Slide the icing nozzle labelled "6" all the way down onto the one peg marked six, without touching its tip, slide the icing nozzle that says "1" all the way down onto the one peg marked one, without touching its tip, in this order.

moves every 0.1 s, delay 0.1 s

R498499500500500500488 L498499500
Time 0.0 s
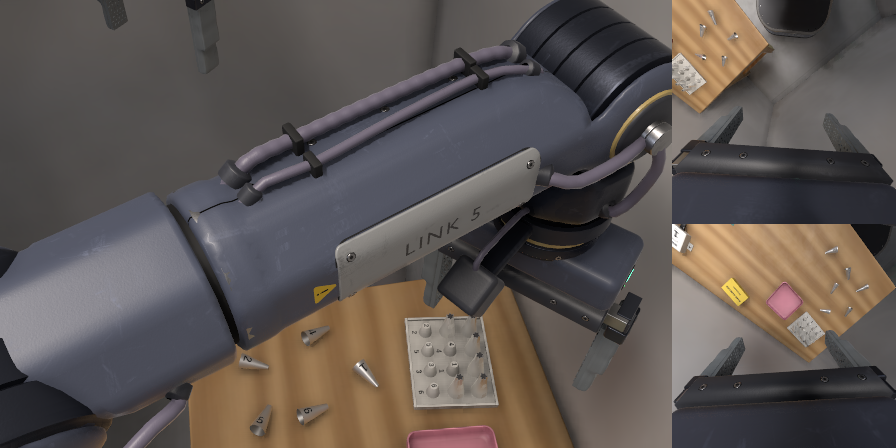C549 R532617326500600500417500556110e465561284 L457608402500600500417500556110e383564381

R495503501499502501500
R490509503498505503475
R482519507497508505500
R473529510496511507487
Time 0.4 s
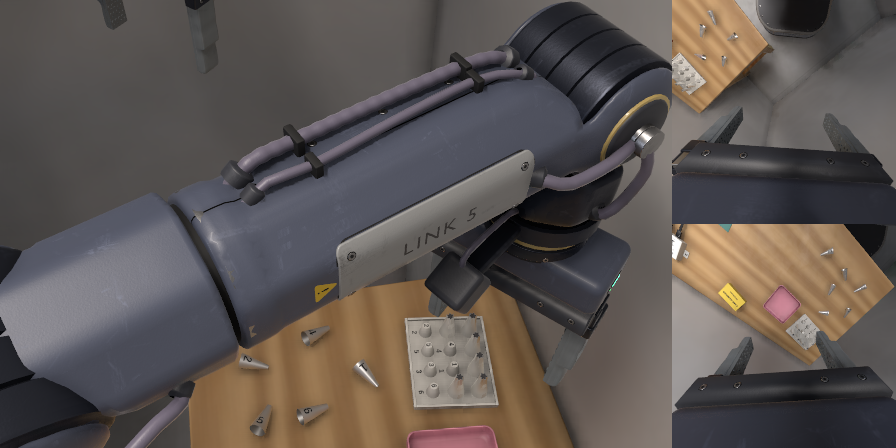C549 R529619326497600498420499560085e465561284 L457608402500600500417500556110e383564381

R467536512496512507500
R466538512496511506488
R466538512496509505500
R466540512496509505487
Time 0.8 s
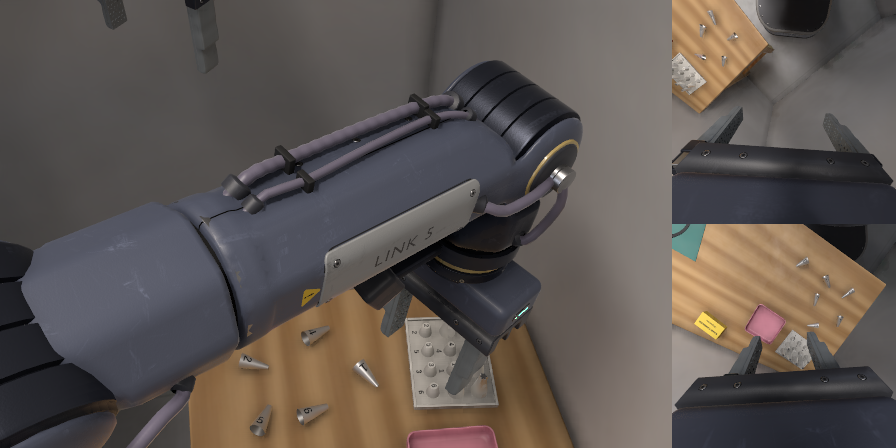C549 R516635331487599493431496572061e466561285 L457608402500600500417500556110e383564381

R467540512496509505500
R468539512495509505488
R469540512495509505500
R470541511495509505500
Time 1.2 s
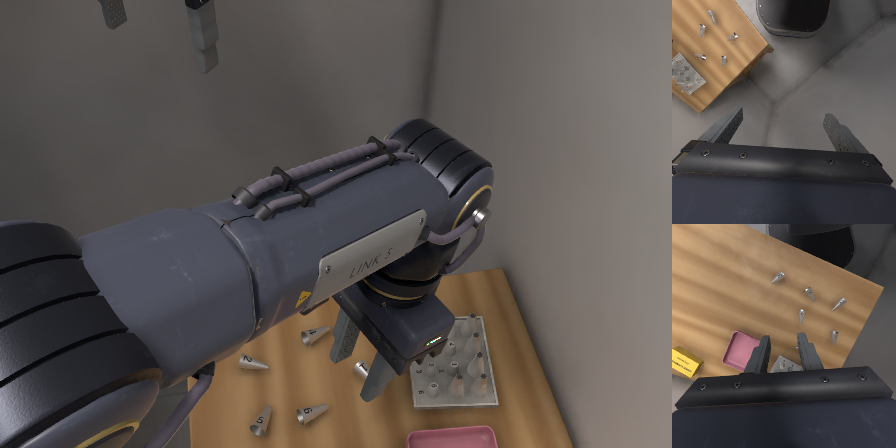C549 R503652336479597488441497581036e469562288 L457608402500600500417500556110e383564381

R474537509495509505500
R480532507496508504500
R487524505498505502500
R492518503499502501500
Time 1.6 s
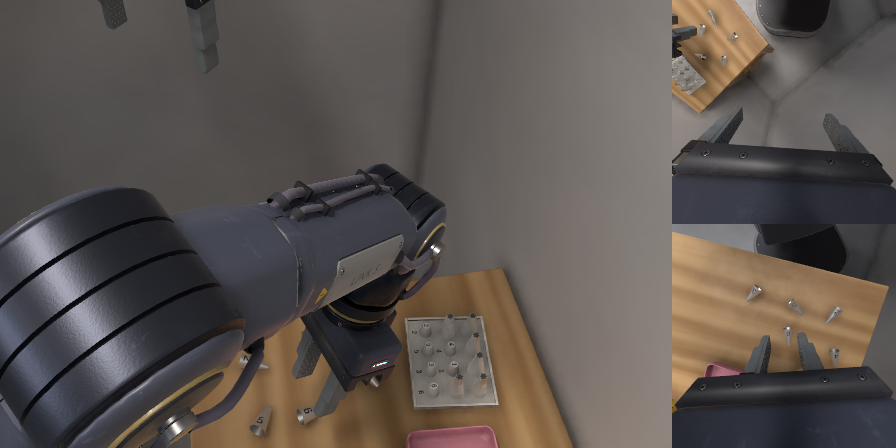C549 R493668340471594484452500588036e477565296 L457608402500600500417500556110e383564381

R495511501
hold
hold
hold
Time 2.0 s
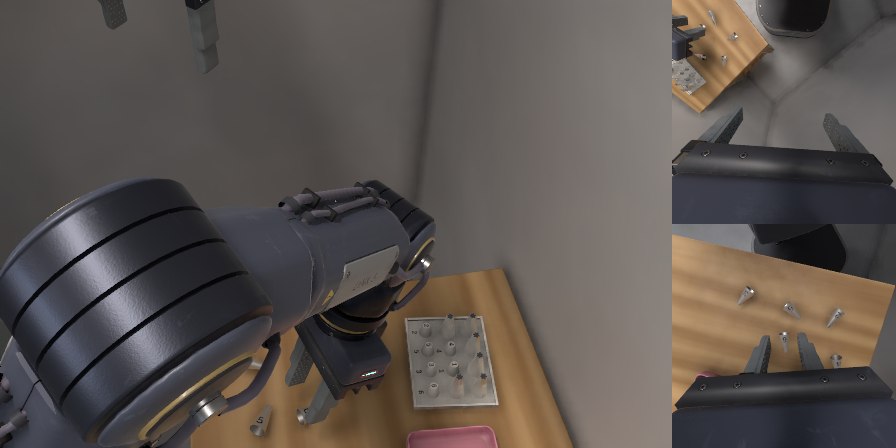C549 R492671340470594484452500588036e479566297 L457608402500600500417500556110e383564381

hold
hold
R499498500
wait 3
R499505500500500500497
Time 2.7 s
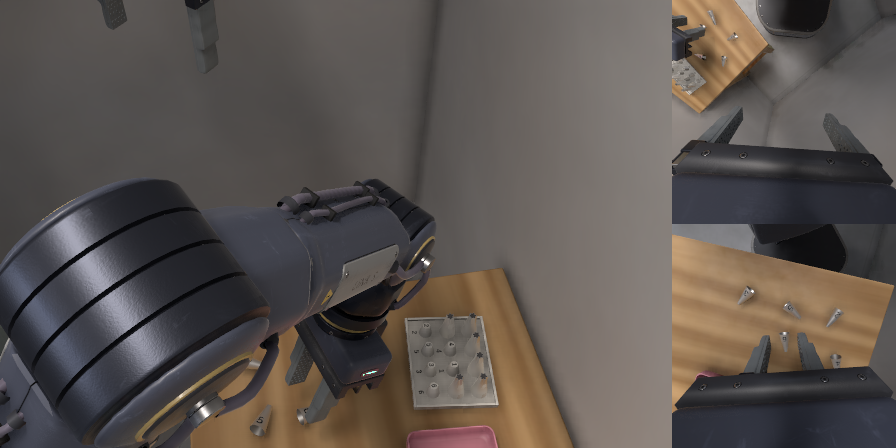C549 R492671340471594484452500588036e479566297 L457608402500600500417500556110e383564381

R499511500
R499517499
R499518499
R500516500500500499497
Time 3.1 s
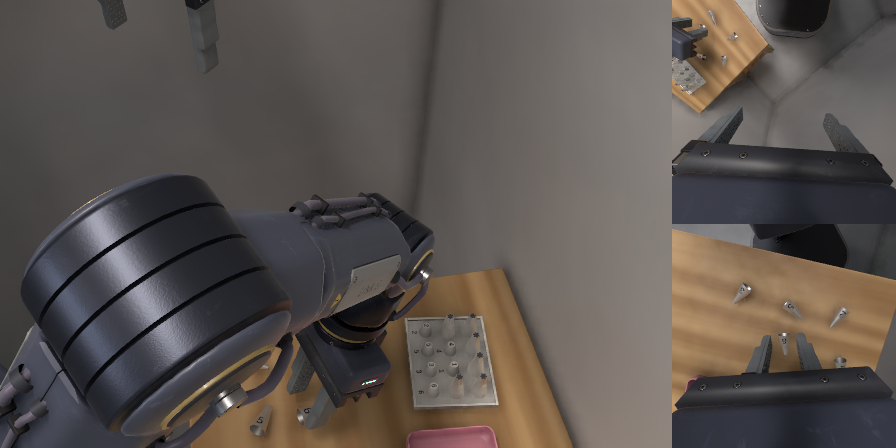C549 R492676340470594484452500588033e481567299 L457608402500600500417500556110e383564381

R500510500
R499505500500500500497
R499503500
R499501500
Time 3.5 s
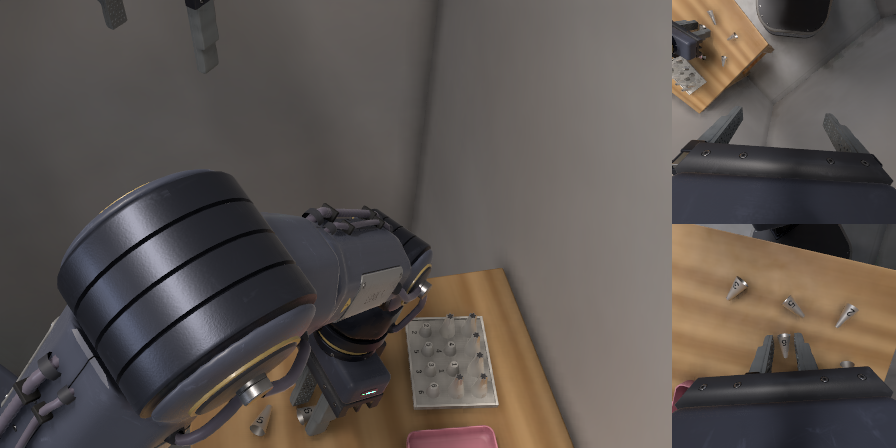C549 R492681340470594484452500588027e484569302 L457608402500600500417500556110e383564381

hold
R498499500500500500497
hold
R499499500500500500497
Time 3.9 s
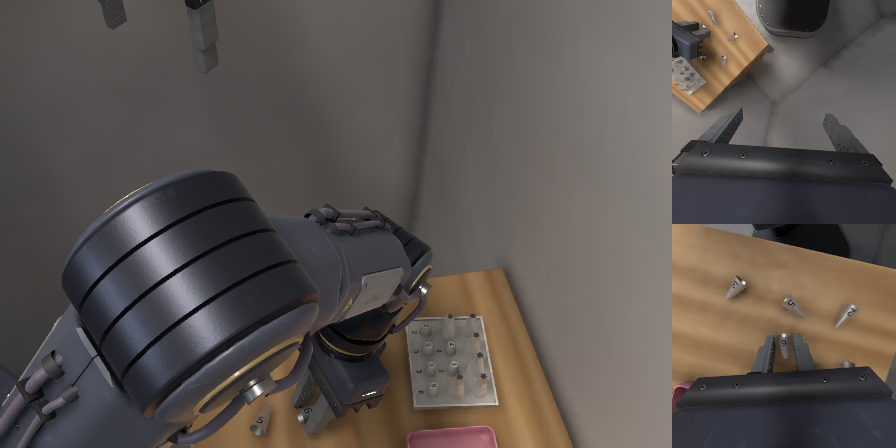C549 R492681340470594484452500588024e484569302 L457608402500600500417500556110e383564381

hold
R499499499500500499497
hold
R499499500500500500497
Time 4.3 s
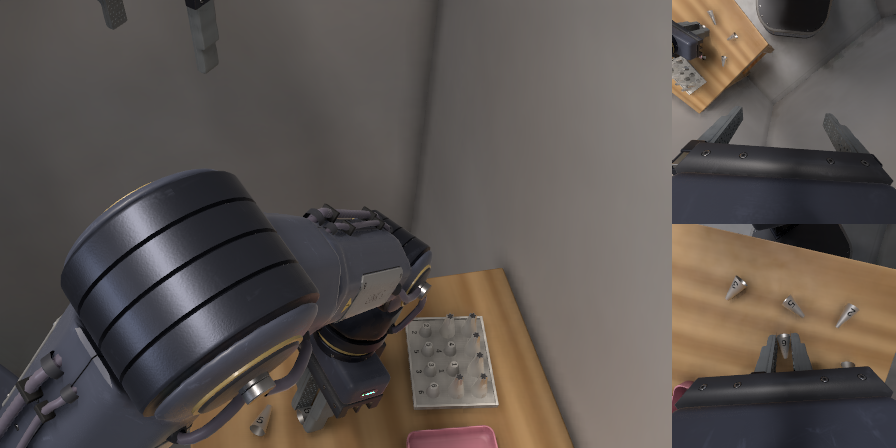C549 R492681340471594484452500588018e484569302 L457608402500600500417500556110e383564381

hold
hold
hold
R499496499499501498500
R499492499498503496500
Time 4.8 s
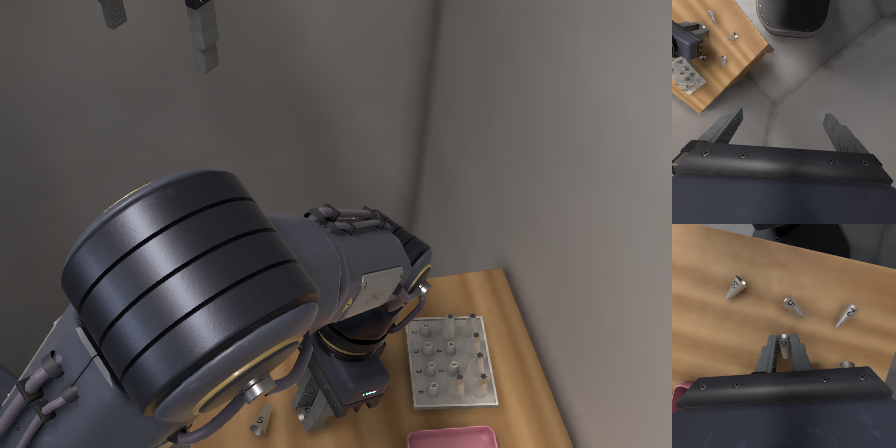C549 R492681340471594484452500588017e484569302 L457608402500600500417500556110e383564381

R500492500495506493500
R501494500492509490500
R501495500491511488500 L499500500
R500495499491511487500
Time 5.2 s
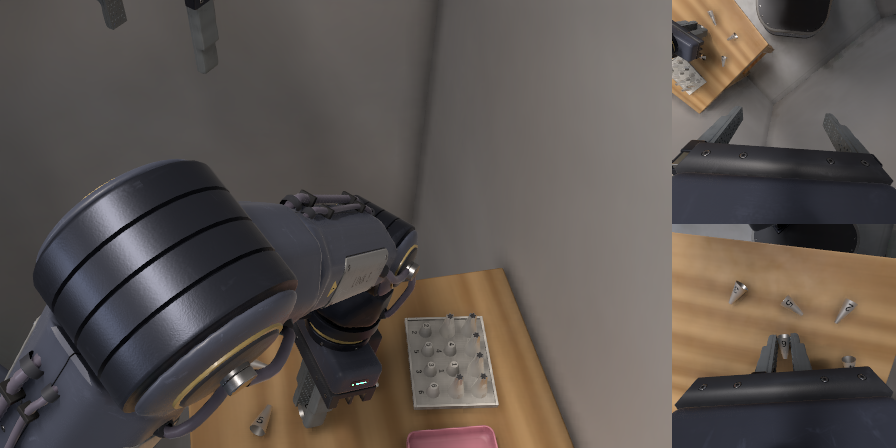C549 R493678340480595478462513592017e480567302 L457608402500600500417500556110e383564381

R500496499491512486500
R500496499492512486500
R501496500493511486500
R501497500494511486500
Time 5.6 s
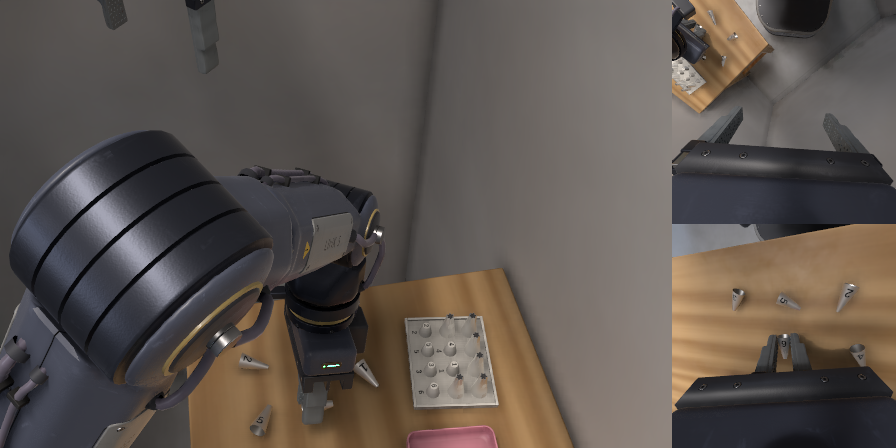C549 R493676340494595469482529594017e478566306 L457608402500600500417500556110e383564381

R501498499494511485500
R501498499494511485500
R501498499495511485500
R501498500496511484500
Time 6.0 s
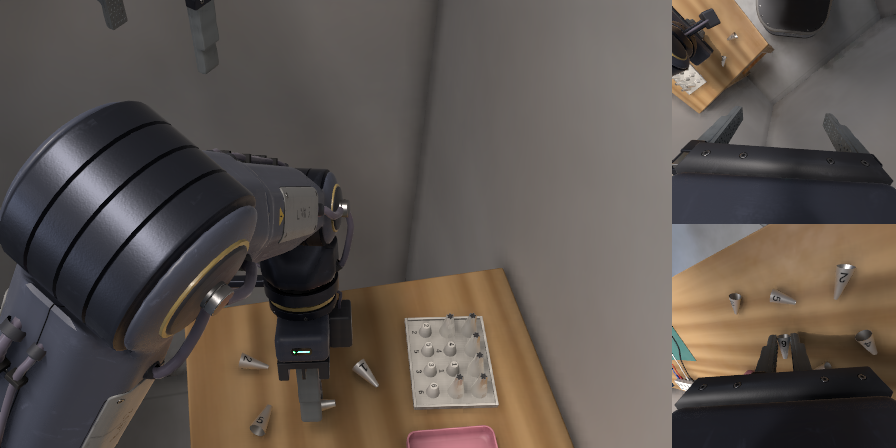C549 R494676340507592462502538593017e476565309 L457608402500600500417500556110e383564381

R501498499497510484500
R501499499497510484500e499502513
R501499499497510484500 L499499499
R501499500498510483500
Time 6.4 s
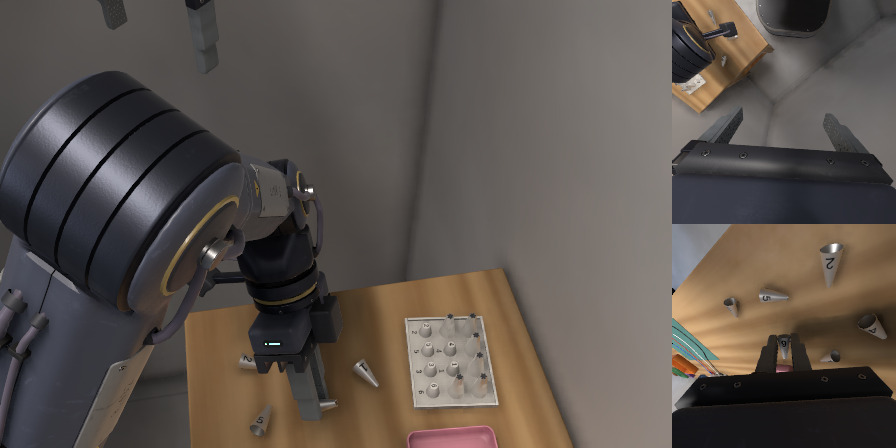C549 R495675340522587456525539589017e475565314 L457608402500600500417500556110e383564381

R501500499499509483500
R501500499499509483500
R501501499499509483500
R501501499500508483500
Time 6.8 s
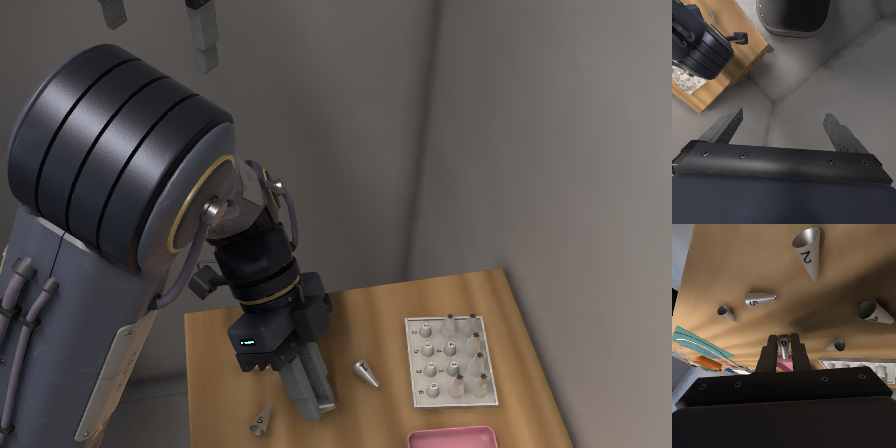C549 R496676340537578449548531582017e472567324 L457608401500600500417500556110e383564381

R501501499501508482500
R501501499501508482500
R501502499501507482500
R501503499502506483500
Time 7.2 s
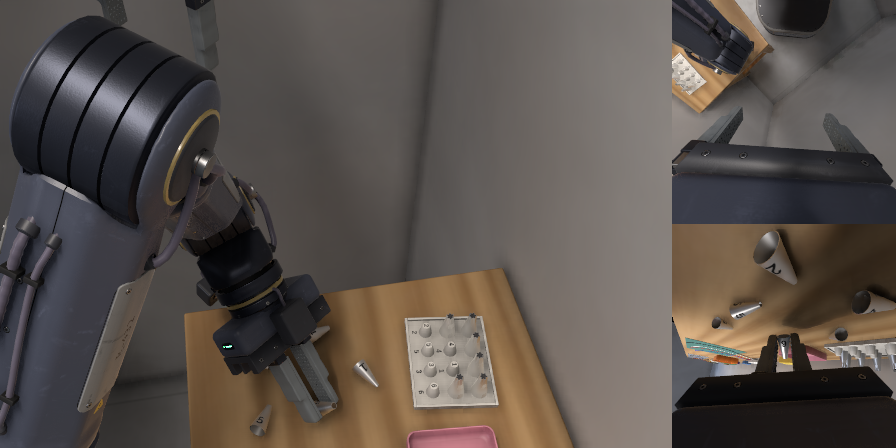C549 R497676339548569446562517577017e470569331 L457608402500600500417500556110e383564381

R501504499502505486500
R501505499502503489500
R500506499501502494500
R499505500
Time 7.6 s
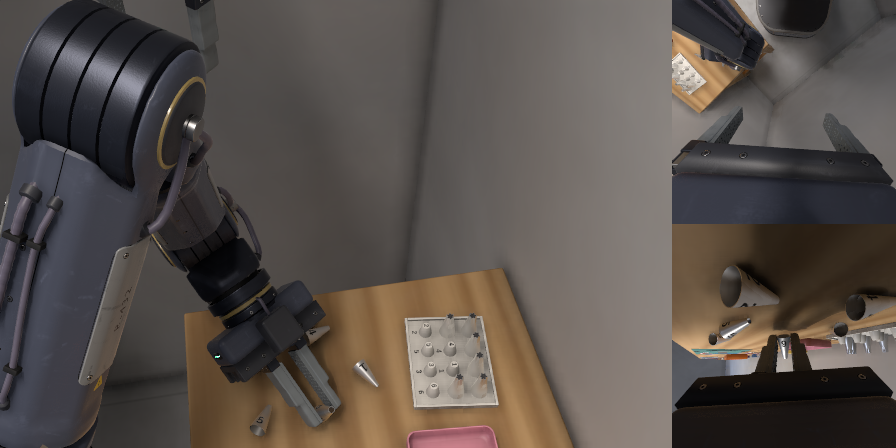C549 R498679339558559444569501572017e466573341 L457608402500600500417500556110e383564381

R499503500
hold
hold
R499500499500500500515
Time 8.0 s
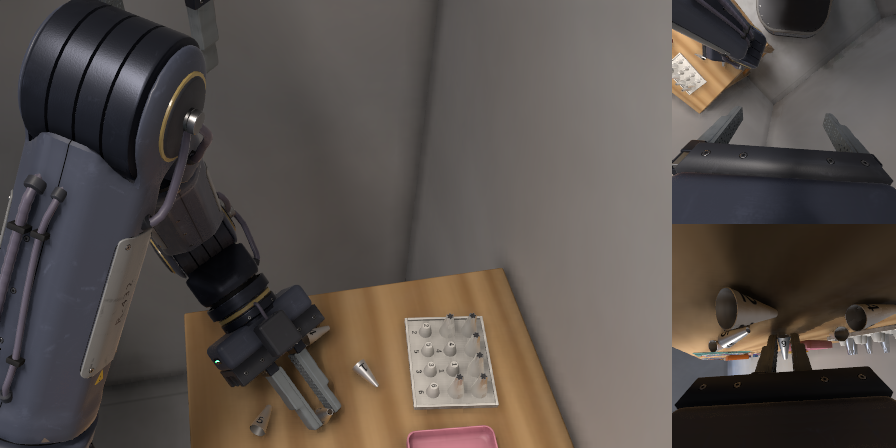C549 R497680339558558443570500572017e466573342 L457608402500600500417500556110e383564381

hold
hold
hold
R499500499
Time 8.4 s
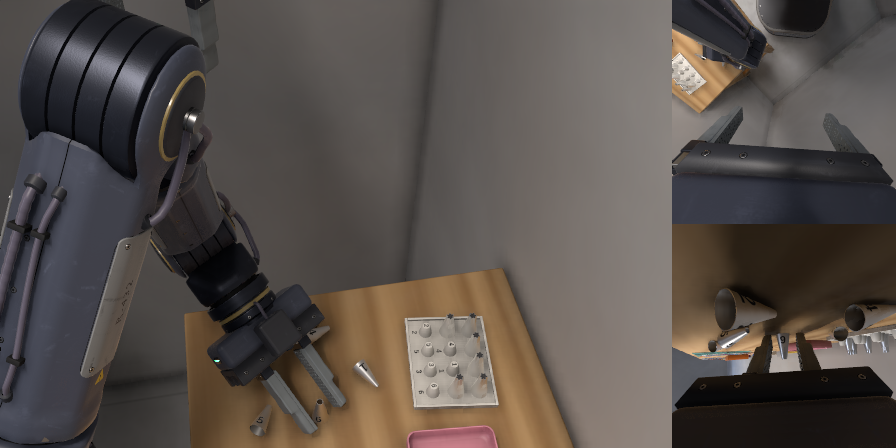C549 R497680339558558443570500572032e466573342 L457608402500600500417500556110e383564381

hold
R500500499501500501500
R500498499503500503500
R499497500505500506500
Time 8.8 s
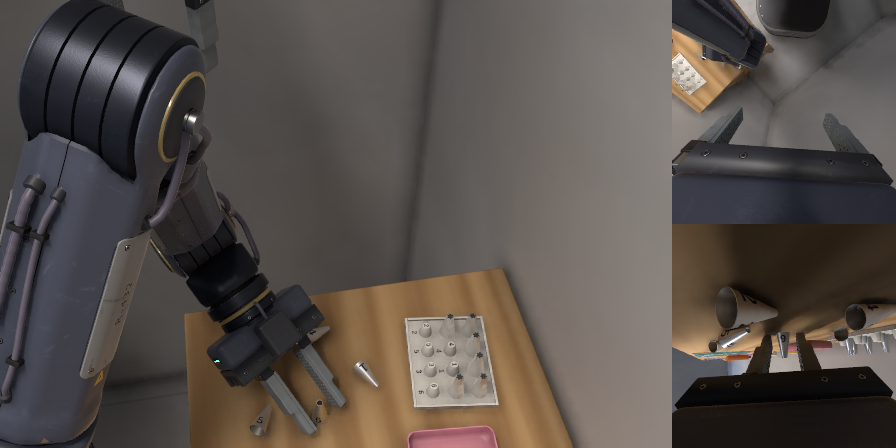C549 R497680339558559444570500572032e466573342 L457608402500600500417500556110e383564381

R499496500509500509500
R499497501512500511500
R498497500513500513500
R498499500513500513500
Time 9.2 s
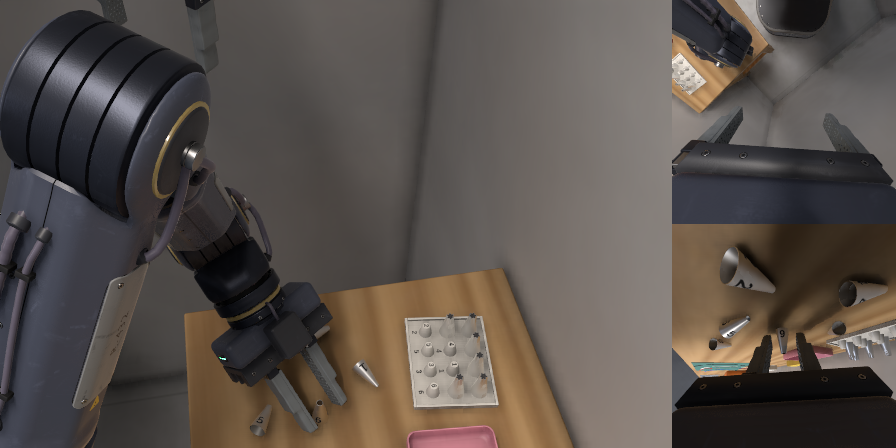C549 R497678340547576455569500572032e469566326 L457608402500600500417500556110e383564381

R498499501513500513500
R498499502513500513500
R498500501513500513500
R498500501514501513500
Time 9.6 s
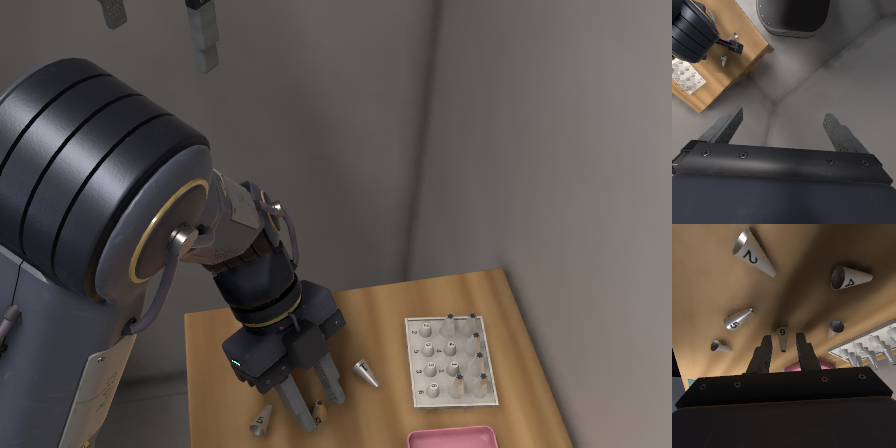C549 R497679340530590470569501572032e471563311 L457608402500600500417500556110e383564381

R498500501514501513500
R498500501513500513500
R498500501513500513500
R498499501513500513500
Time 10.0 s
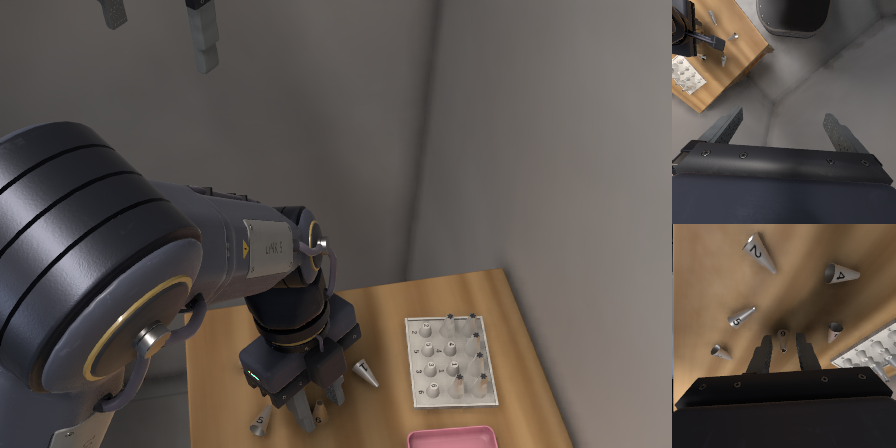C549 R496679341514598486570501572032e471562302 L457608402500600500417500556110e383564381

R498499501511500510500
R499499500508500507500
R499500500504500504500
hold
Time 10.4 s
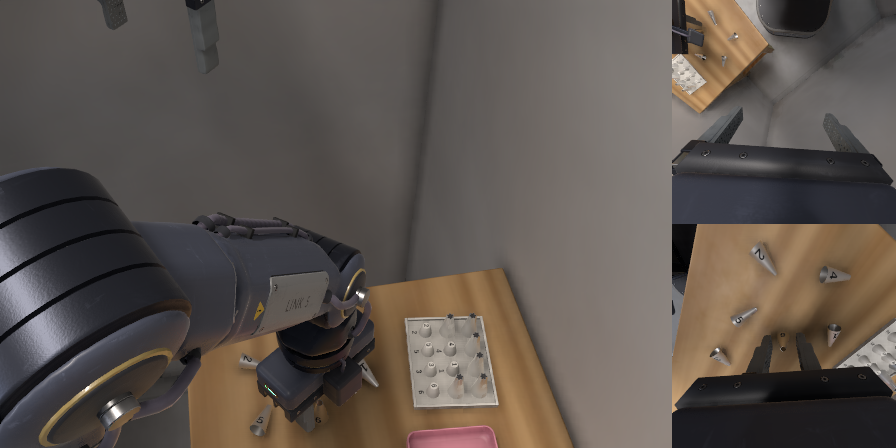C549 R496679341500600500570500571032e471562295 L457608401500600500417500556110e383564381

hold
hold
R499498499500500499490
R499498498500500499478
hold
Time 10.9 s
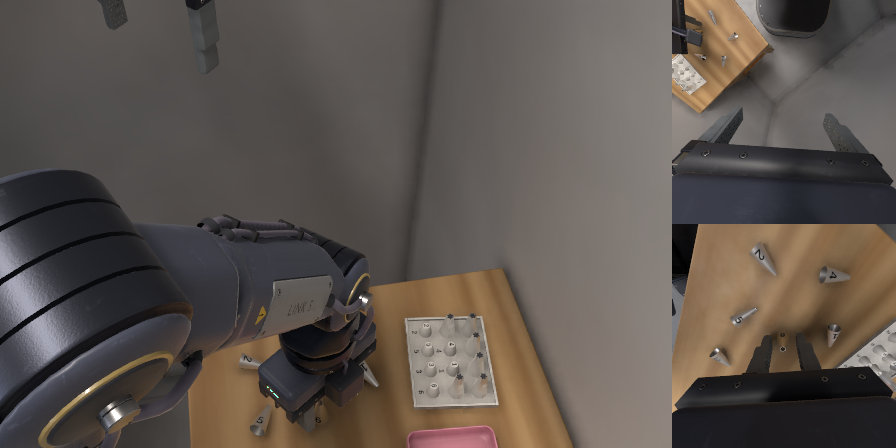C549 R496679341500600500570500572032e471562294 L457608402500600500417500556110e383564381

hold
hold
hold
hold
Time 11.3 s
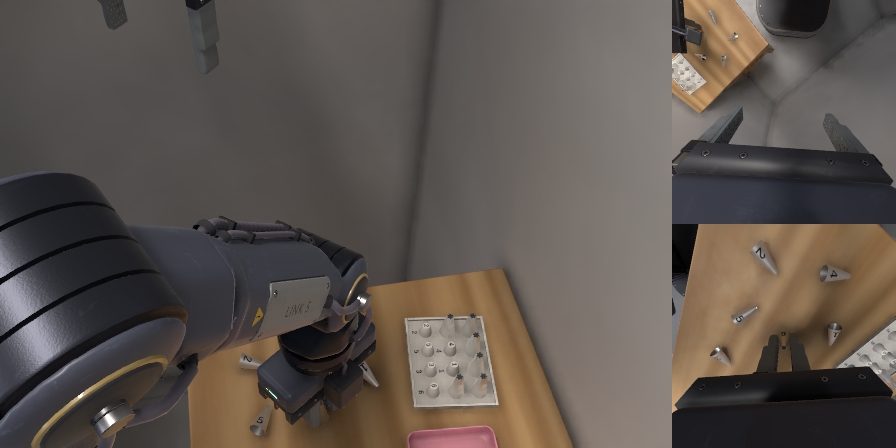C549 R496679341500600500570500572014e471562294 L457608402500600500417500556110e383564381

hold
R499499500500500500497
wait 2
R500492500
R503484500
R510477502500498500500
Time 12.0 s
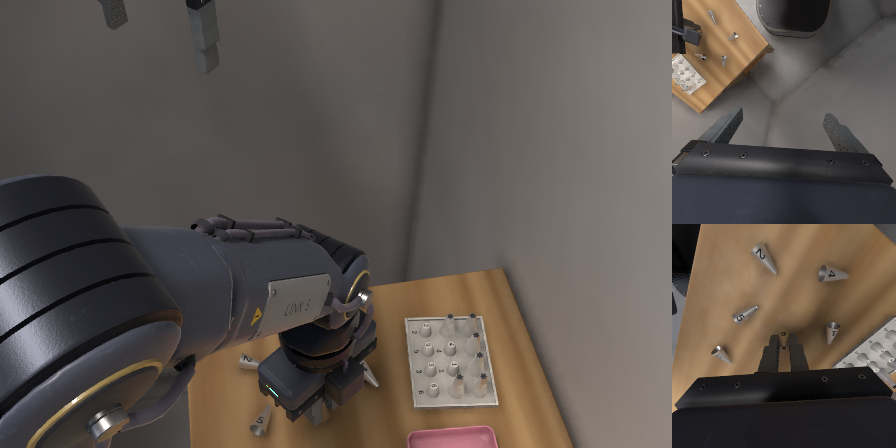C549 R497676341500600500570500572013e469562292 L457608402500600500417500556110e383564381

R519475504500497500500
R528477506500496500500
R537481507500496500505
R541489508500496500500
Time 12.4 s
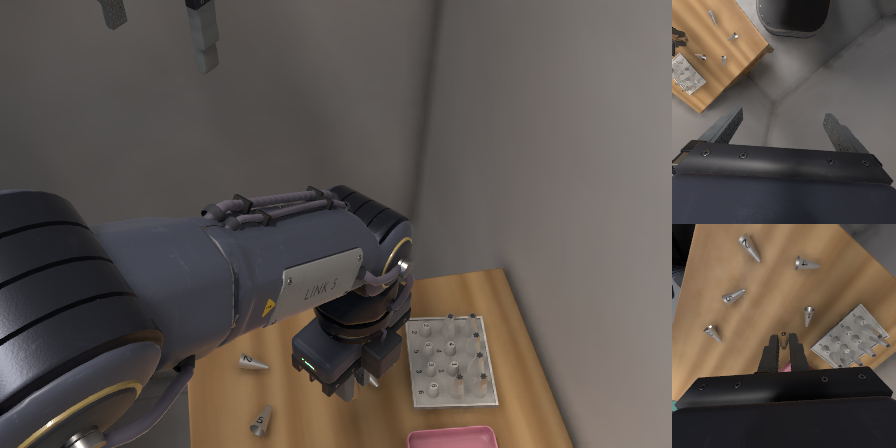C549 R506667343500600500566500575013e469561291 L457608401500600500417500556110e383564381

R541495508500496500500
R535500507500496499500
R527504506500496499507
R517507504
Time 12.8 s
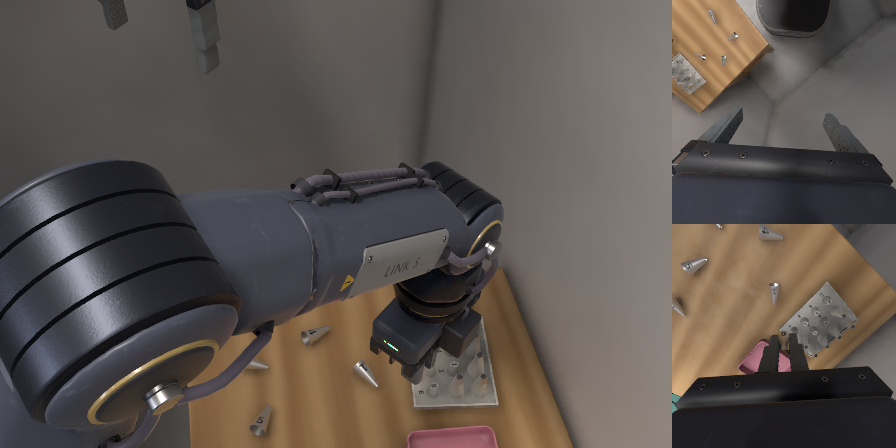C549 R523666347500600500561500579013e477565300 L457608402500600500417500556110e383564381

R510509502
hold
R500501500
hold
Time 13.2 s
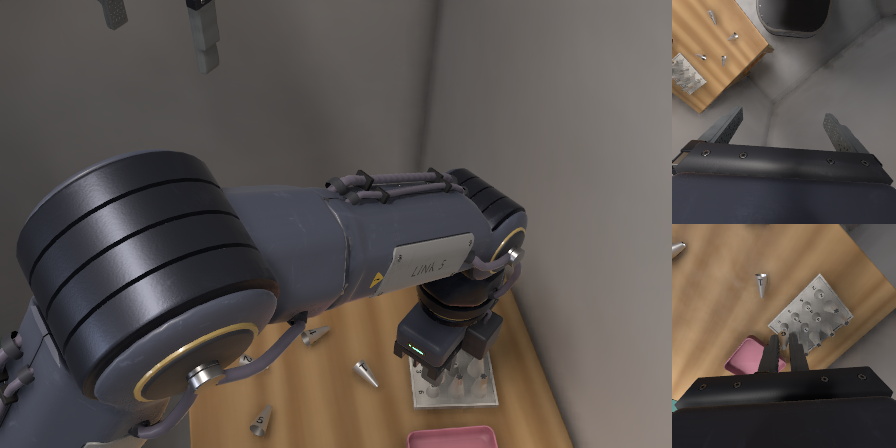C549 R526669347500600500561500579013e479566302 L457608401500600500417500556110e383564381

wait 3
R499500500
R499503500500499500500
R499504501
R499505501
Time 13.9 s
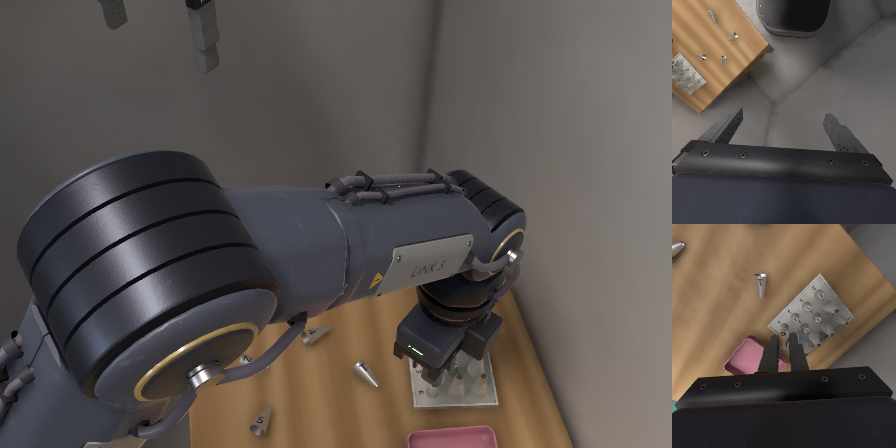C549 R526670347500600500560500580013e480567302 L457608401500600500417500556110e383564381

R499505501
R499505500
R499504499
R499505499
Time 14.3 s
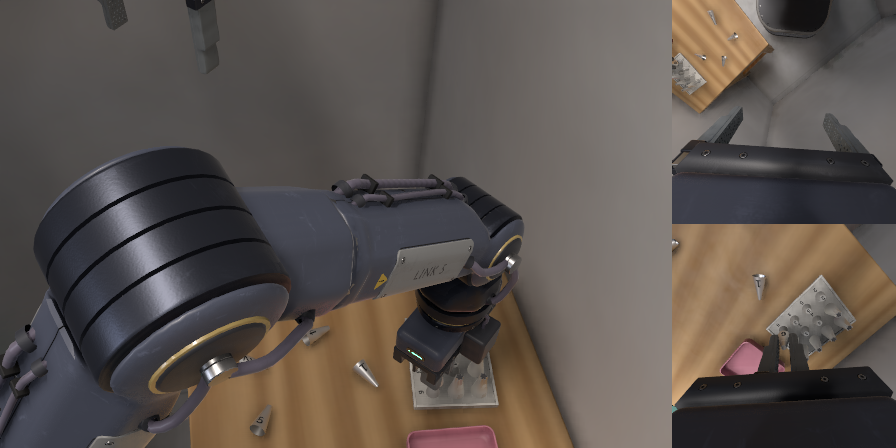C549 R526672348500600500560500580013e481567303 L457608401500600500417500556110e383564381

R498505500
R498505500
R499505500
R499505499
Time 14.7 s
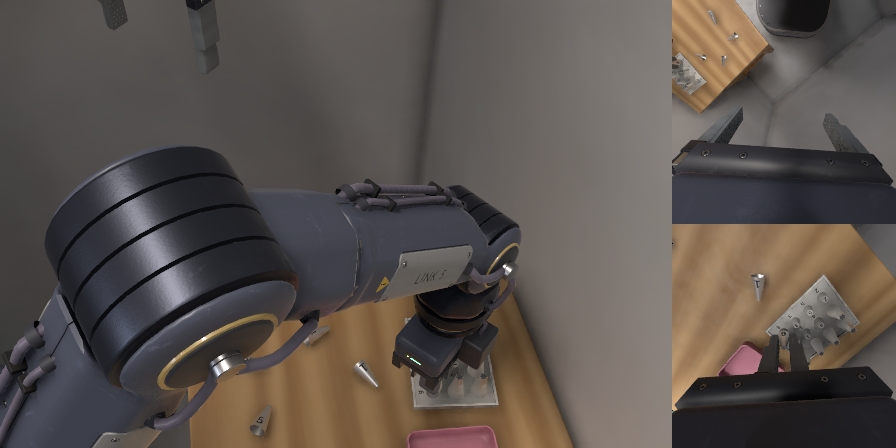C549 R526674348500600500560500580013e482568304 L457608401500600500417500556110e383564381

R499504499
R499504500
R499504500
hold
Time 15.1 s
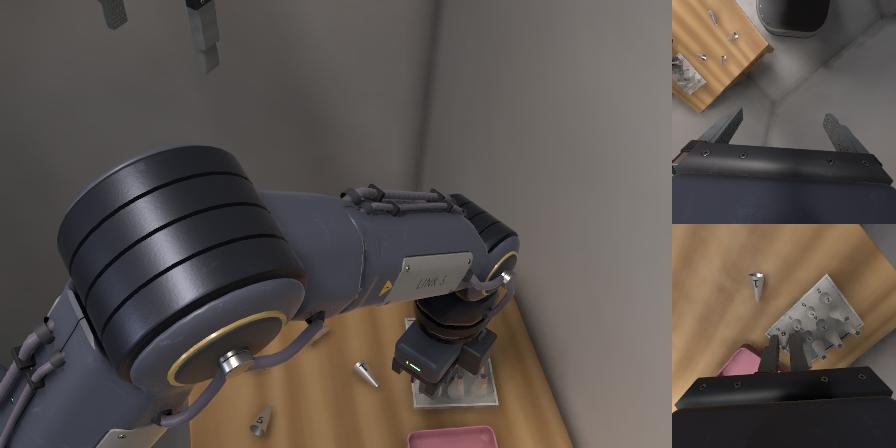C549 R526677348500600500560500580013e483568305 L457608401500600500417500556110e383564381

R499501500
R499501500
R499501500
R499499500
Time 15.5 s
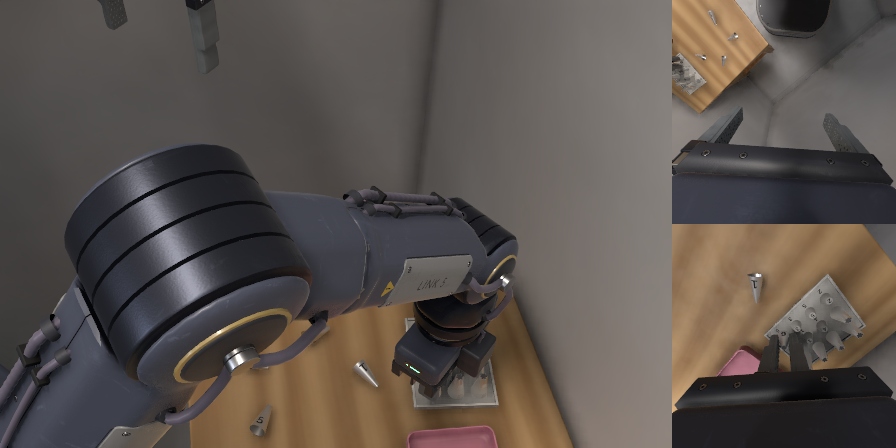C549 R526678348500600500560500580013e483569305 L457608401500600500417500556110e383564381

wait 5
R499499500500500500510
R499499499500500500504
hold
hold
hold
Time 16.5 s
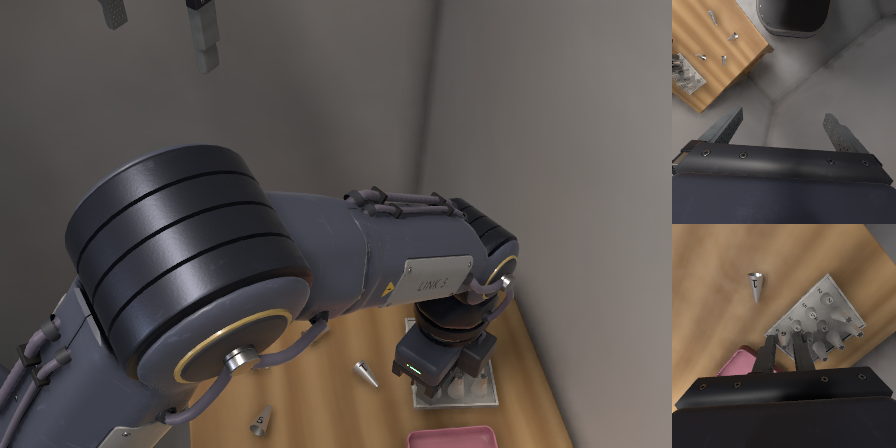C549 R526678348500600500560500580023e483569305 L457608401500600500417500556110e383564381

hold
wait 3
R498494500
R498488500
R499481500
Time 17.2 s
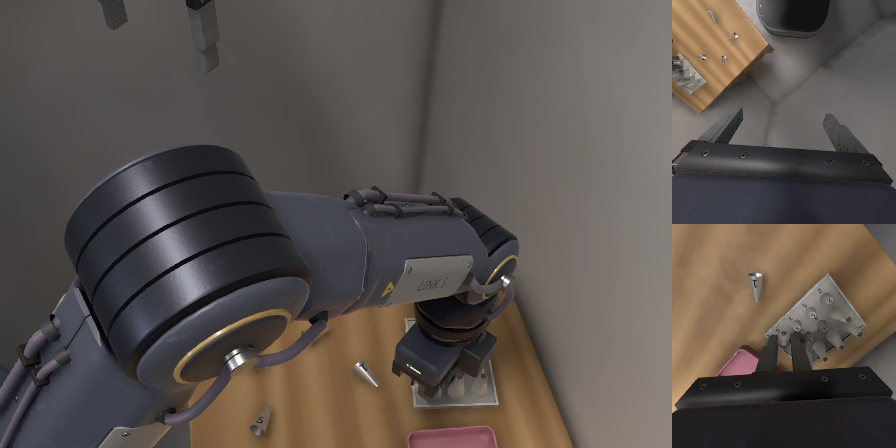C549 R526677348500600500560500580017e483568305 L457608401500600500417500556110e383564381

R499475500
R495468501502501502500
R490465503505503504505
R481474506508505507500
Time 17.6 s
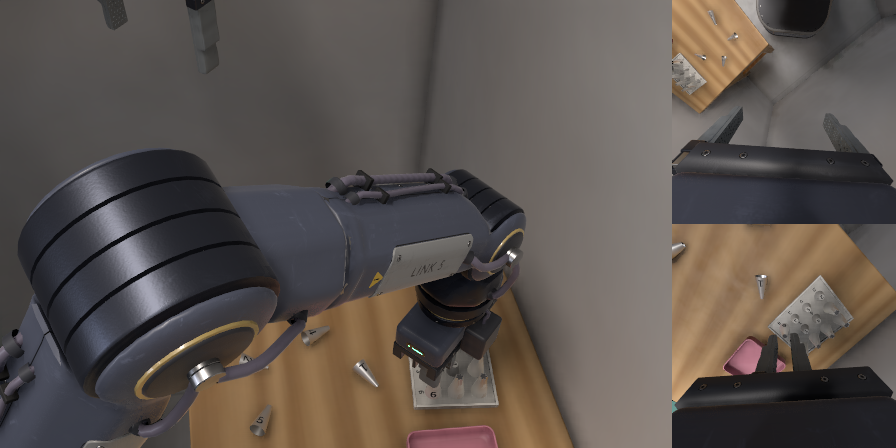C549 R525667348499600501561500579017e479566301 L457608401500600500417500556110e383564381

R472488509509507509510
R467503511510508511500
R467512511510508511505
R474517508508506510500
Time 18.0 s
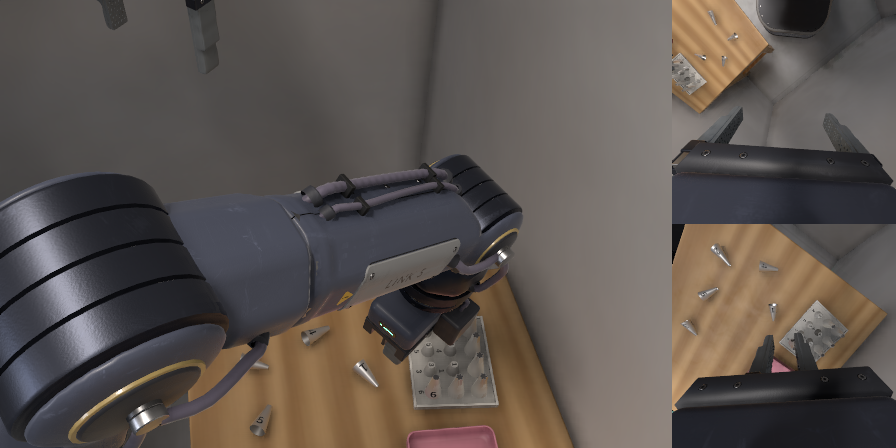C549 R515662351487598514568498573027e475564296 L457608401500600500417500556110e383564381

R482517505506505507505
R490516502504503504500
R494514501
R498508500
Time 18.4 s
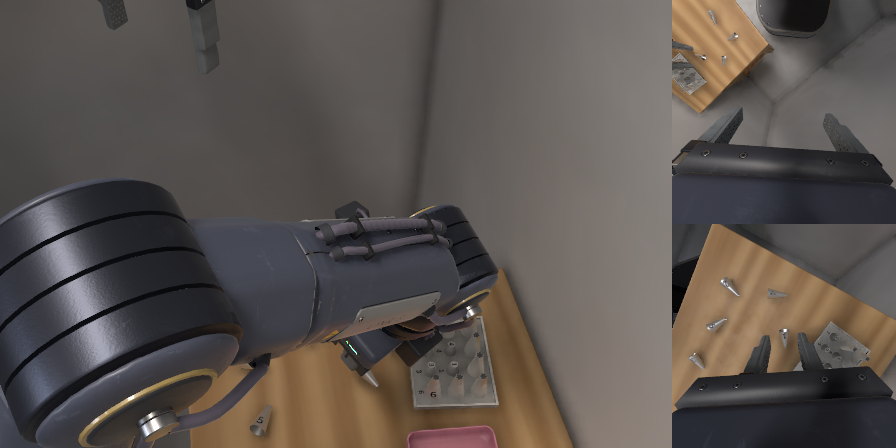C549 R507669354478595524573500568037e476565296 L457608401500600500417500556110e383564381

hold
hold
hold
R498504500500500500497
R498510500
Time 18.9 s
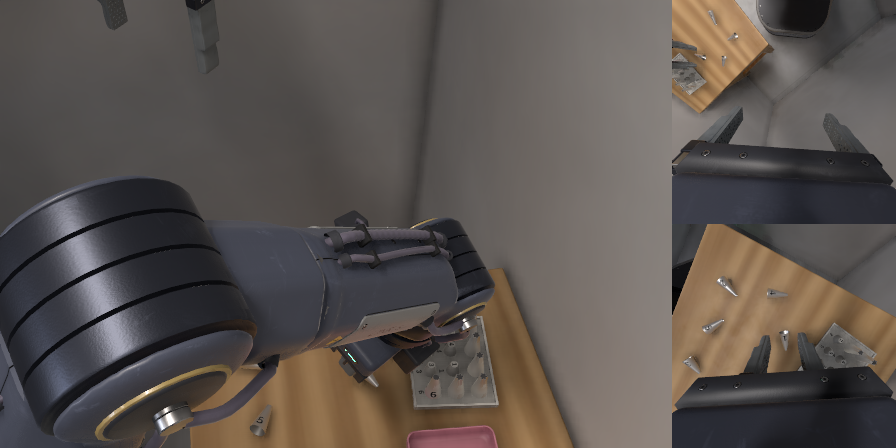C549 R507671354478594524573500568037e478565297 L457608401500600500417500556110e383564381

R499516500
R500518500501500500497
R499515500
R499510500500500500497
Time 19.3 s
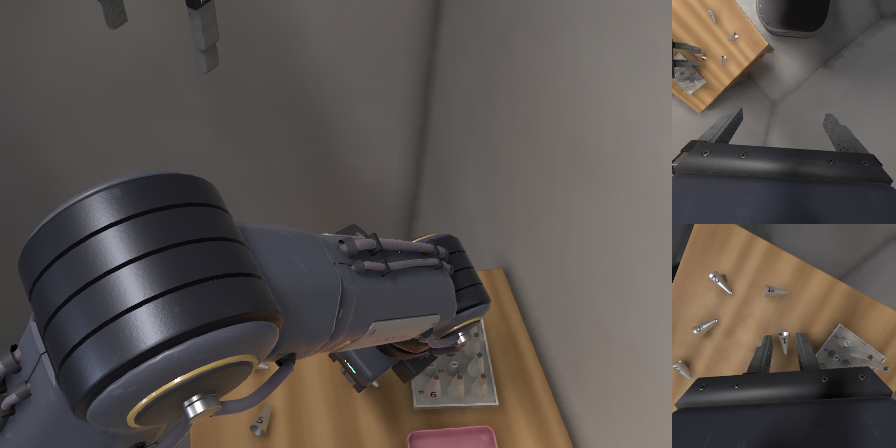C549 R507678354477594525573500568031e482567300 L457608402500600500417500556110e383564381

R498505500
R499502500
hold
hold
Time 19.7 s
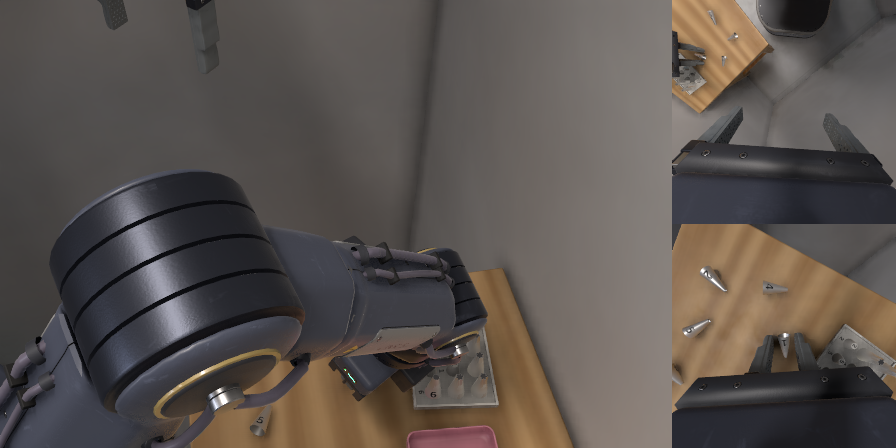C549 R507681354477594525573500568028e483568301 L457608401500600500417500556110e383564381

R499499500500500500497
hold
R499499499500500500497
hold
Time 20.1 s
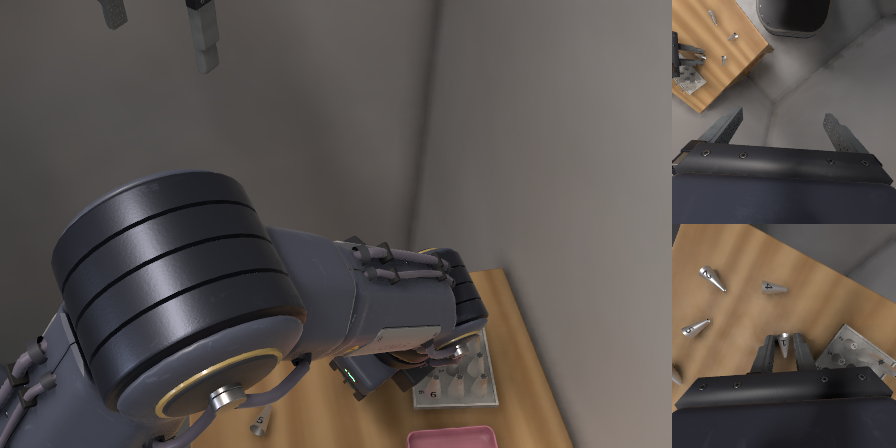C549 R507681354477594525573500568025e483568301 L457608401500600500417500556110e383564381

R499499500500500500497
hold
R499500500500500500497
hold
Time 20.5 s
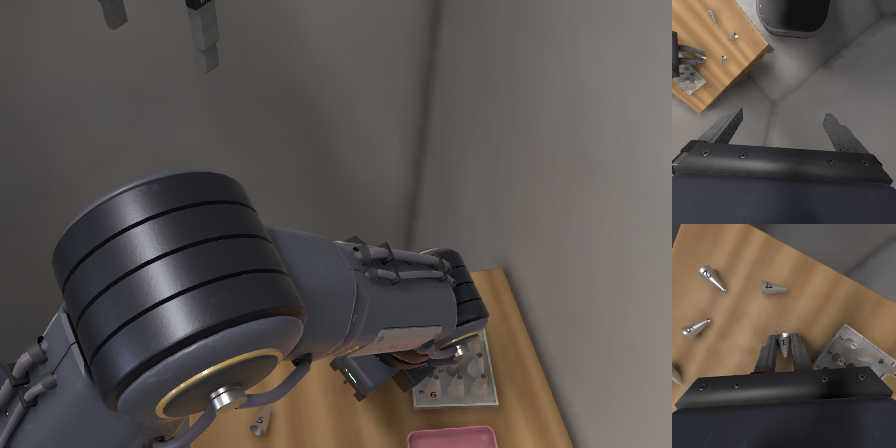C549 R507681354477594525573500568019e483568301 L457608401500600500417500556110e383564381

R498499500500500500497
hold
hold
hold
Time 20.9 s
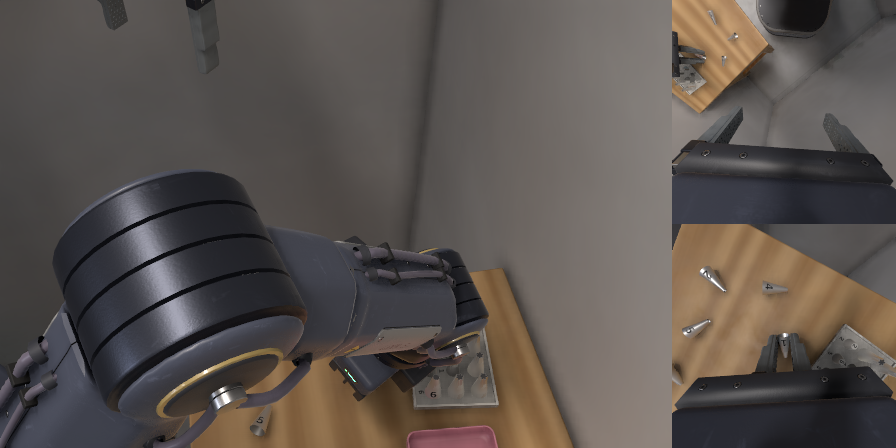C549 R507681354477594524573501568017e483568301 L457608401500600500417500556110e383564381

R499495499499500498500
R499492499497500496500
R499491500493499492500
R499493500489499489500
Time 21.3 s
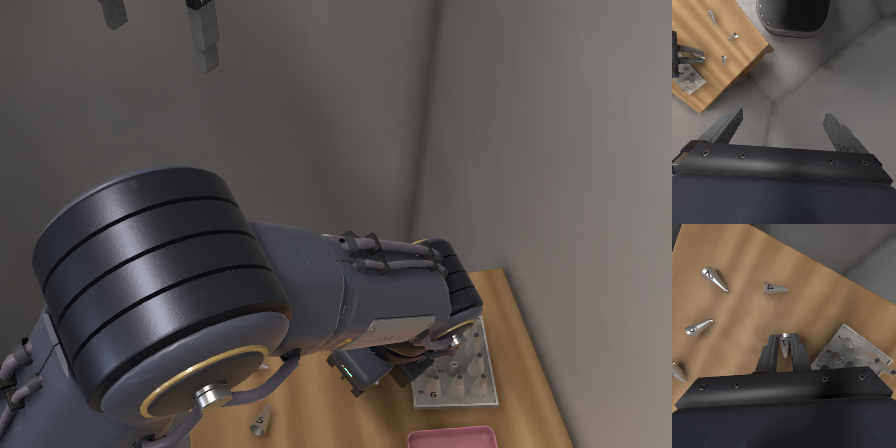C549 R507679354480596522573500568017e481567300 L457608401500600500417500556110e383564381

R499494500487500488500
R499495500487500487500
R499496500487499487500
R498496500487499487500
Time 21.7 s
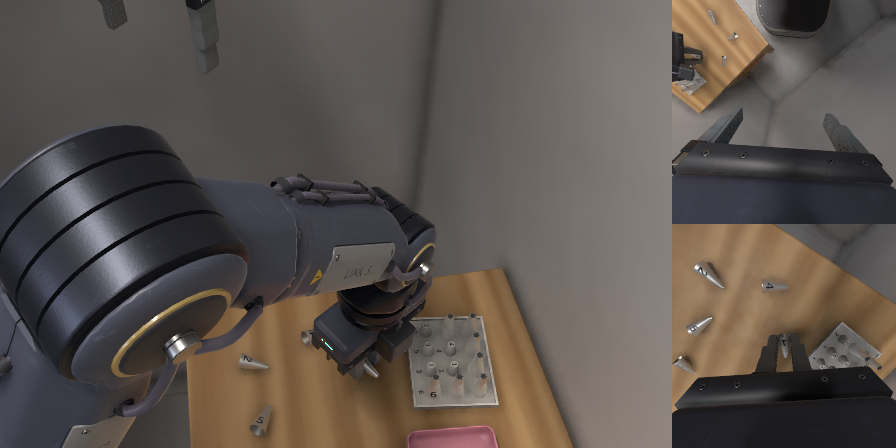C549 R507677354498600504572499569017e476564304 L457608401500600500417500556110e383564381

R499496500487500487500
R499497500486500487500
R499498500486499488500
R499499500487499488500
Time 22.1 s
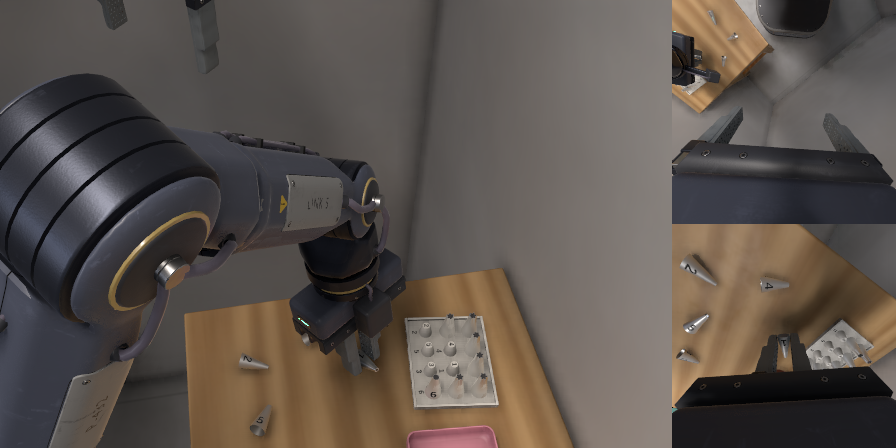C549 R507676354517597485572498570017e472563311 L457608402500600500417500556110e383564381

R499499499487499487500
R498499499487499487500
R498500500486500487500e492507532
R499500500487500488500
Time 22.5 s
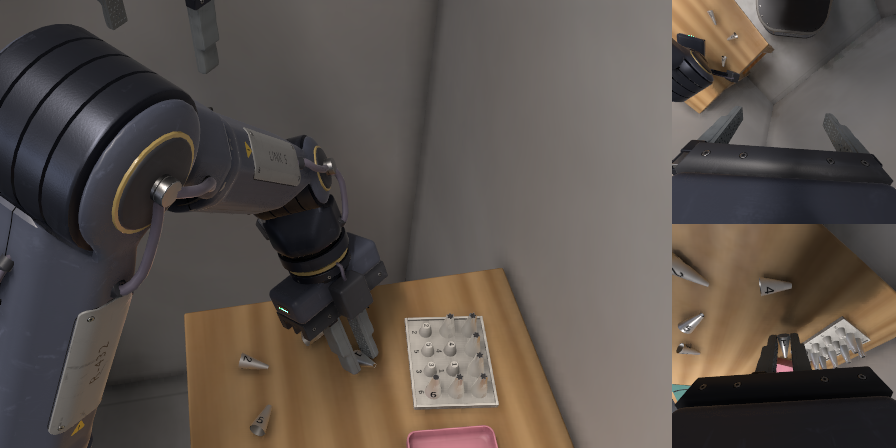C549 R507676354536587466570499571017e467565326 L457608402500600500417500556110e383564381

R499501500487499488500
R499501500487499487500
R499502500486500487500
R499503499487500488500
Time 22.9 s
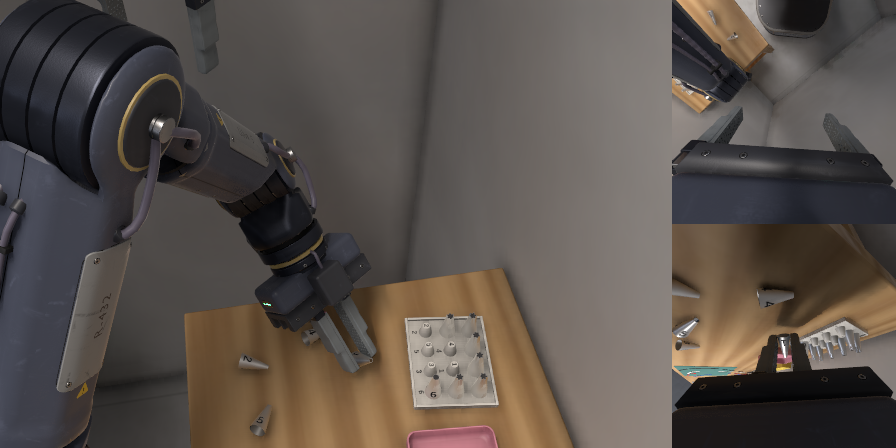C549 R507676354551571451570499572017e462570340 L457608402500600500417500556110e383564381

R499505500489499490500
R499507499493499493500
R499507499496500496500
R500505499
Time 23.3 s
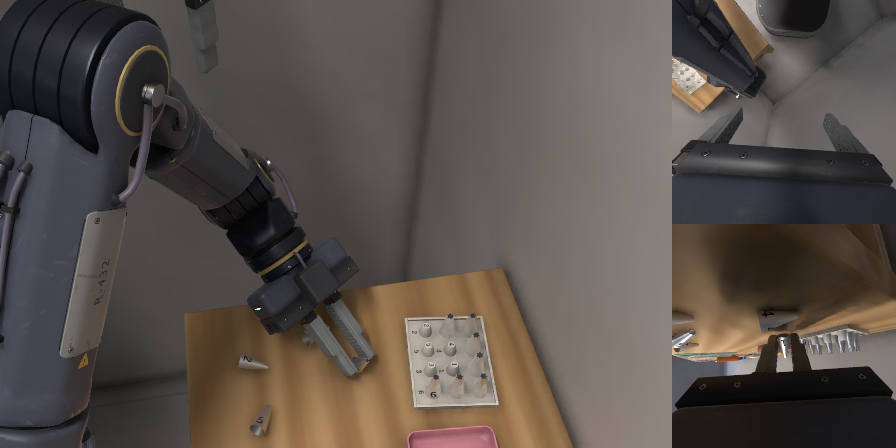C549 R506679354559558444569500572017e458577351 L457608402500600500417500556110e383564381

R500502500
hold
hold
hold
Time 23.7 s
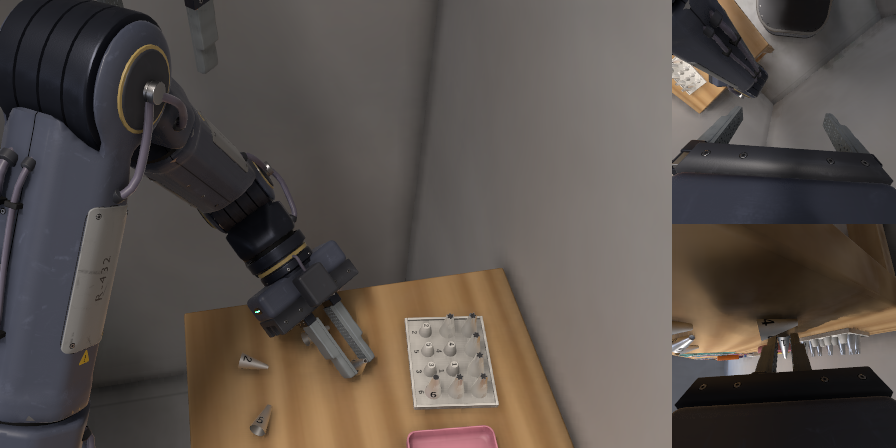C549 R506679354559558443569500572017e458577351 L457608402500600500417500556110e383564381

R500501499501500501515
hold
hold
R499500499
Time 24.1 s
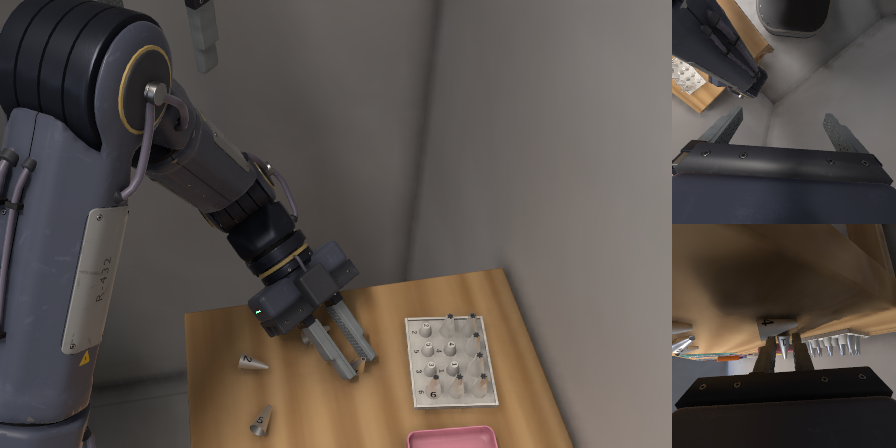C549 R507680354558559444569500572028e458577351 L457608402500600500417500556110e383564381

hold
R499500499500500500500
R499499499501500501500
R499497500504500504500
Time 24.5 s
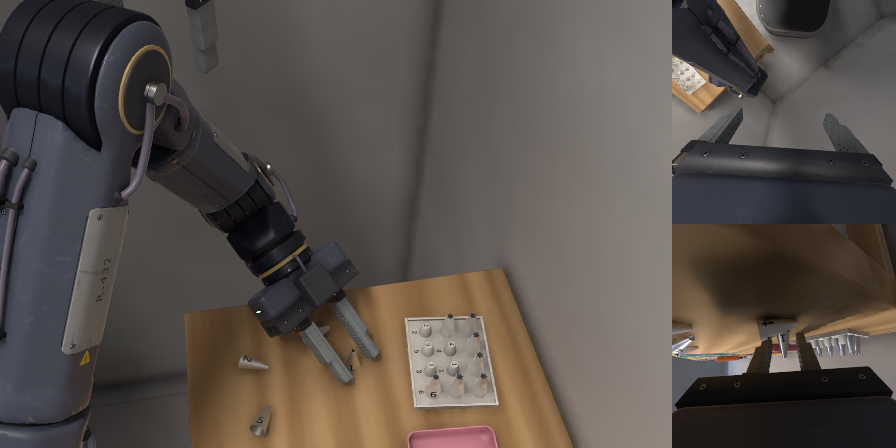C549 R507680354558559444569500572032e458577351 L457608402500600500417500556110e383564381

R499496500508500507500
R499496500511500510500
R498497501513500513500
R498498501513500514500
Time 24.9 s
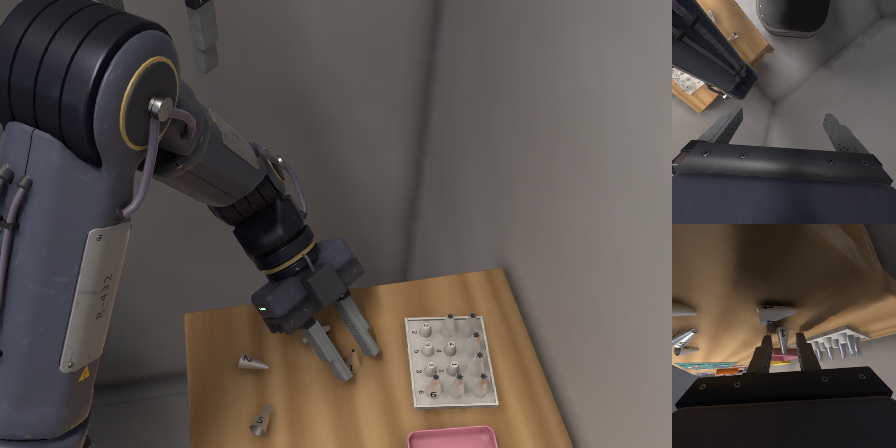C549 R506679354551571452569500572032e461572343 L457608402500600500417500556110e383564381

R498498501513500513500
R498499501513500513500
R497499501514500514500
R498499501514501513500
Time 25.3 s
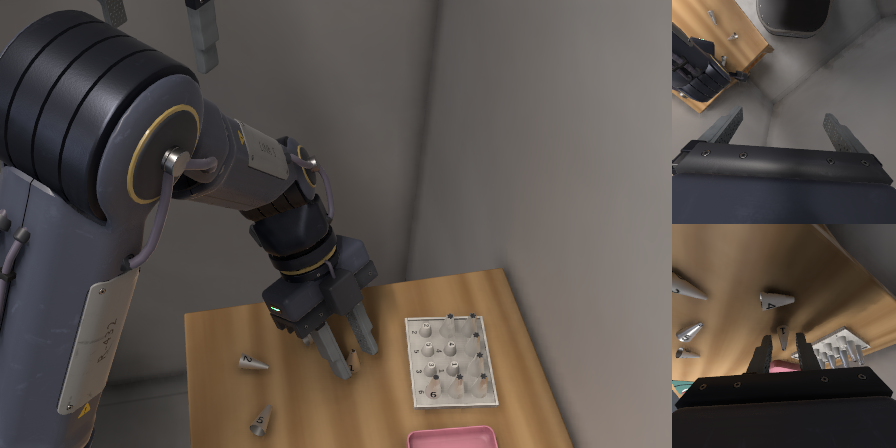C549 R506678355535588467569500572032e467567329 L457608402500600500417500556110e383564381

R498499501513501513500
R498499502513500513500
R498499502514500513500
R498500501513500513500
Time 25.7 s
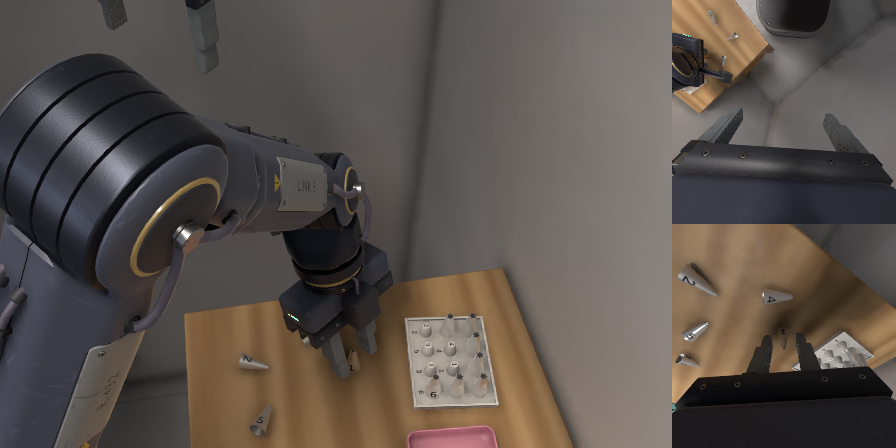C549 R505678356516597484570500572032e472565317 L457608402500600500417500556110e383564381

R498500500512500512500
R499499500509500509500
R499499500506500506500
hold
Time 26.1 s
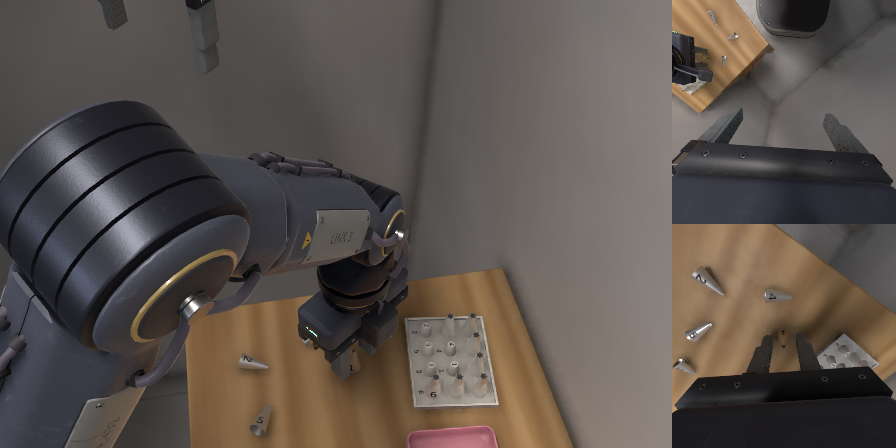C549 R505678356501600499570500572032e476565308 L457608401500600500417500556110e383564381

R499499500
hold
hold
R497498500500500499490
R496498501500500499478
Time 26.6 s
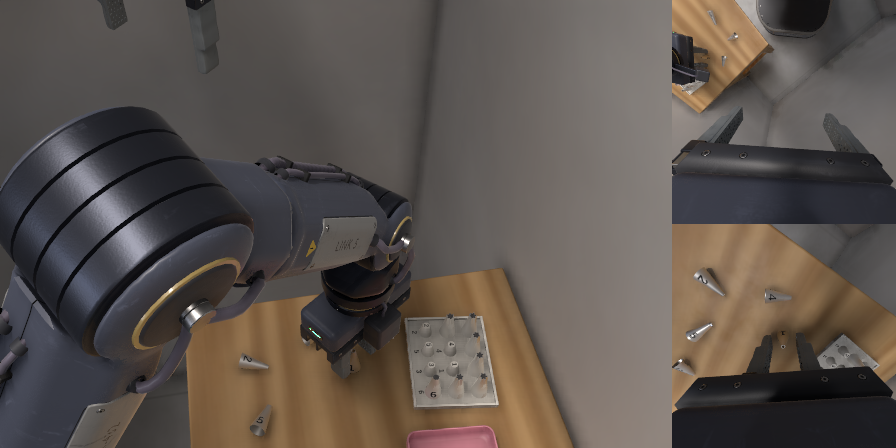C549 R505678356499600500570500572032e476565307 L457608402500600500417500556110e383564381

R497498501
hold
hold
hold
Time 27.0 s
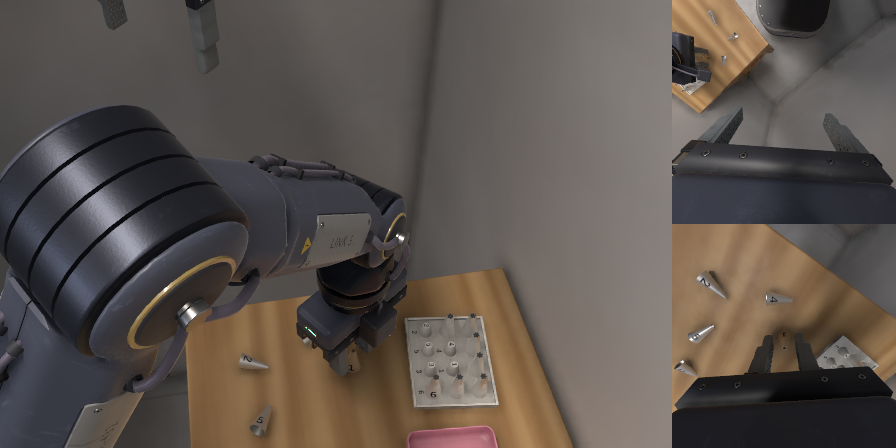C549 R504678356500600500570500572015e476565307 L457608402500600500417500556110e383564381

hold
R499499500500500499497
hold
hold
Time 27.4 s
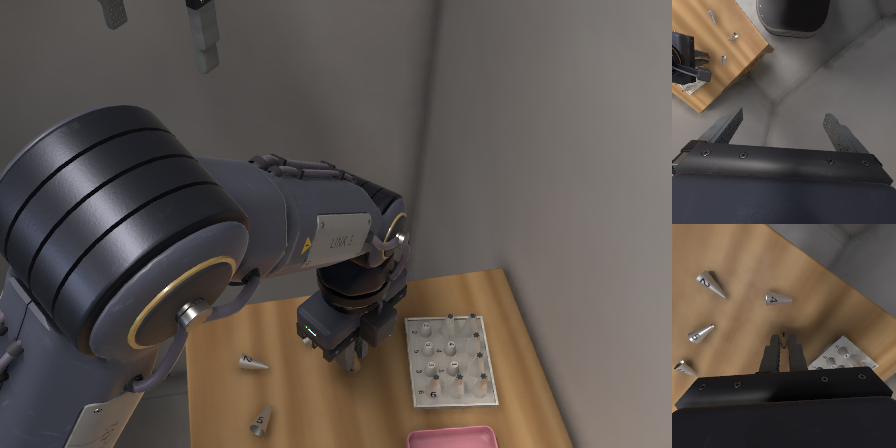C549 R504678356500600500570500572011e475565307 L457608402500600500417500556110e383564381

hold
R500493499
R502485499
R508478499
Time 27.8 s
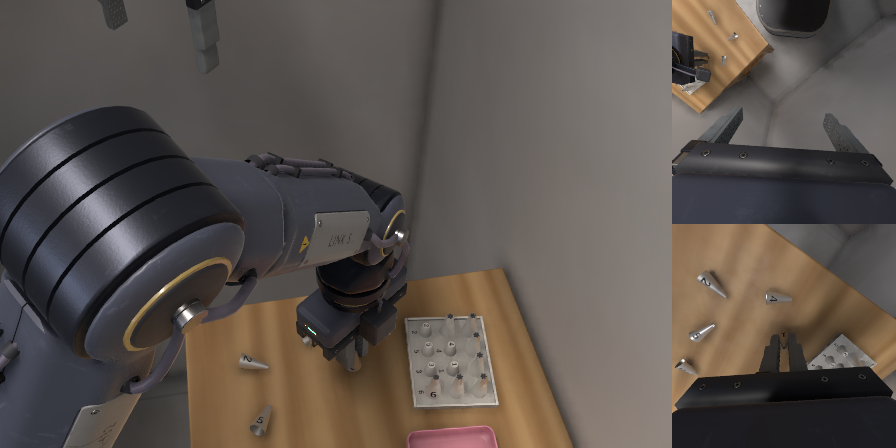C549 R504676356501600500570499572011e475564307 L457608402500600500417500556110e383564381

R515475499
R526476498500499501500
R533480497
R538488496500499500500
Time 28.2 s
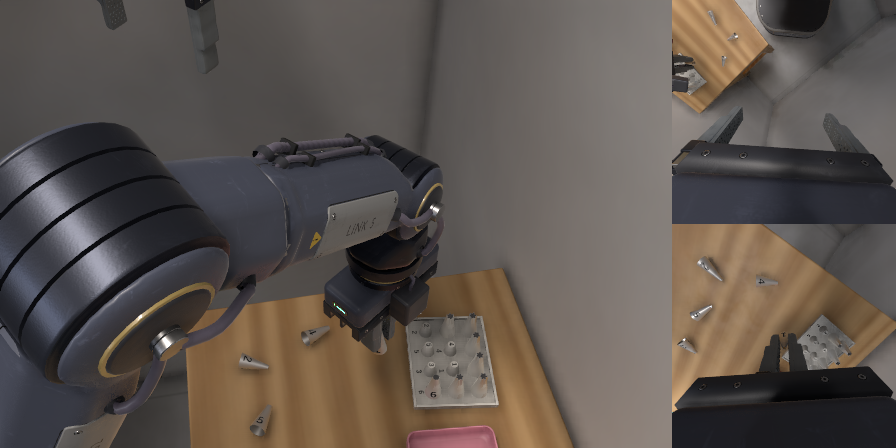C549 R515666356500600500569500572011e475564303 L457608401500600500417500556110e383564381

R538494496500499500500
R534500496500498500500
R526505497
R515508499
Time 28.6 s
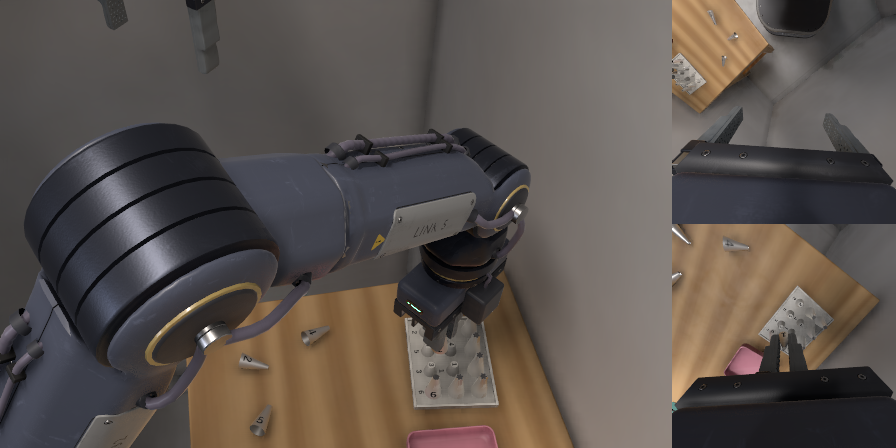C549 R528665355499600500568500574011e479567306 L457608402500600500417500556110e383564381

R508508500
R503505500
R500501499
hold
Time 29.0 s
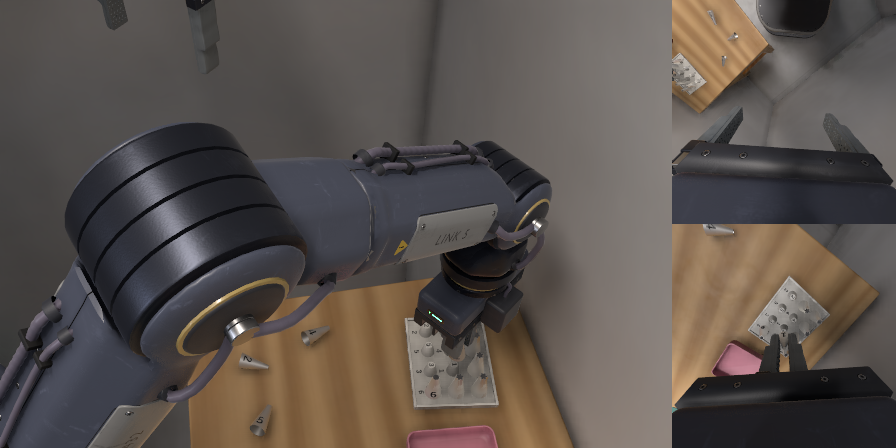C549 R532668355499600500567500574011e482569309 L457608401500600500417500556110e383564381

hold
hold
R499501500
R499504501
R498505501499500499500
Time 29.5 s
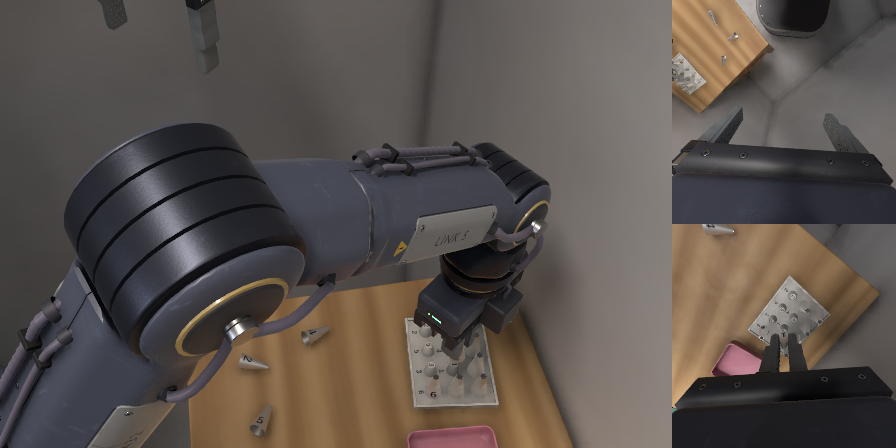C549 R532669355500600500567500574011e482569309 L457608401500600500417500556110e383564381

R498505500
R498505500
R499505499
R499504500
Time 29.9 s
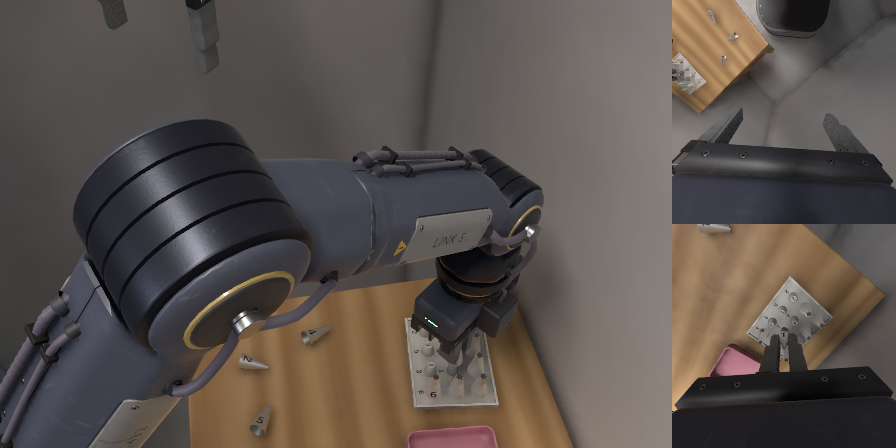C549 R531671355500600500567500574011e483569310 L457608401500600500417500556110e383564381

R499504500
R499505500
R499505499
R499505499
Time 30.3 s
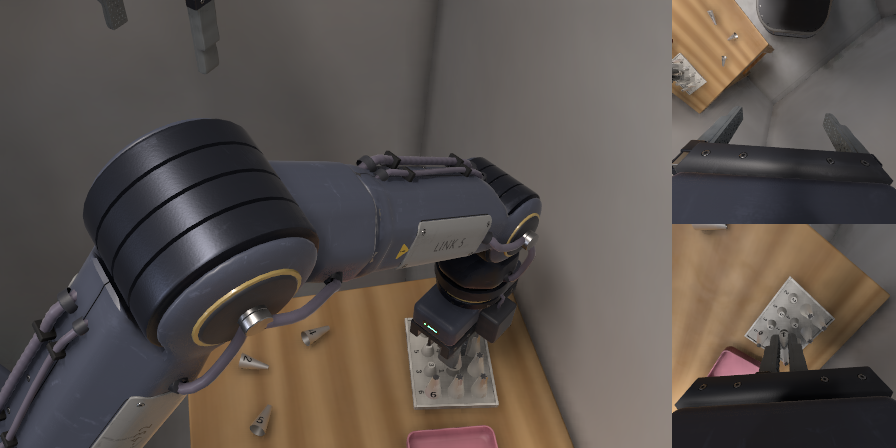C549 R531674355500600500567500574011e484570311 L457608401500600500417500556110e383564381

R499505500
R499504500
R499503500
R499502499
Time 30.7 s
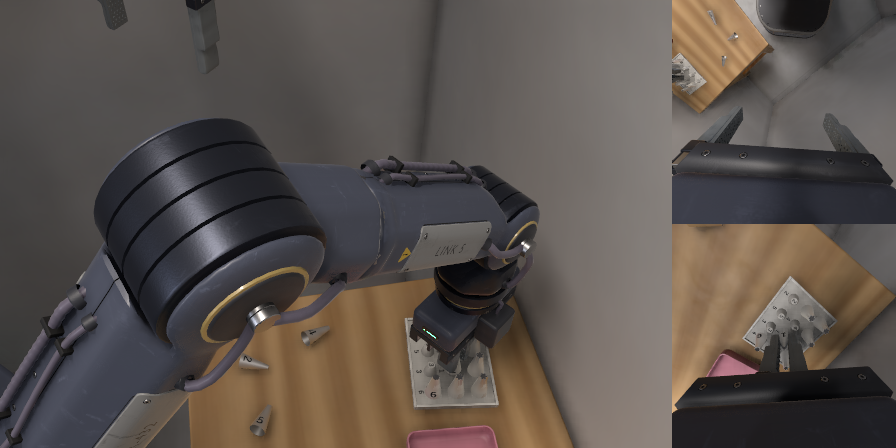C549 R531676355500600500567500574011e484571312 L457608401500600500417500556110e383564381

R499502499
R499501500
R499501500
R499499500
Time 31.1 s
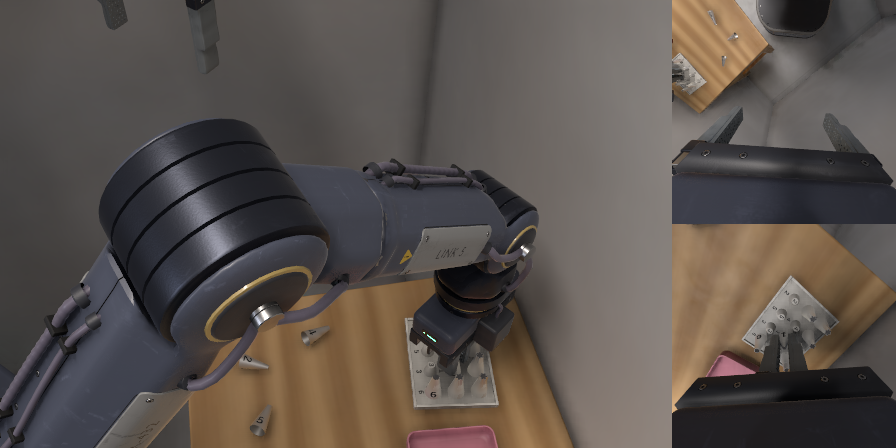C549 R531677355500600500568500574011e485571312 L457608401500600500417500556110e383564381

hold
hold
hold
hold
hold
R499499500500500500504
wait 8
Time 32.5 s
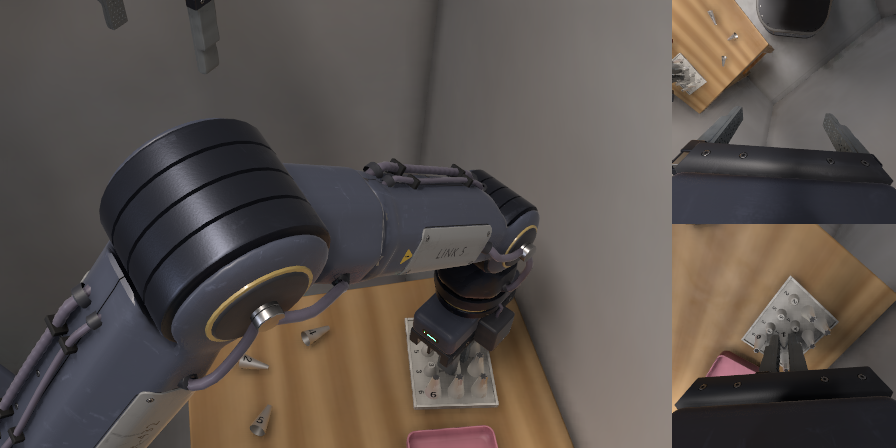C549 R531677355500600500567500574015e485571312 L457608401500600500417500556110e383564381

hold
R499494500
R499489500
R498482500
R498477500
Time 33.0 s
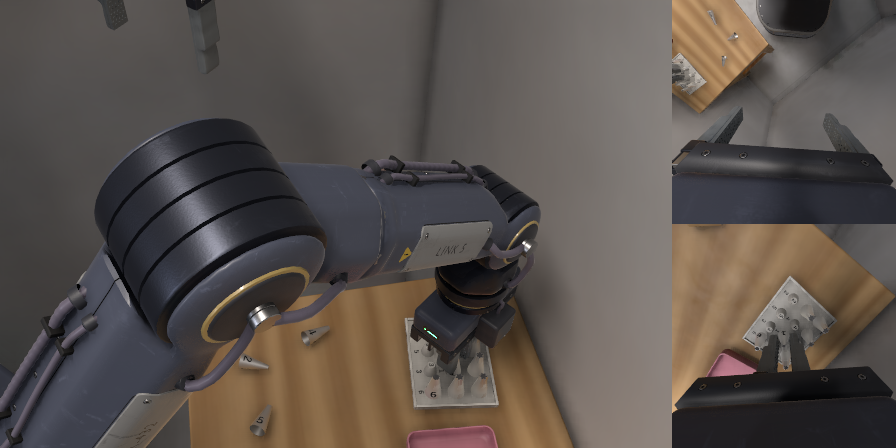C549 R531675355500600500568500574015e484570312 L457608401500600500417500556110e383564381

R499467500
R499459500500500500528
R499456499
R499457500500499500540
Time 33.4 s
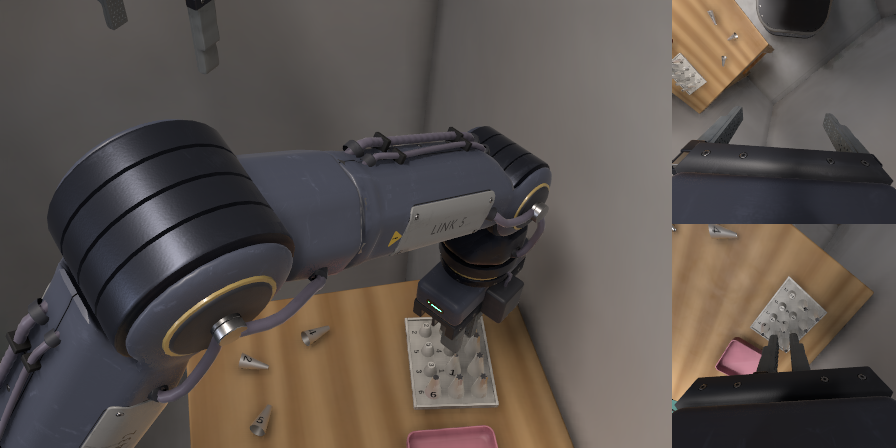C549 R531662355500600500568500574015e480567307 L457608401500600500417500556110e383564381

R499463500500500500540
R499471500500500500540
R499484500500500500527
hold
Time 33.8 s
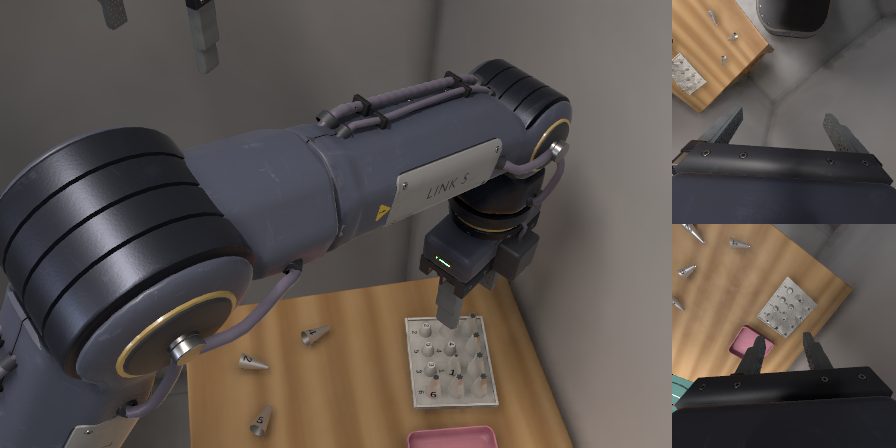C549 R531647355500600500567500574058e476565304 L457608401500600500417500556110e383564381

hold
R498499499
hold
hold
R499499500
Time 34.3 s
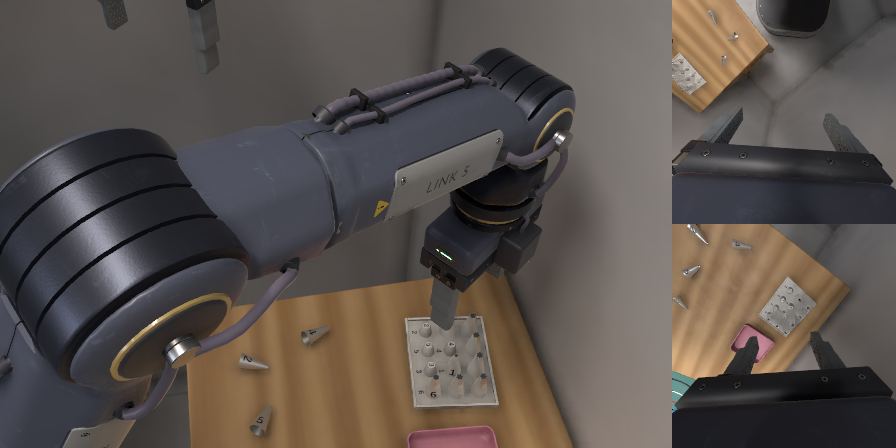C549 R531646355500600500567500574071e476565303 L457608401500600500417500556110e383564381

hold
hold
hold
hold
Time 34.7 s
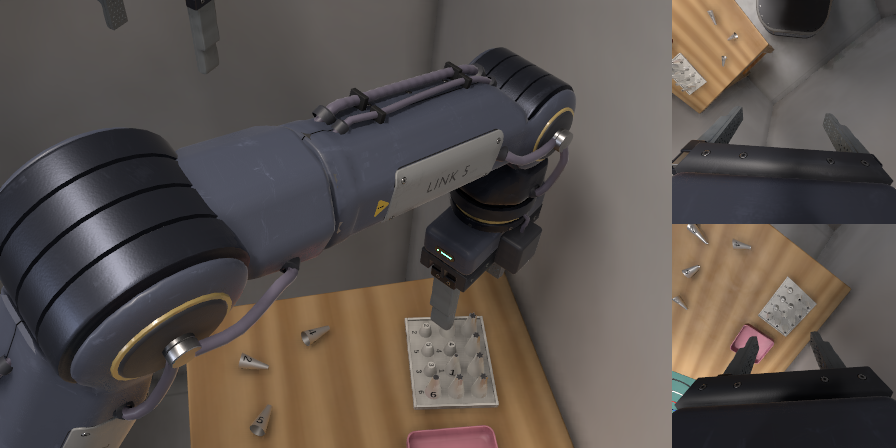C549 R531646355500600500567500574071e476565303 L457608401500600500417500556110e383564381

hold
hold
hold
hold
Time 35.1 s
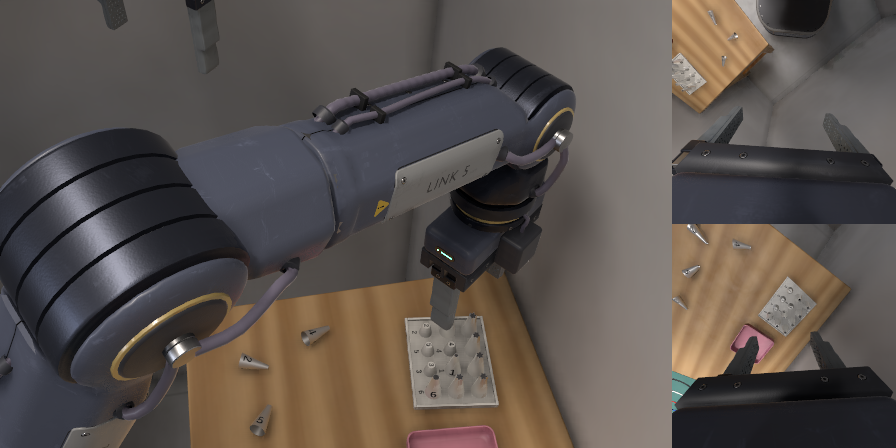C549 R531646355500600500567500574071e476565303 L457608401500600500417500556110e383564381

done
